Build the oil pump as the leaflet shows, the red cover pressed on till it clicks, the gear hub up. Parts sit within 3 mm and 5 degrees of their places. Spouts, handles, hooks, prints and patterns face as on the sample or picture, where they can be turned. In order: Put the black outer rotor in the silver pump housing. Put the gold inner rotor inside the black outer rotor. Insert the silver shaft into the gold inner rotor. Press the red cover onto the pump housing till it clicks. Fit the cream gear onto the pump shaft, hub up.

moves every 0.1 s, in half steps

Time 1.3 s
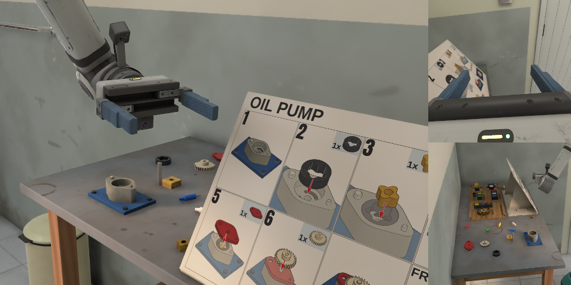C518 R495538385559508420419501441110e430462379

hold
R494500510502496501500
R488500525503492504500
R478502547505484507500
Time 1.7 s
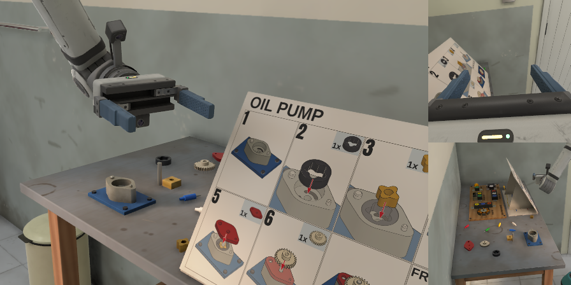C518 R494538387561510421421501439110e429462379

R470504566509478509500
R464506581509474512500
R461510586510472515500
R463512587511472518500
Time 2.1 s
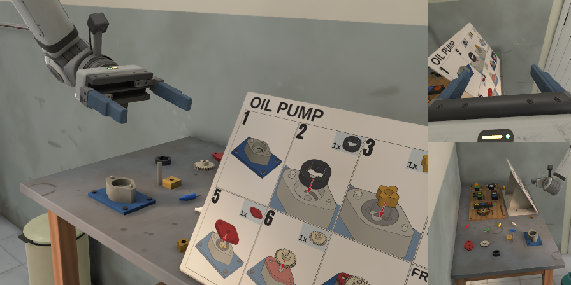C518 R486540405574521436434499425110e422461381

R463514587512472520500
R464516585511472522500
R465516583511472522460
R467518580508472523460
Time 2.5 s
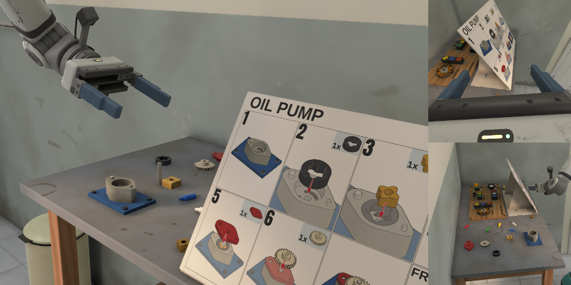C518 R480542420580535451449496414110e416460381

R470520579508472523460
R470524579507470524460
R470524577507470524464
R471524576507470524500
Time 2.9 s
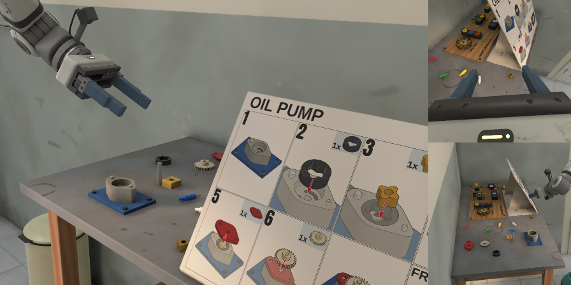C518 R472547438581552471471493405075e413460382

R473526577505470524500
R476530576505470524500
R476532576503470523500
R477534574503470523500
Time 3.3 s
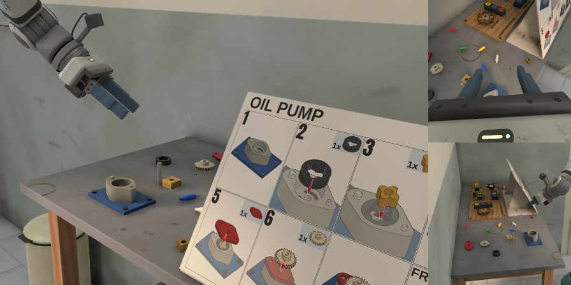C518 R467553454575565489492493401062e412461384

R477538574504468521500
R481542574504468521500
R483544575503468520500
R485552576503468520500
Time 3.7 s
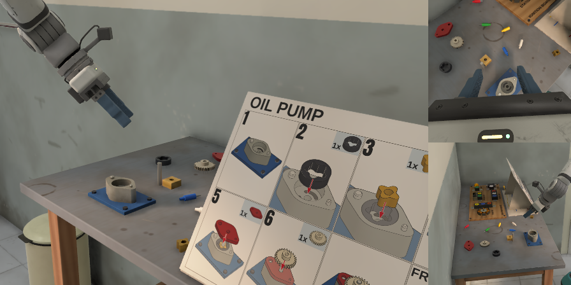C518 R464561467567574504512495401062e412465389

R487558577504468518500
R494560572503472515500
R498562565502476513500
R501554551502482508500
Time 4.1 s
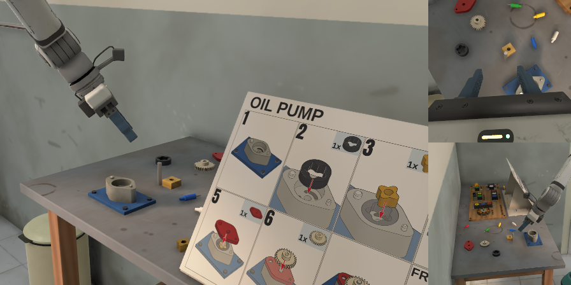C518 R462575484556581519534499406062e415471397

R503542536502488505500
R503524520
R501510507501498503500
hold
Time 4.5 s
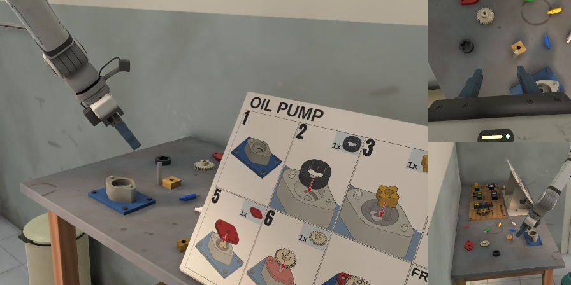C518 R463579487553582521537500407062e417475401

hold
R500498500
B503500500
B510500500
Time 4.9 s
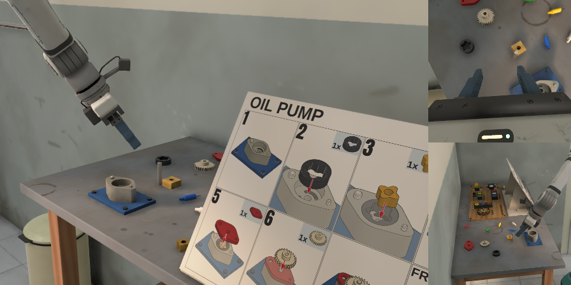C518 R463579487553582521537500407062e417475401

B521500500
B530500500
B537500500
B542500500
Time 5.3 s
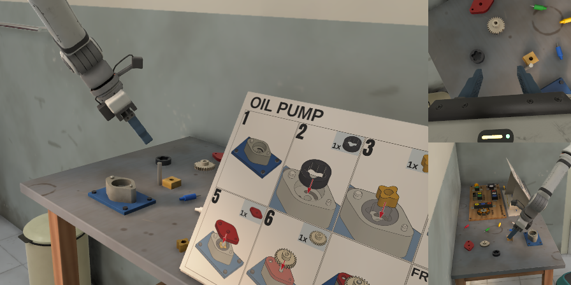C518 R468579497553582521537500407062e422475411

R500500500 B544500500
B542500500
B537500500
B529500500
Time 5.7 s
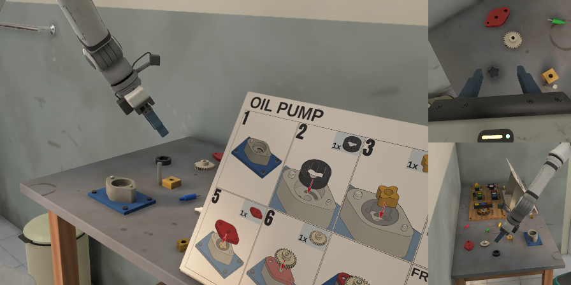C518 R476579514553582521537500407062e429475426

B520500500
hold
hold
hold
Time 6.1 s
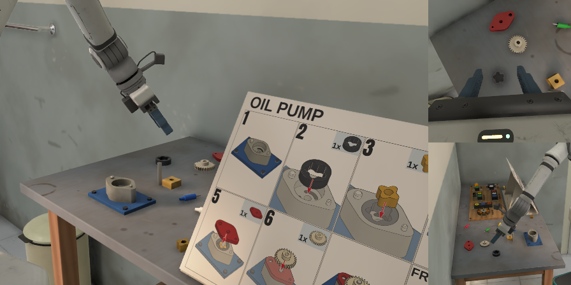C518 R477579517553582521537500407062e432475431

hold
hold
hold
hold
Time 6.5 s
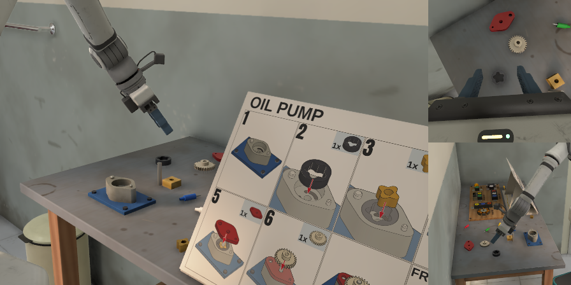C518 R477579517553582521537500407062e432475431

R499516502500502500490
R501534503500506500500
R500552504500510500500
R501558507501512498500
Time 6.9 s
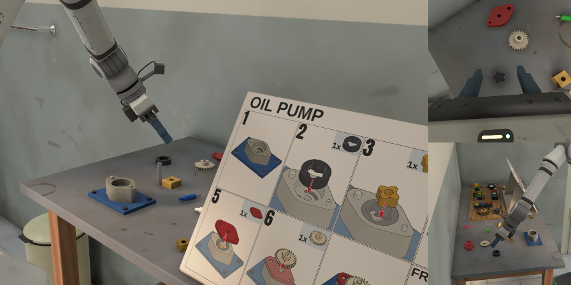C518 R477587517554582519533500406062e432479434

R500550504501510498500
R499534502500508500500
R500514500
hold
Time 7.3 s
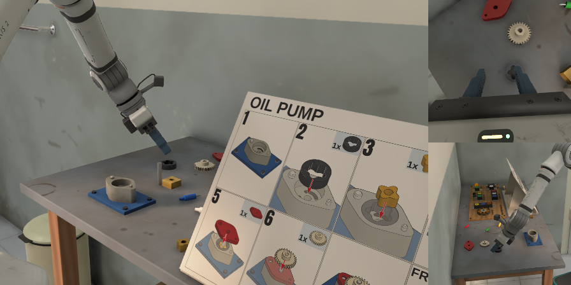C518 R477593518555582516528500404052e432484439

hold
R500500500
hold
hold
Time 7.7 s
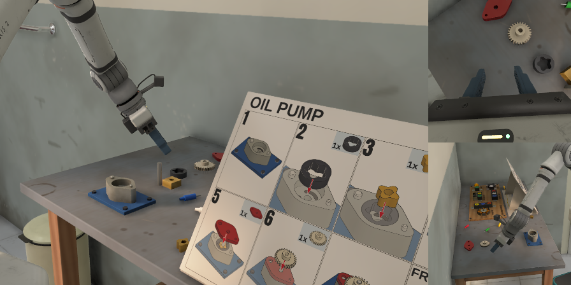C518 R477593518555582516528500404052e432484439

hold
R510496483
R520492465501500498500
R532490447
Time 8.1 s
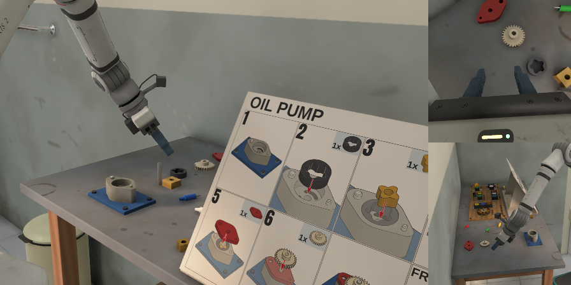C518 R480592514555581517528500404052e433482437

R538492436501498498500
R540500433
R535506437
R527510451
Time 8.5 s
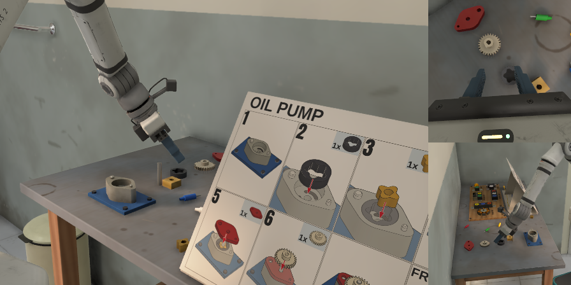C518 R487592501556581517529500404052e437476430

R519508467499502502500
R510504483
hold
hold
R498500499
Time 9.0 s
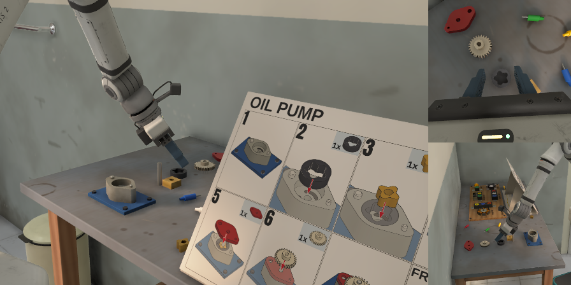C518 R489593498555582517529500404052e439475429

R499502497
R499516497498500499500
R499528497
R498530499
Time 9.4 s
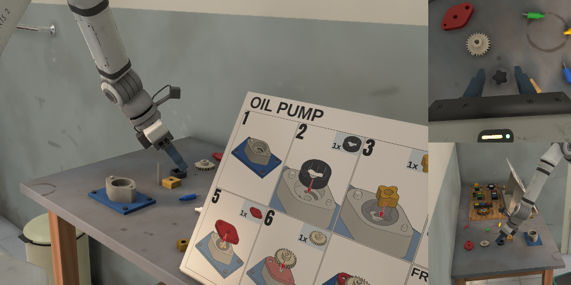C518 R489596497555582516529499404052e439477430

R498520499
R500510500
R500504500
hold
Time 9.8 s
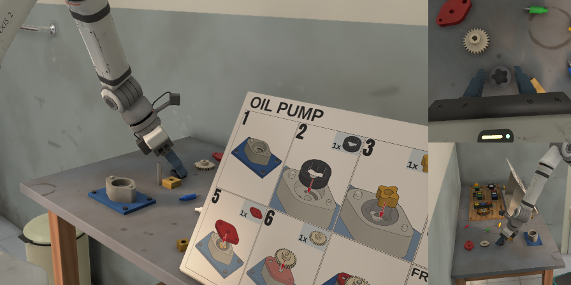C518 R489599497555582516529499404052e439478432

R501498498500502500481
R500498500
hold
hold
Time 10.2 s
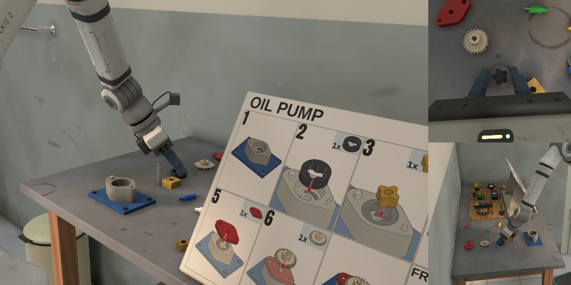C518 R489599497555582516528499404040e439478432

hold
hold
hold
R500500500500500500490
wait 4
R499480497503500499500
R496456495506500497500
R488430484511500497500
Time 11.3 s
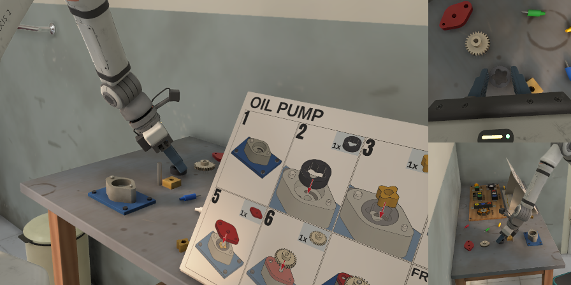C518 R489595497556581517528501404040e438476430

R478418469511502497500
R466420454510504499500
R455432441507504499500
R448452430
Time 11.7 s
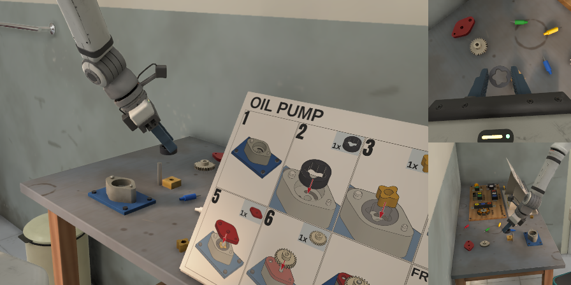C518 R483581490557579522526507404040e433464416

R444468423502502501500
R442486419499502502500
R440504418496500503500
R444526420492500502500
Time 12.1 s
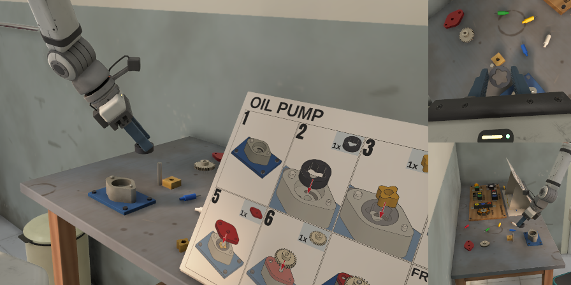C518 R470576473557579522526508404040e426456403

R450542429487500502500
R466550451487502502500
R481548473488502500500
R492532489
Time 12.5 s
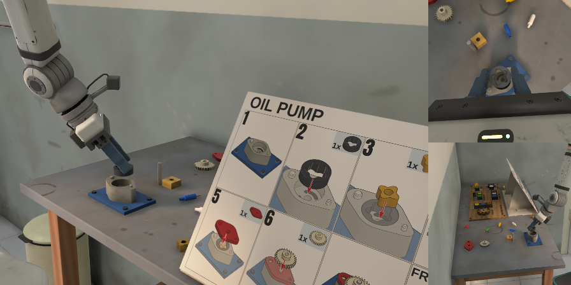C518 R463585462556581515525501403040e424457406

R497516496497500501500
R500504500
hold
hold
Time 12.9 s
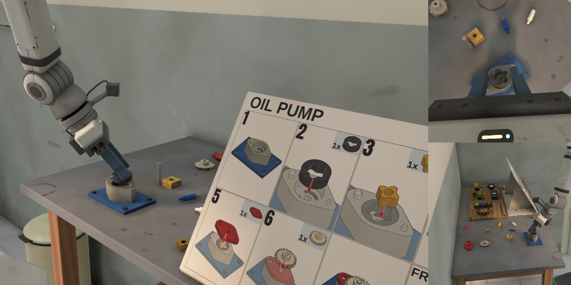C518 R462587462556582514525500403040e424458408

hold
R497504498498500508500
R495510502497498514500
R496510503
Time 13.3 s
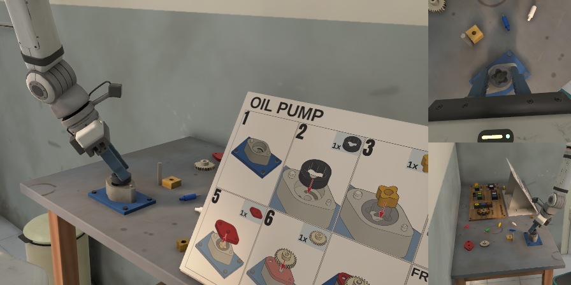C518 R462588462552584513525500403040e425458408

R500508500
R500506500501500498500
R503506499502500497500
R501506498502500492500
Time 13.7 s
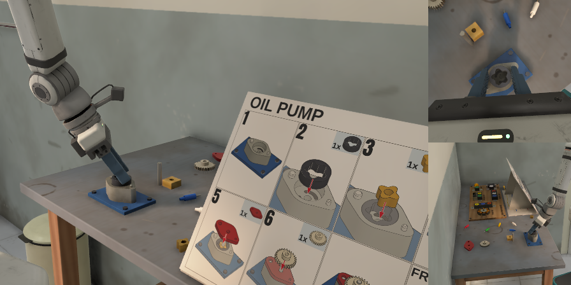C518 R462590462551585514526500403040e425459409

R498506499502500488500
hold
hold
hold
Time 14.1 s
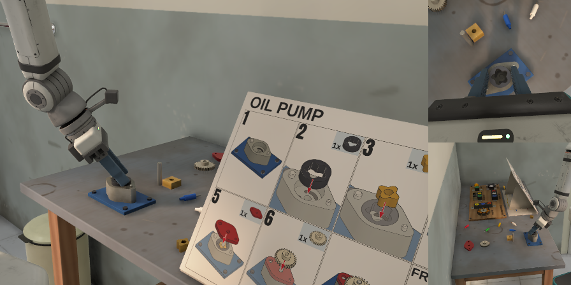C518 R462591462556582515526500403040e424460411

R500500500500500500510
R500500500500500500505
hold
hold
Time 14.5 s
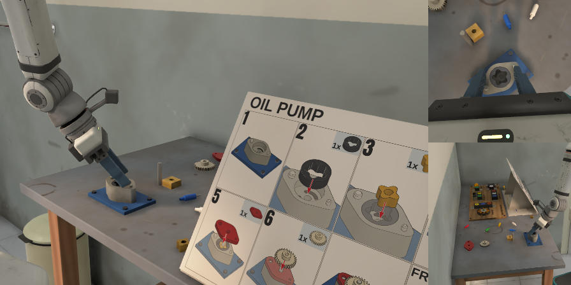C518 R462591462556582515526500403049e424460411

hold
hold
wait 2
R508482490503504499500
R516466479507508499500
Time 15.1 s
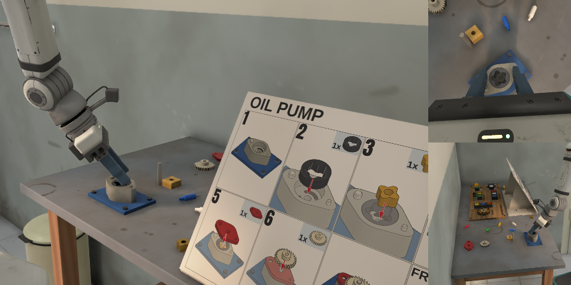C518 R462590462556581515525500403045e424459410

R534458455510518499500
R549464436510526499493
R561476424507532499500
R563484420504532500500
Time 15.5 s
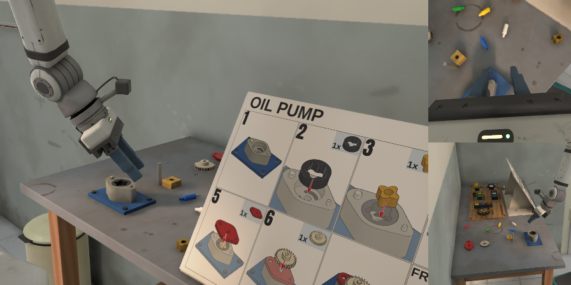C518 R473583448559580509506507400038e427454399

R561494420502534501500
R558500420500534500500
R557506422500536500500
R556510424497536501500
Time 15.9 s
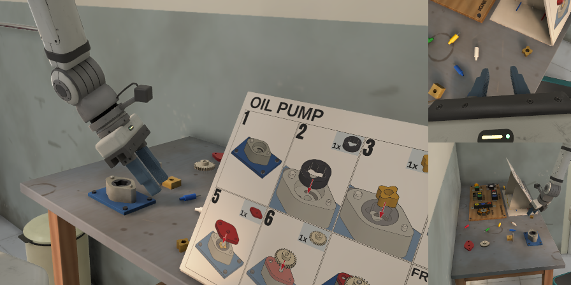C518 R485583432559581496482508402038e432453394

R554516425497536501500
R551524430496534503500
R544534438494532503500
R534538451492528502500
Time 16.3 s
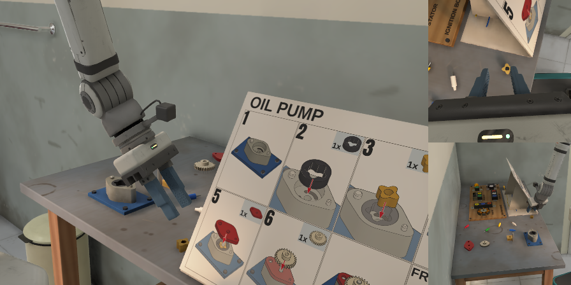C518 R495588418554582480459504409038e440455396

R520538468492518502500
R510534483494510503500
R504520493
R501508498
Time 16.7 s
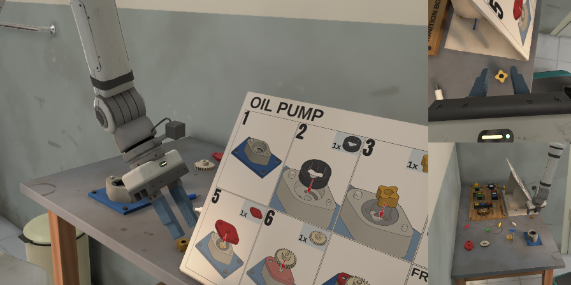C518 R497594415551582473453500412038e447459402

hold
hold
R501512498
R500524496500498500500
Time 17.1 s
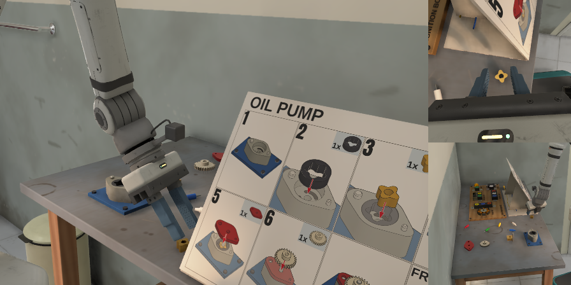C518 R497595414551582473454500411038e447460403

R500526496
R501518498
hold
R500502500
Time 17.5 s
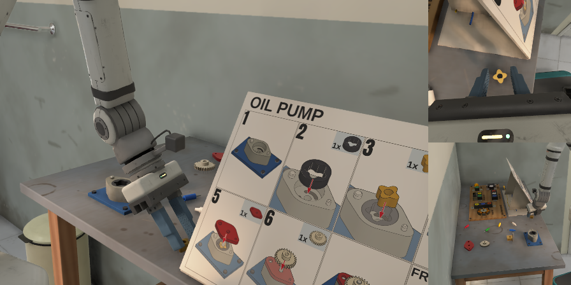C518 R497599414551582474454500411038e450462406

R500500500
R500500500500500500482
hold
hold
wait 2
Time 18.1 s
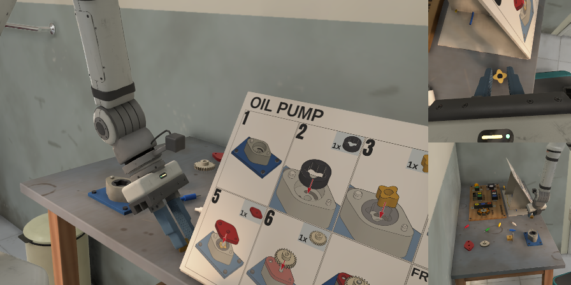C518 R497599414551582474454500411025e450462406

hold
hold
R500500500500500500493
R500500500500500500504
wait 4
R498484503503496499500
R496468507505490498500
R492458514507478504500
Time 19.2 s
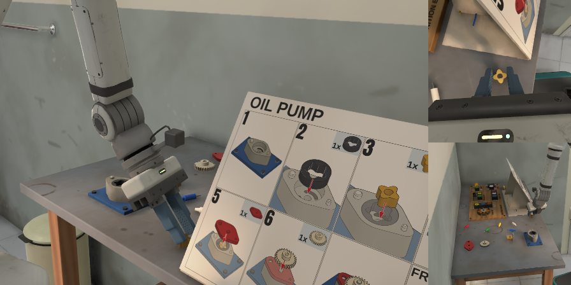C518 R497597414552582475456501410025e448460403

R488462521507468508500
R485470526506464510500
R483476527504462509500
R483480527502460508500
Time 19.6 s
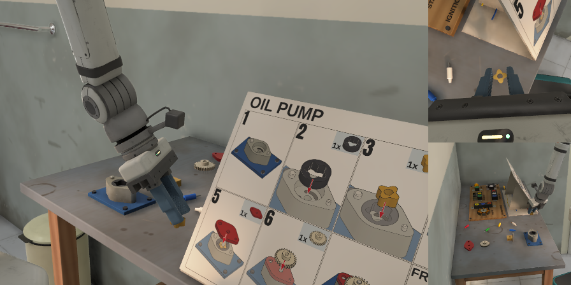C518 R494590419551586492479503402025e441454393

R484482528502460508500
R483484530501460507500
R482486529501460507500
R480488528502460505500
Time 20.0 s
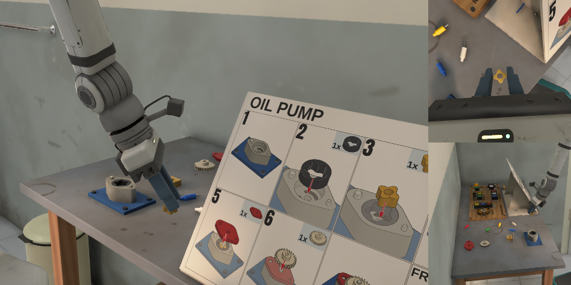C518 R490586425547588507508503400025e437452387

R480488528502460505500
R480490528500460504500
R481490530500460504500
R481492530501460503500
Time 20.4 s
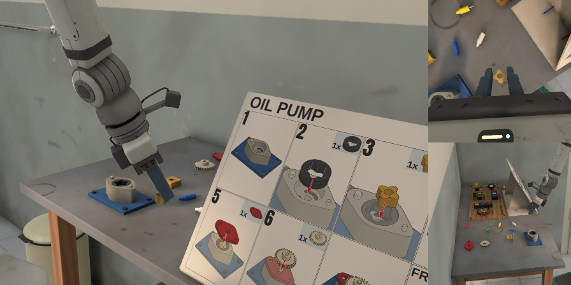C518 R486584431540589519535504406025e435450383

R480492528501460503500
R478494527499460502500
R480494528499460502500
R480494528499460502500
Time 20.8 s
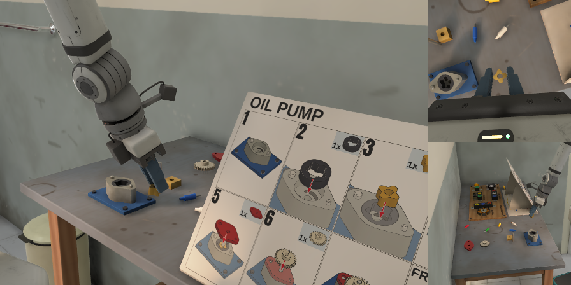C518 R482583437532590529560504420025e434450382

R480494528501460503500
R480494528502460501500
R481496526500460500500
R479498525501460498500
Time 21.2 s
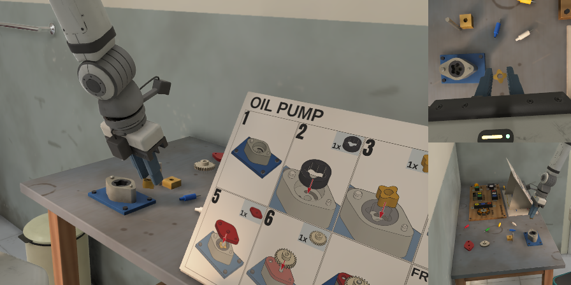C518 R478582441524590536578505437025e434450382

R478498527503460499500
R478498527503460499500
R479498525502460501500
R479500525503460499500
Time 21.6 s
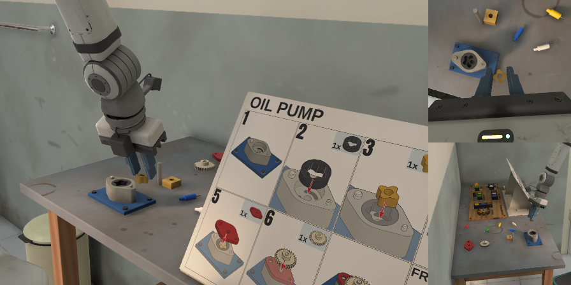C518 R473582447511590543594505465025e436450383

R480500523503460499500
R479500525503460499500
R480500523504460500500
R480502523504460500500
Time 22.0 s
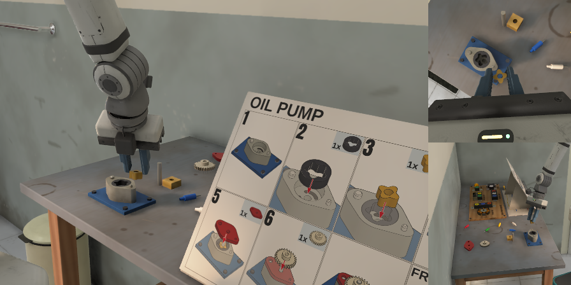C518 R469582452499589546600505493025e438451386

R481502522505460498500
R479502521505460498500
R479502521507460499500
R481504522506460501500
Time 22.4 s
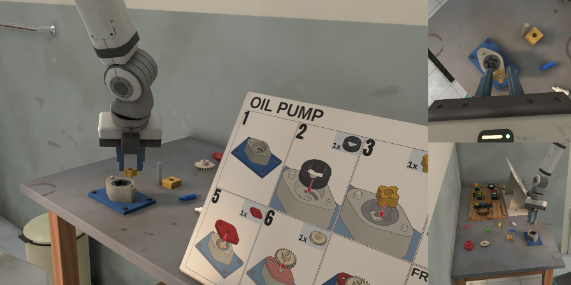C518 R465583457487587547598503521025e441453389

R482504520507460499500
R481506517507460499500
R481506517509462500500
R484510516508462502500
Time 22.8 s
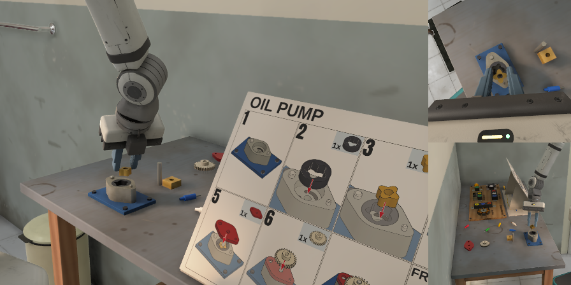C518 R461584460474585546588501548025e445456394

R486512513508462502500
R489512508508468502500
R493510505505478503500
R496510503503488502500
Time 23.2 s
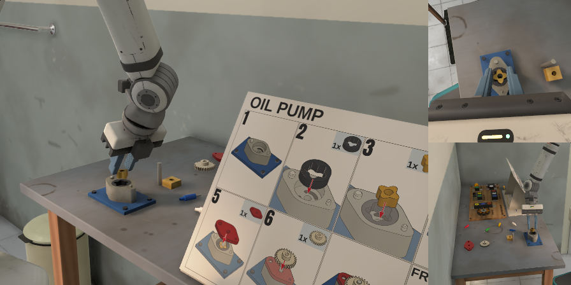C518 R459586462462582543575500566025e449459399

R499508502
hold
hold
hold
R500502496498500499500
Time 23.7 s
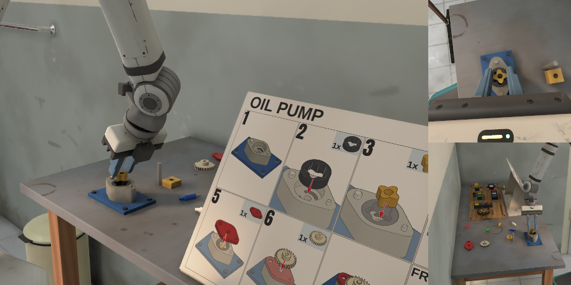C518 R459587462461582543574500567025e450460400

R499506493
R499508493
R499508497
R500508500
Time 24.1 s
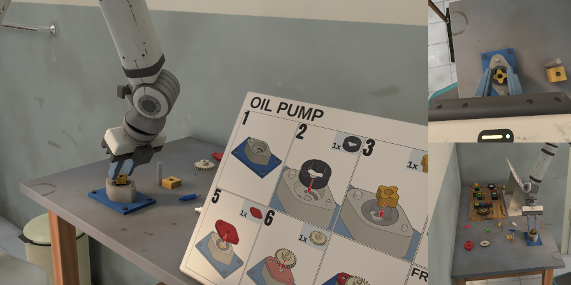C518 R459589461462582542574500567025e451460400

R499506502
R500504500
R501504498
R501506498
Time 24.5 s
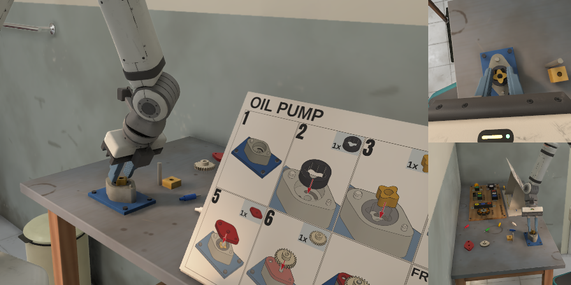C518 R459590462462582542574500567025e451461401

R500508500
R500506500
hold
hold
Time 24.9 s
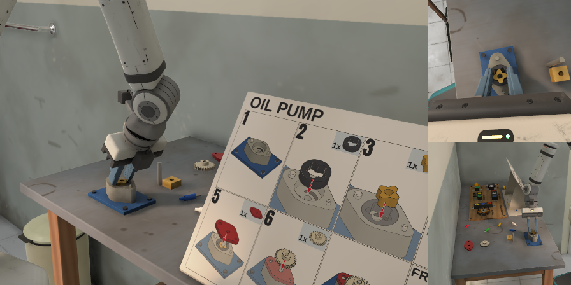C518 R459591461462582542574500567025e452461402

hold
R500500500500500500510
R500500500500500500505
hold
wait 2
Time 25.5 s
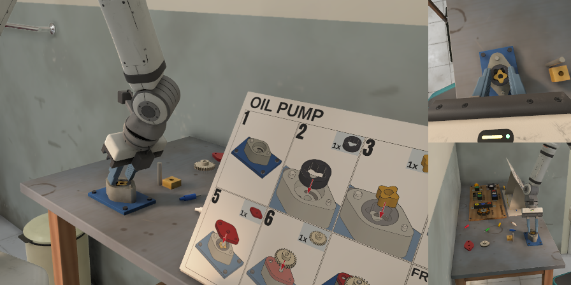C518 R459591461462582542574500567030e452461402

hold
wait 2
R503480504502502497500
R509460512506504494500
R526442531508510493500
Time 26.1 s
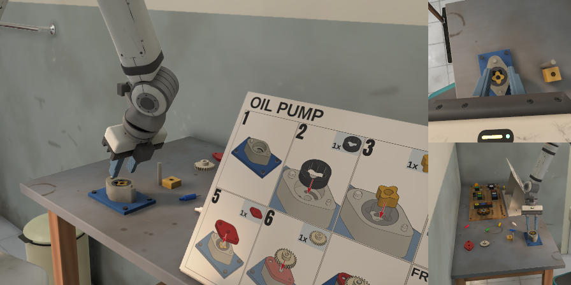C518 R460588463464582544575497566030e450459400

R542442551507518495496
R558456569505524498500
R560478573502526501500
R558502569498526503500
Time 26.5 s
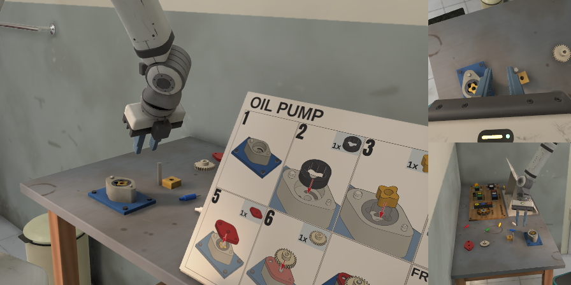C518 R471579476473581552585494553026e449459399

R547520556496524507500
R529528534494518506500
R515526518494510506500
R505516507
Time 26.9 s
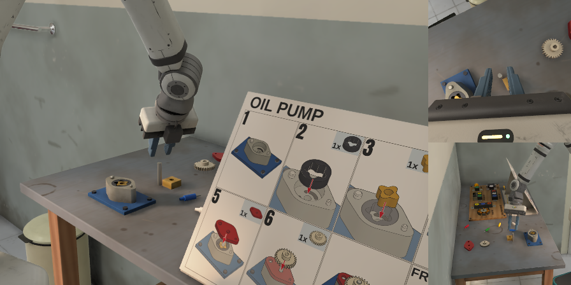C518 R477584483475582552590499544026e454464406

R502506501500502500500
hold
hold
R499516497
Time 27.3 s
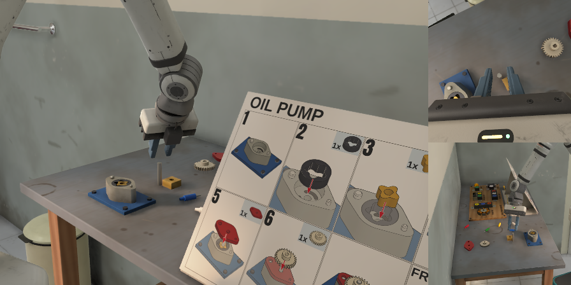C518 R477584483476582552590499543026e454464406

R498532495
R498538495499498502500
R499534497
R500526500
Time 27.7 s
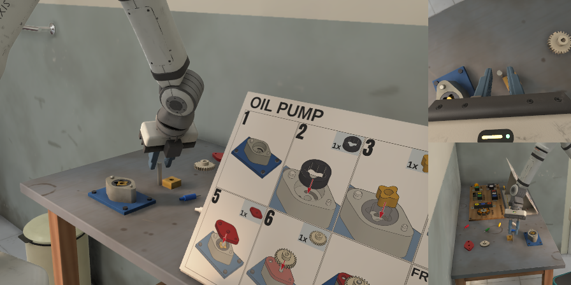C518 R477592482475582551590500544026e457467409

R500518500
R500508500
hold
hold
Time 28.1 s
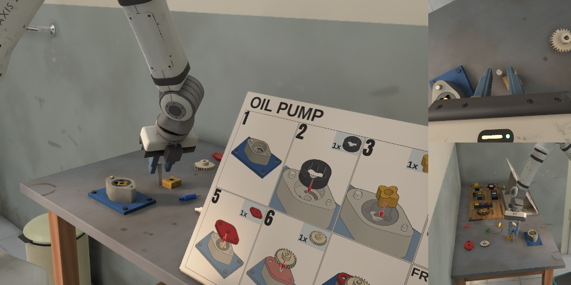C518 R477594482475582551590500544026e458469411

R500500500501500498481
hold
hold
hold
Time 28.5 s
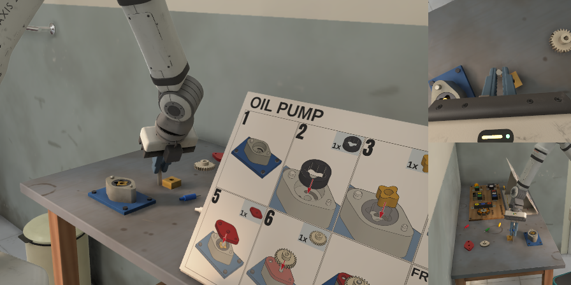C518 R477594482475582552590499544009e458468411

hold
hold
R500498500500500500497
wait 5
R499482497503504499500
R497464496504510497500
R497454494499522497500
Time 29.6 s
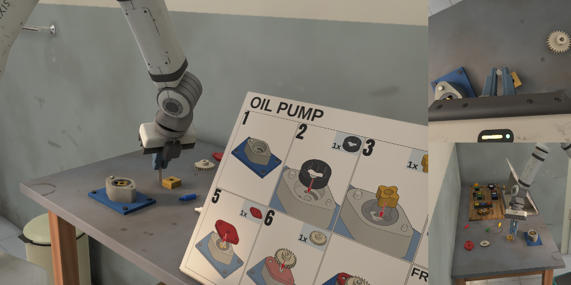C518 R477590482478581554591498541008e456466408

R493456492497532498500
R491464491497540498500
R491470488497540501500
R490476485497540501500
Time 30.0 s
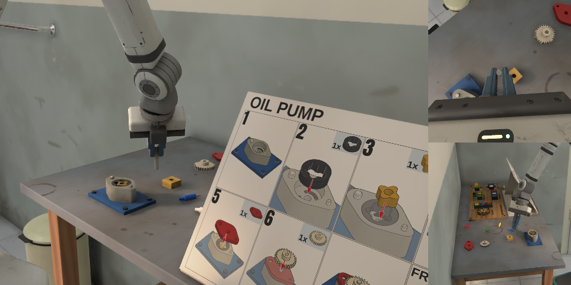C518 R475582480492583556599498517008e447459402

R490478485496540503500
R488482484496540503500
R488484484496540503500
R488488484497540501500
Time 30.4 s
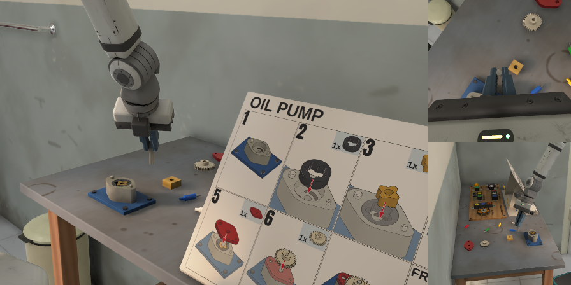C518 R473579477507584554599500488008e440455397

R486488483497540501500
R487490482499542502500
R487492482498542503500
R487494482499540502500
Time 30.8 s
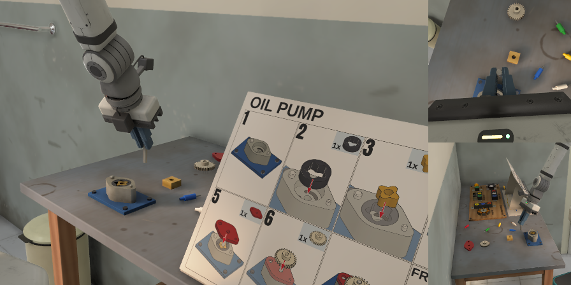C518 R470576474521585549592501460008e434453393

R485496482499540502500
R486498481499540502500
R487498482500540500500
R487498482500540500500
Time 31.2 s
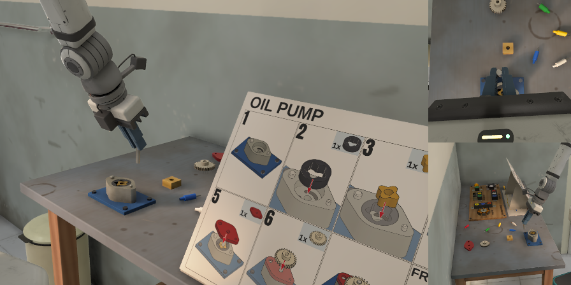C518 R468576470533585541577501436008e429452392

R485500482502540501500
R486502481500540500500
R487504482501540498500
R487504482501540498500
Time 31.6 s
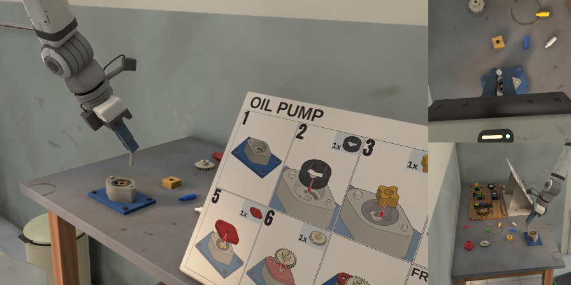C518 R465576467542585532559502419008e426452393

R487506482499540497500
R487508482499540497500
R488510484500540496500
R490512485498540495500
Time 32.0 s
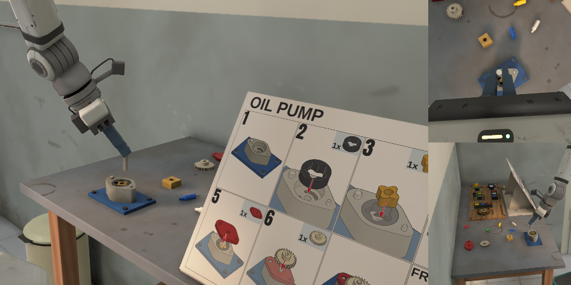C518 R463577464551584520534502406008e424453398

R493514484498540495500
R495514488498532495500
R498514492498522495500
R497512496499512497500
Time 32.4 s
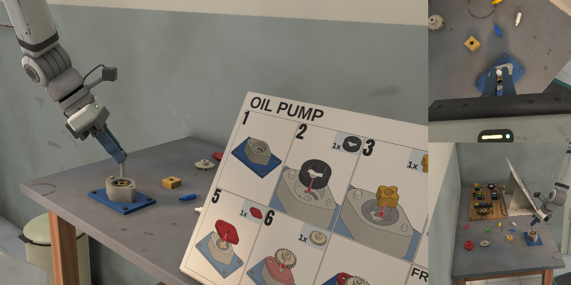C518 R461580461557582504508500400008e422456404

R500508500
hold
hold
hold
R499502502
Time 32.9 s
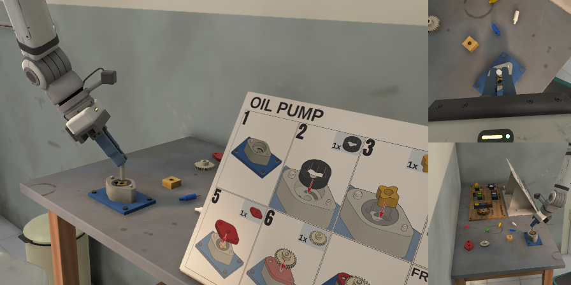C518 R461582461558582503506500400008e422457406

R498506503
R498508503
R499508502
R500506500
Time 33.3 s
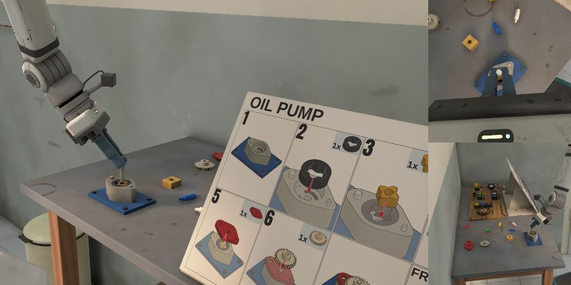C518 R461583461558582503506500400008e422458407

R498508499
R498510499
R498514499
R500516500
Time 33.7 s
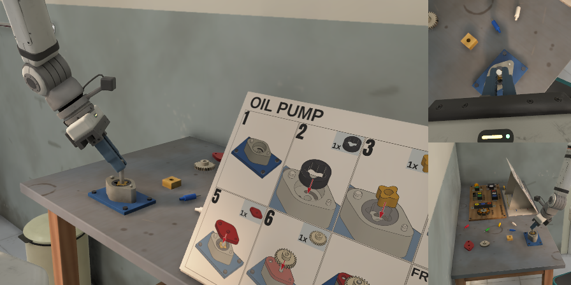C518 R461585461558582503506500400008e422459409

R500516500
R500518500
R500520500
R500516500
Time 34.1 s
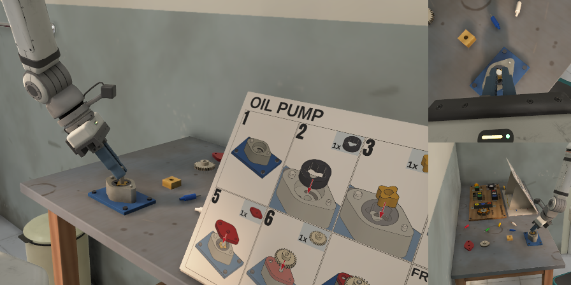C518 R461589461558582503506500400008e423460412

hold
hold
hold
R500500500500500500513
hold
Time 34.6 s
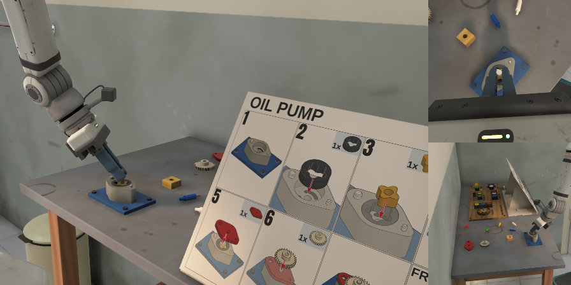C518 R461590461558582503506500400008e423461413

hold
hold
hold
hold
hold
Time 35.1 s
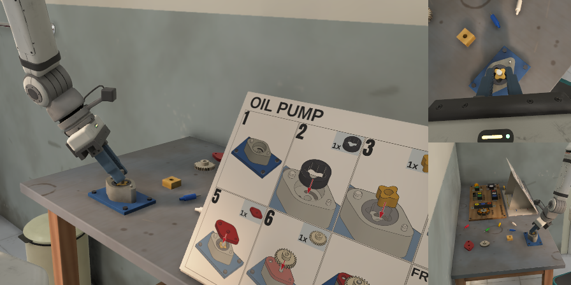C518 R461590461558582503506500400021e423461413

hold
R500472500
R503448502498500499500
R517450519496506495500
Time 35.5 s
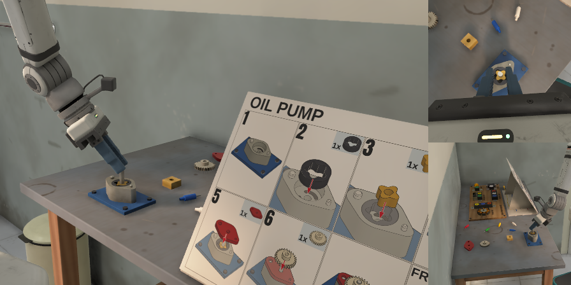C518 R461583462558581503506499400021e422459409

R538472539492510493540
R554488562492514493540
R565490573495516493540
R567492577497516494540
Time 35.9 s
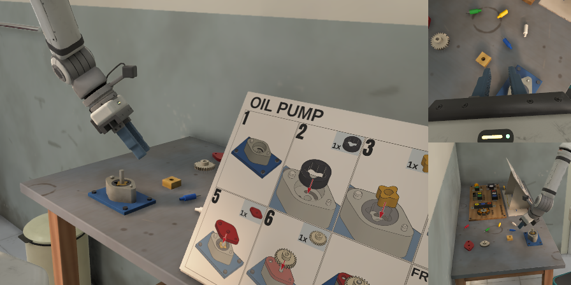C518 R471581472561579494496495400031e426463416

R566494578497516494535
R568496579497516496500
R566498578501514498500
R568502579501514498500
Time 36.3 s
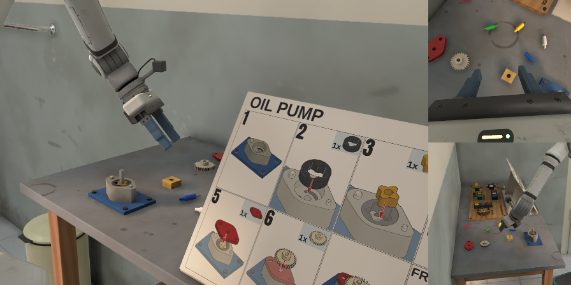C518 R485580488562577485485493401066e433473428

R566504578503514499500
R565506580503512499500
R565508580504512500500
R565512580504510500500
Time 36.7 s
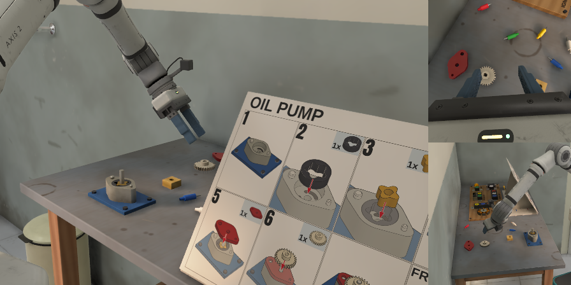C518 R500581506560577480474495404066e440487439

R567518581505510503500
R565524580507510504500
R562532578510510503500
R553540569510506503500
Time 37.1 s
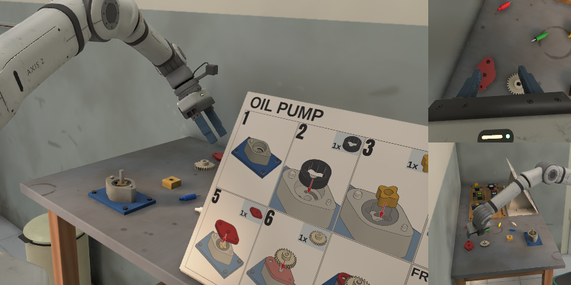C518 R512586520557580479468498405066e449508449

R542546556507504504500
R527544533505502503500
R511538518
R502520505502500501500
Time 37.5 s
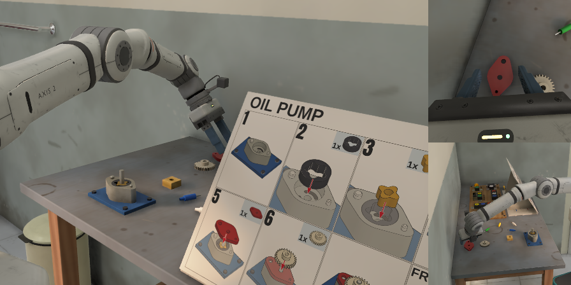C518 R518595527554581480466500406066e453526454

hold
hold
hold
R500498500
hold
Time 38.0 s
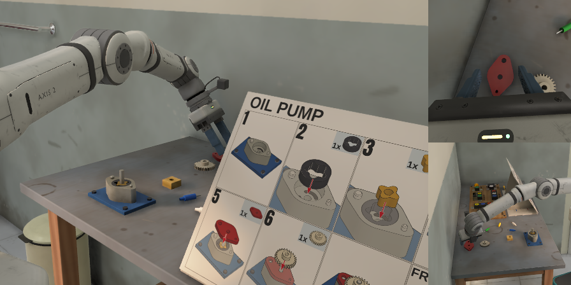C518 R518596527554582480466500406066e453528454

R503506499
R504516497498498499500
R504522497
R503518499
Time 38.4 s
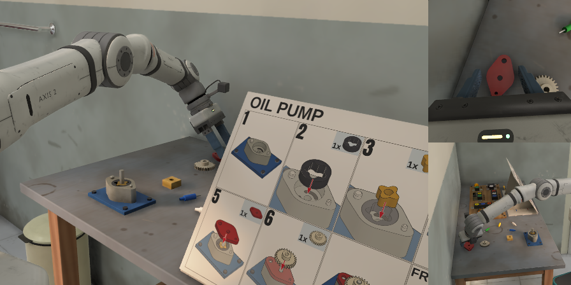C518 R518598527554581480466499406066e453529454

R503510499
hold
hold
R498500499500500500478
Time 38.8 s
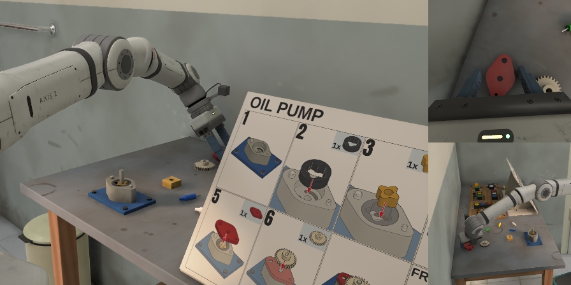C518 R519600527555581480467499406066e454530454

hold
hold
hold
hold
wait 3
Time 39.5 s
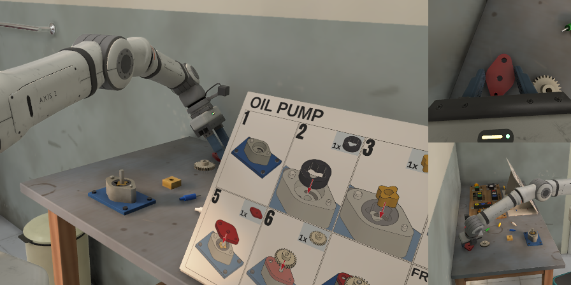C518 R519600527555581480467499406053e454530454

R499480497501496498500
R497460494499492497500
R491446488494482494500
R487452482490472494500
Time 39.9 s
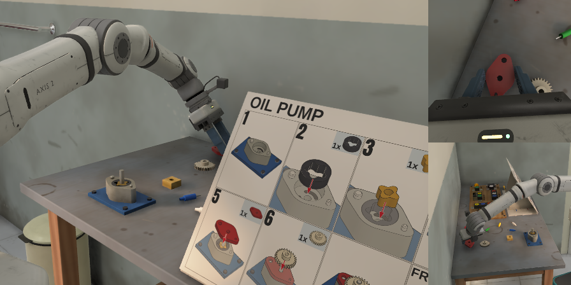C518 R518595526556581482470499405053e452521453

R485460478486464492500
R483464477486462492500
R481470476487462495500
R481474476487462495500
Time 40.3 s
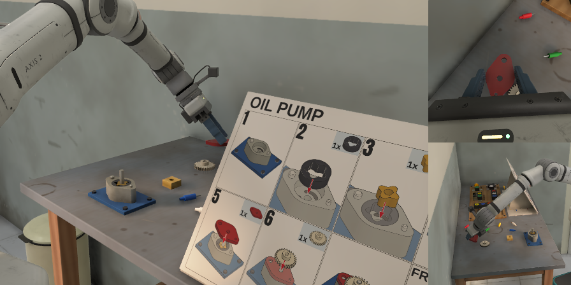C518 R515587522564576490495491401053e448503447

R481476473489462496500
R478478474489462496500
R476480473490462497500
R476482473489462499500
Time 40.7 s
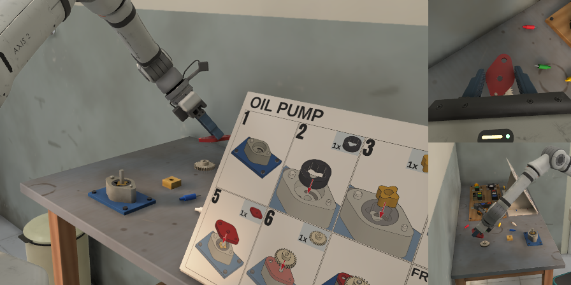C518 R510582517568573503524482405053e445490440

R476484473489462499500
R476484473489460499500
R476486473491460500500
R474486472493460501500
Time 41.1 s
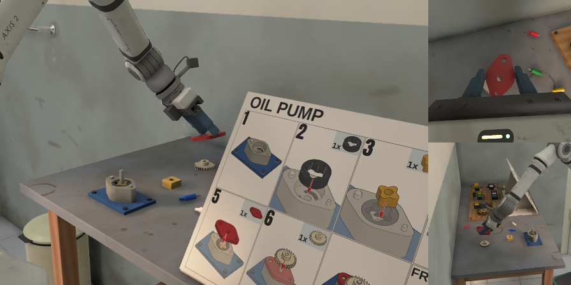C518 R505579511566573517549475417053e442479432

R473490471493462501500
R473490471493462501500
R472492468493460501500
R472492468494460503500
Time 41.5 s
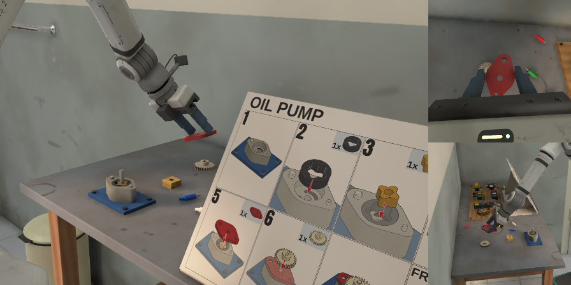C518 R500578506560575529568471432053e441470423

R469492469494460503500
R468492471494460503500
R467494468494460503500
R468494466495460504500
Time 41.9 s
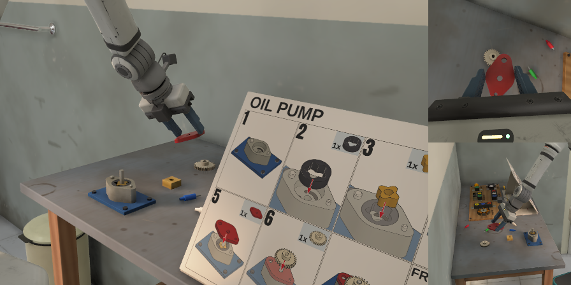C518 R493576499547578542586470459053e440464414

R468496466495460504500
R467498465495460504500
R467498465495460504500
R467498465497460505500
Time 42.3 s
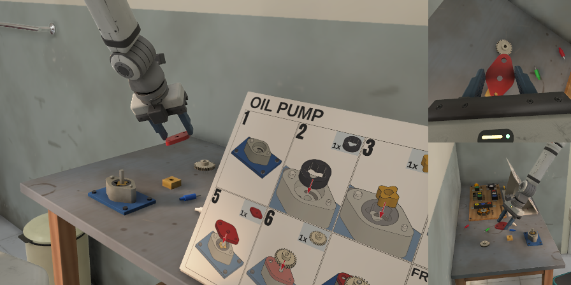C518 R486575492532580551595472486053e440459406

R465498464497460505500
R465500464496460507500
R463502463494460506500
R466502463494460506500
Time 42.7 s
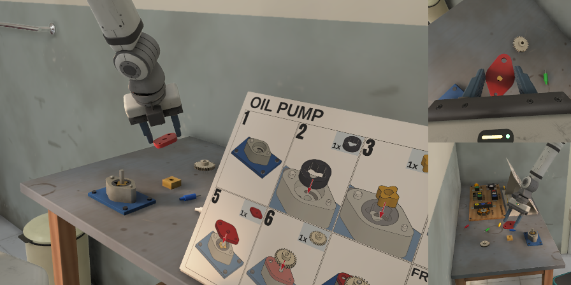C518 R480575486515582555596475511053e440456399

R466502463496460507500
R466500463498462508500
R465502464498462508500
R467504465496460507500
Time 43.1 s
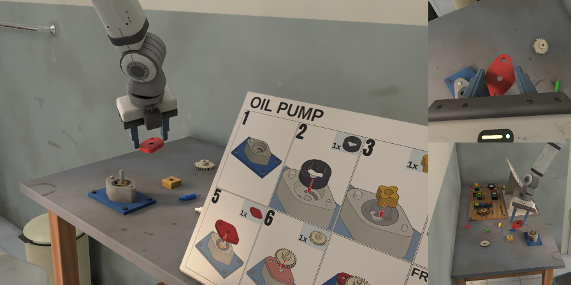C518 R472576477494584554589481540053e441455395

R468504466495460509500
R468504466495460509500
R470504467496460511500
R470506467496460511500
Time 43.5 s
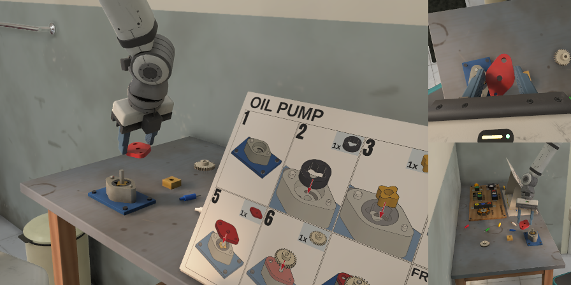C518 R465577470474585547575487565053e444456395

R474508469494462510500
R474508472494462510500
R477510476494462510500
R480512478496462511500
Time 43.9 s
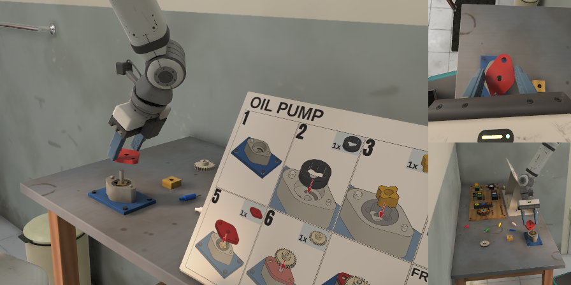C518 R460578464457584534556495583053e448458398

R486510483496468511500
R492510489496478507500
R496508495498488503500
R498506499
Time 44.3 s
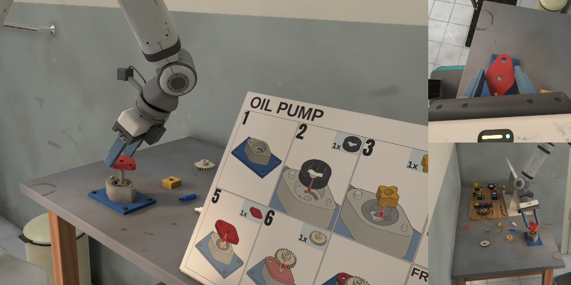C518 R458581462447582524541500591053e451461402

R500504500
hold
hold
hold
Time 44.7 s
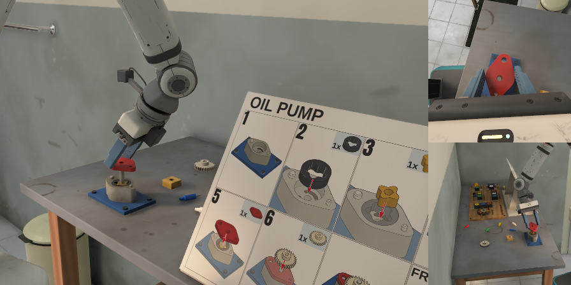C518 R458581462447582524541500591053e451461402

R499506497
R498512495
R500514496
R501514498
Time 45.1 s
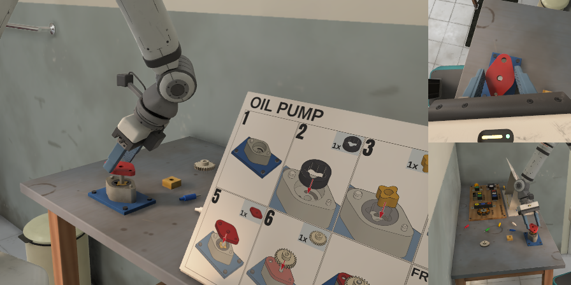C518 R458584461447582524541500591053e452462403

R500522500
R500532500499500497500
R500530500
R500522500500502500500
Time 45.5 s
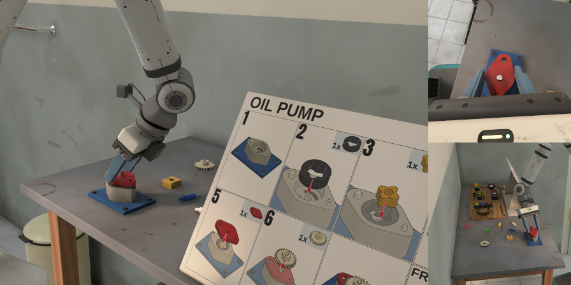C518 R458589461448582523541500591053e454464406

R498516499
R498516499500500500500
R497518501
R496522500
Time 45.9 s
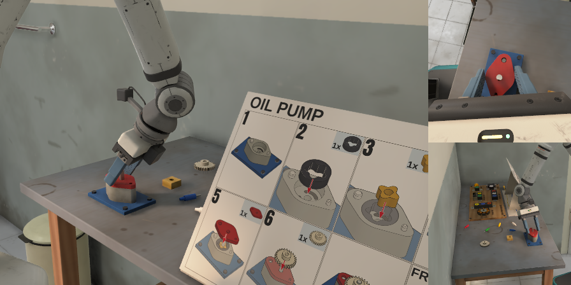C518 R458590461448582524541499591053e455465407

hold
hold
R497510501
R498500499
R498496499
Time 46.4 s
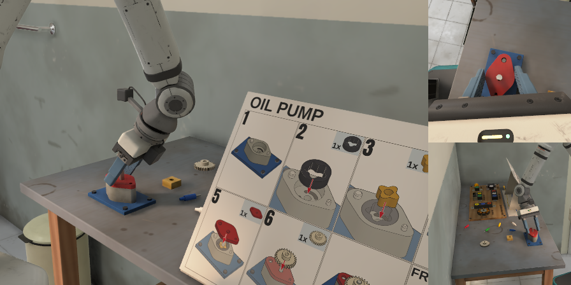C518 R458590461448582524541499591053e455465407

R498494499
R498492499
hold
hold
R498492499499500502510
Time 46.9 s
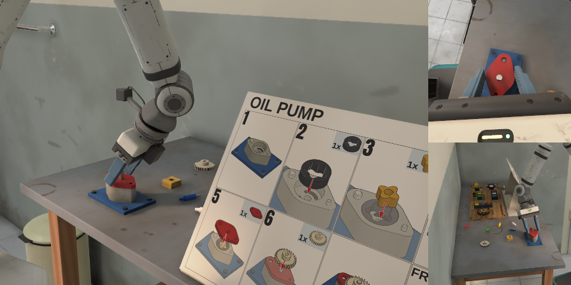C518 R458590461449582524541499591053e455465406

R498492499499500502509
hold
hold
hold
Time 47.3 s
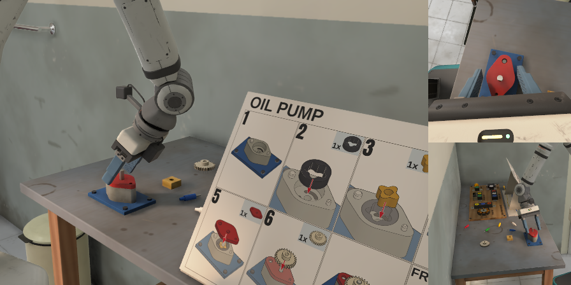C518 R458589461448582524541500591062e455464406

hold
hold
hold
R500480500
R500460500500502500500
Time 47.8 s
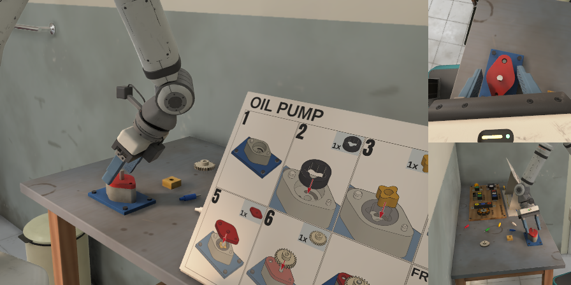C518 R458589461448582524541500591062e454464406

R503458504502512497500
R506474506503522495472
R511484513502532492500
R515484518503536490500
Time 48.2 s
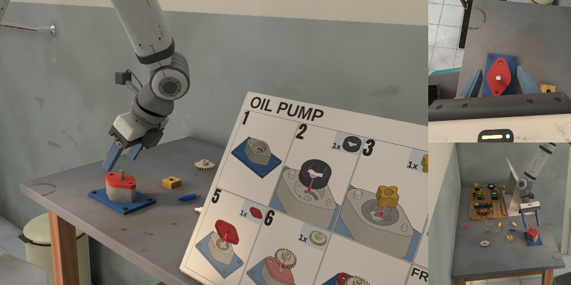C518 R459582463455583531553497585058e449459400

R516484520503538490500
R520486522503540490500
R521488523502540492500
R522488526504540493500
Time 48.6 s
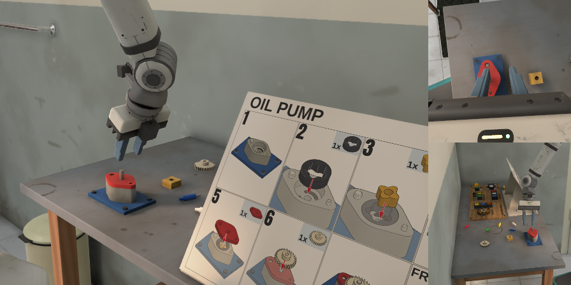C518 R463579467470585543574492567034e445456396

R524490527504540493500
R526492528504540493500
R526492528501540494500
R527490529503540495500
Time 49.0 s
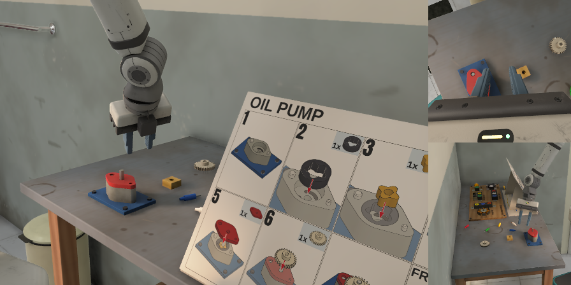C518 R468578473488585551589487543034e441455395

R527490529503540495500
R527494529503540495500
R527494529503540495500
R527494529505540496500
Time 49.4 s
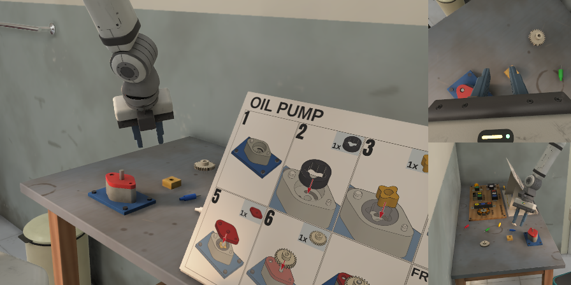C518 R473576479506584554597483516034e439455396

R527494529504540497500
R528496527504540497500
R529496530504540497500
R527498529504540497500
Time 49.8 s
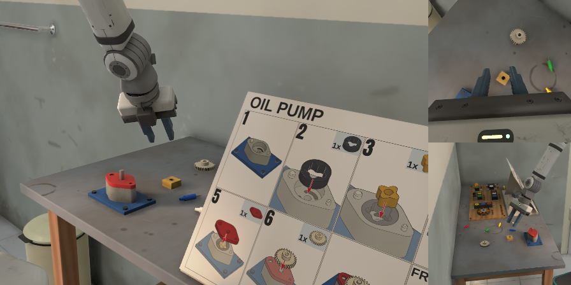C518 R478575484520583553598481492034e438456400

R527498529504540497500
R527498526504540497500
R527498526505540498500
R527498526505540498500
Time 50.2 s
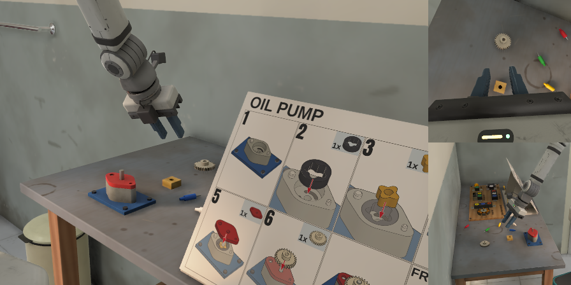C518 R484575490536581547591481464034e438459406

R526500528505540498500
R524502527504540500500
R523504524506540501500
R524504523507540499500
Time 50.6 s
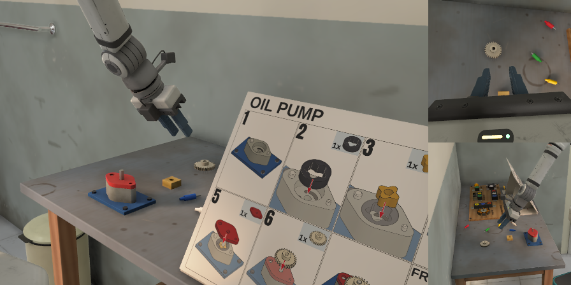C518 R489576495548579538577482439034e438463413

R523504524507540499500
R521504523507540499500
R522506522506540501500
R521508521506538501500
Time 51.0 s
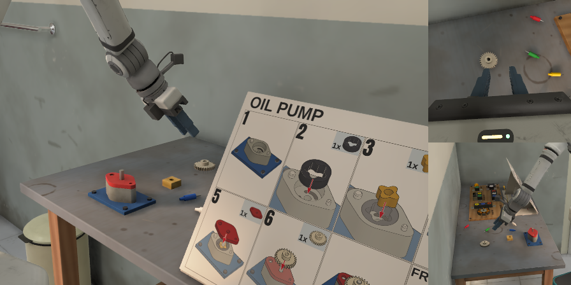C518 R495577501558577525554487417034e438468421

R520510522506538501500
R518510521506540501500
R519510520506540501500
R517512519506540501500
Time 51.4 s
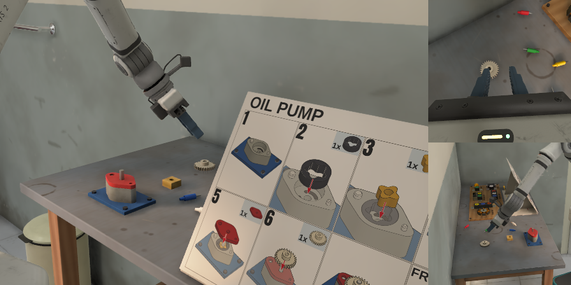C518 R498579505562577514532491406034e440475429

R515516518508540502500
R515518518508540502500
R514518517507538504500
R515520515507538504500
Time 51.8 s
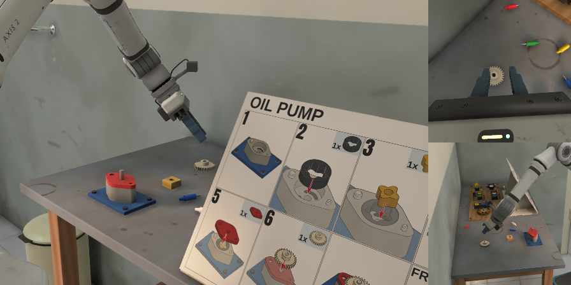C518 R502582509562578498501497400034e442484436

R511524513506540506500
R509530512504540505500
R506532510504536505500
R505532507503530504500
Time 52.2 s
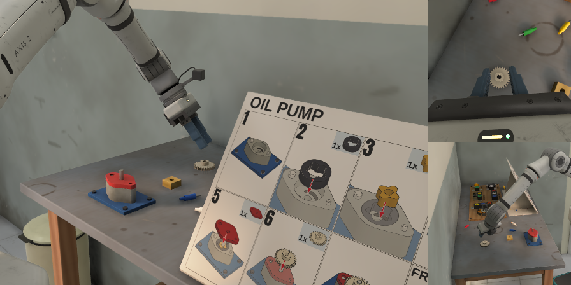C518 R504588511557581485474500403034e445494443

R503528502501522503500
R502524501501514503500
R500514500501508503500
hold
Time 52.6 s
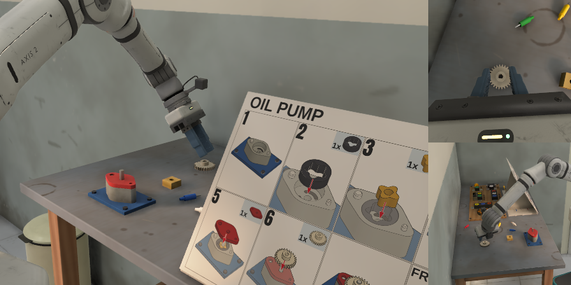C518 R504593511553582479463500407034e447500446

hold
hold
R500514500499500497500
R501526498
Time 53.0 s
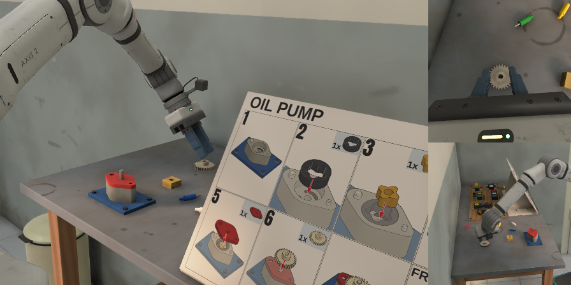C518 R504594511553582478462500407034e447501446

R501528498
R501518498
hold
R500504500
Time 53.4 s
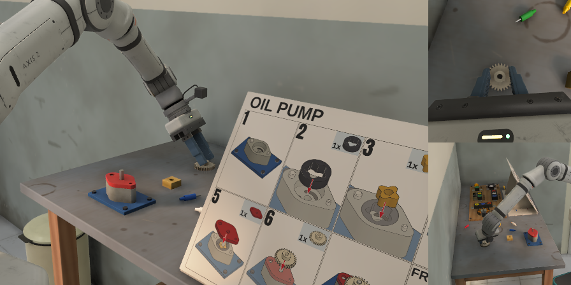C518 R505598511554581478462500407034e447503448

hold
R500500500500500500479
hold
hold
hold
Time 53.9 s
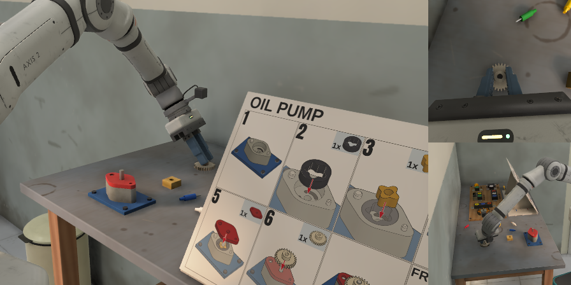C518 R505599511554581478462500407021e447504448

hold
hold
hold
R500498500500500500490
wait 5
R497480496501498498500
R496462495502494497500
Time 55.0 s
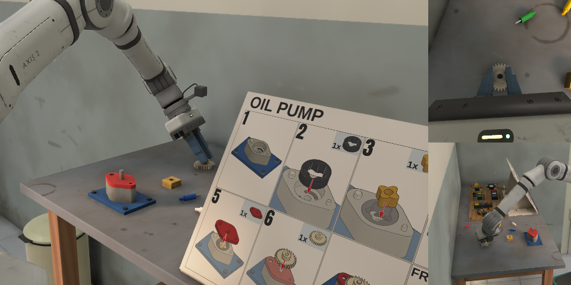C518 R504596511554581479463500407020e447503447

R493450492502480497500
R491452488497468496500
R490458485496460495500
R489464482493460496500
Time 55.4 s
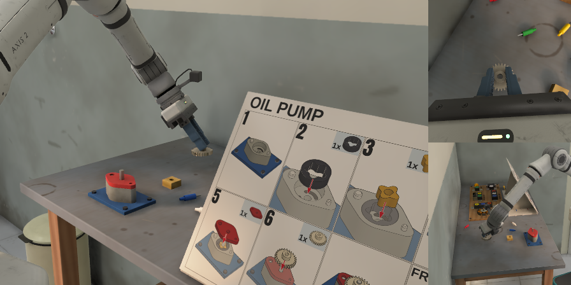C518 R502587509560579491485500401020e443491441

R487472482493460496500
R486474481495460497500
R483478481495460497500
R484478480494460499500
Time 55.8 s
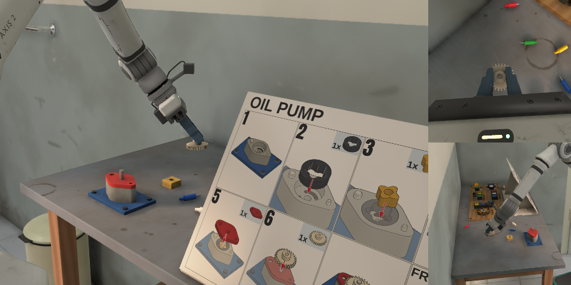C518 R499582505563578505513495401020e441480433

R482482479494460499500
R482482479494460499500
R480484478494460499500
R480486478494460499500
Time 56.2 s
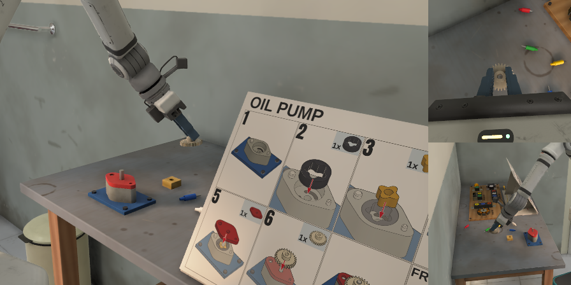C518 R495579501560578519541490409020e439471425

R480488478494458499500
R478488478495458502500
R476488477495460502500
R477490476496460500500
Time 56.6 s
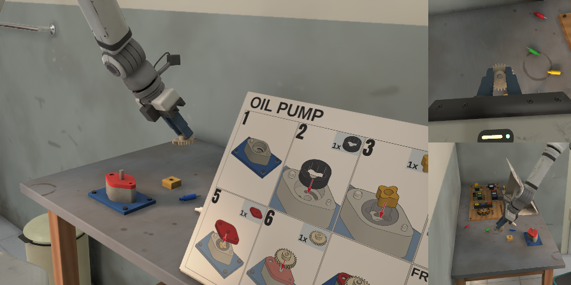C518 R491577497554579531563487423020e438465416

R477492476496460500500
R477492476495460502500
R475492475495460502500
R475494475497458501500
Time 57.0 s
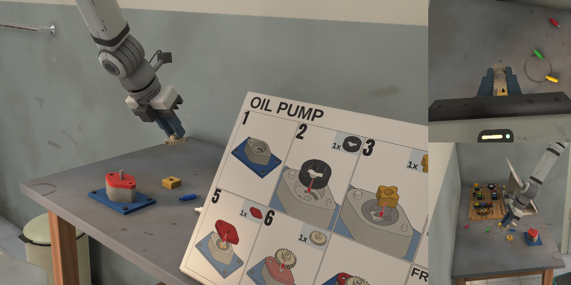C518 R486575491542580543584485447020e437460408

R476494473497458501500
R474496472496460503500
R472496473496460503500
R472498473496458503500
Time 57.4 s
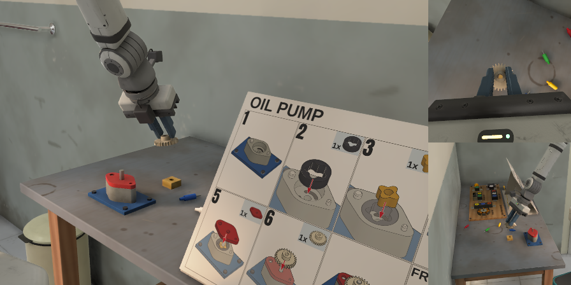C518 R481574486529581551594485471020e437456401

R473498471497458501500
R473498471497460501500
R473500471496460503500
R473500471498460503500
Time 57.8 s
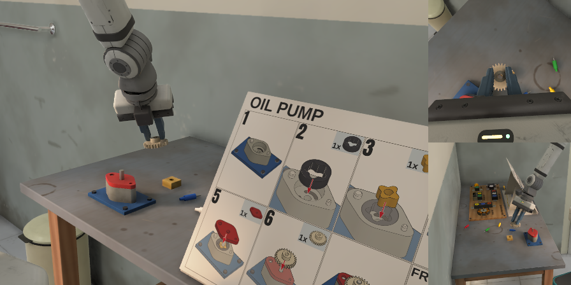C518 R475574481513583555599485499020e438454395

R473502471498458503500
R473502471498458503500
R473502471498458503500
R474504472497460505500
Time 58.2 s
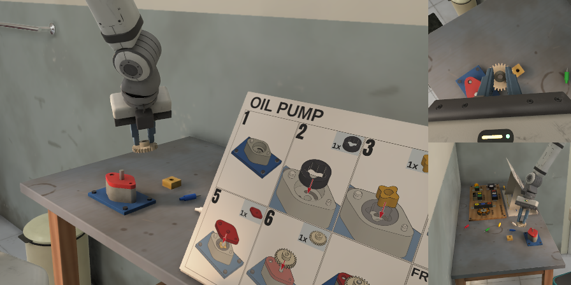C518 R469574474492583554594488532020e439454392

R474504472497460505500
R474504472497460505500
R474504472497458505500
R475506475499458506500
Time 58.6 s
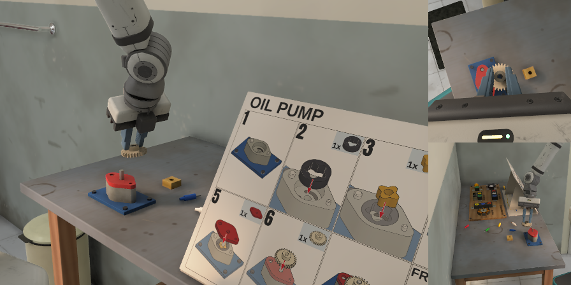C518 R464575468474584548581492558020e442454392

R479508477498460508500
R480510478498460508500
R482510479498460508500
R483512481498460508500
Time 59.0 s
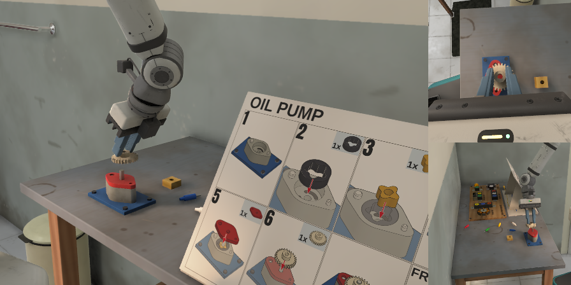C518 R460577464460583539565496576020e446456395

R489510487496468507500
R491510491497476505500
R496508495498488503500
R498508499
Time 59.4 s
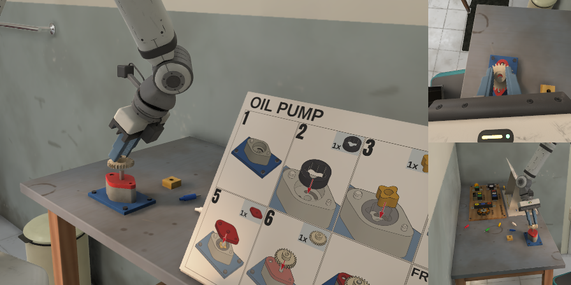C518 R458579461450582529551500586020e449459399

R500504500
hold
hold
hold
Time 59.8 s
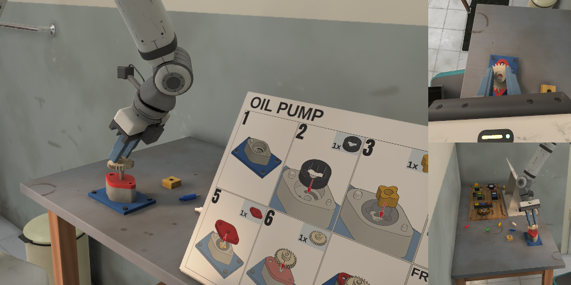C518 R458580461450582529551500586020e450459399

R501506498
R502512497501498498500
R502514497
R500512500
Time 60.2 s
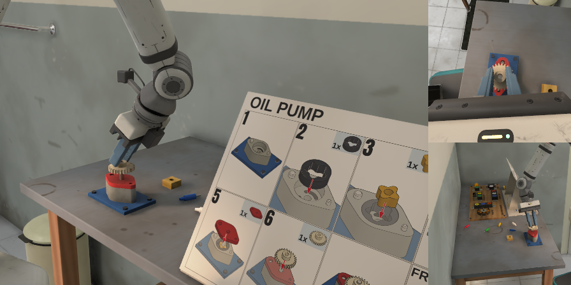C518 R459582461450582529550500587020e451460400

R500514500
R499518502
R500524500
R497532501
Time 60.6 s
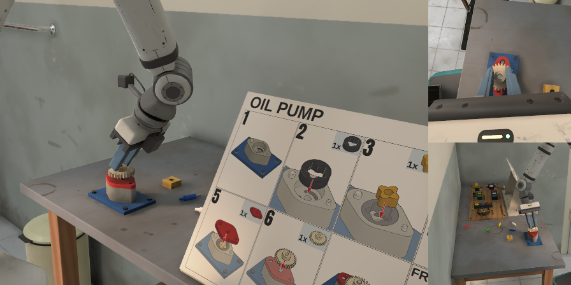C518 R459584461450582529550499587020e452461402

R497536501
R496536503
R496532503
R495534502
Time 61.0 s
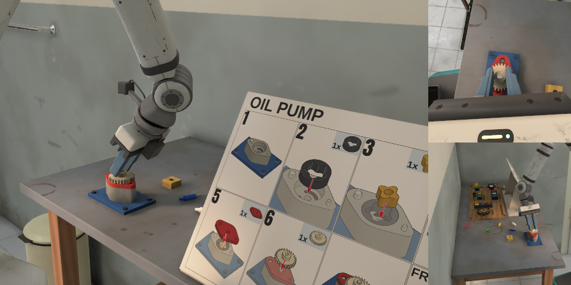C518 R458587461450581530550499587020e454463404

R494536503
hold
hold
R497520501497500498510
R500504500497500498509
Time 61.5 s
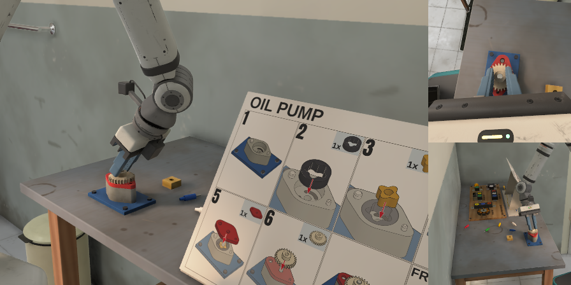C518 R458587461449581530550499587020e454463404

R500502500
R500500500
hold
hold
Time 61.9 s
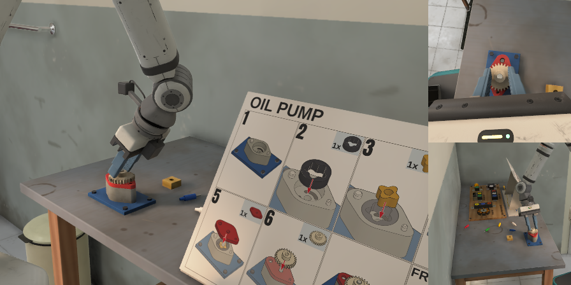C518 R458587461450582529550500587029e453462403

hold
hold
R503480499503500499500
R506456497504498497531
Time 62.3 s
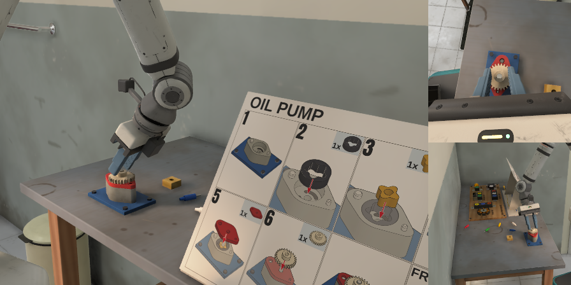C518 R459584461450582530550499587029e453462402

R518432487503496499500
R532422479
R546436475499500502500
R543458476497504501500
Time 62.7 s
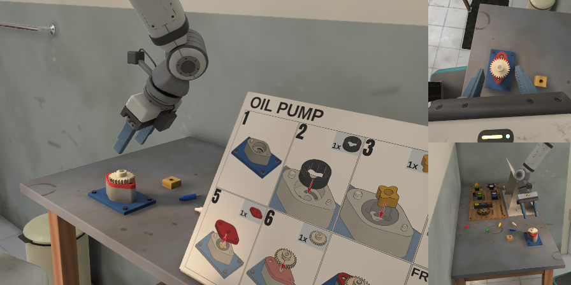C518 R466571457450582529549498587059e449457393

R529482484
hold
hold
hold
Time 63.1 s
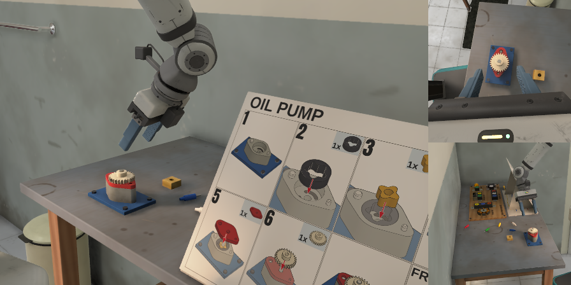C518 R468569456451582529550499587060e449456392

hold
hold
hold
hold
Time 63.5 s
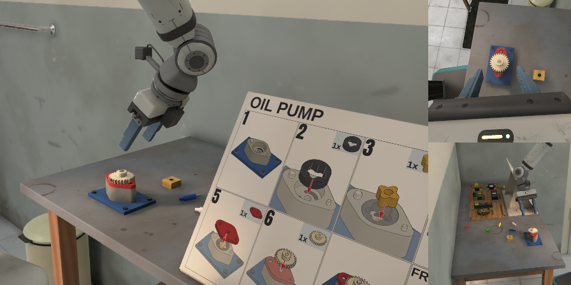C518 R468570456451582529550499587060e449456392

hold
hold
hold
hold
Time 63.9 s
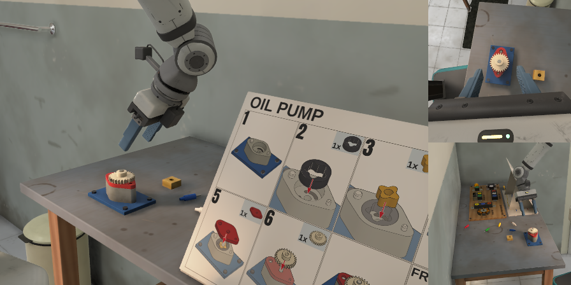C518 R468570456451582529550499587060e449456392

done
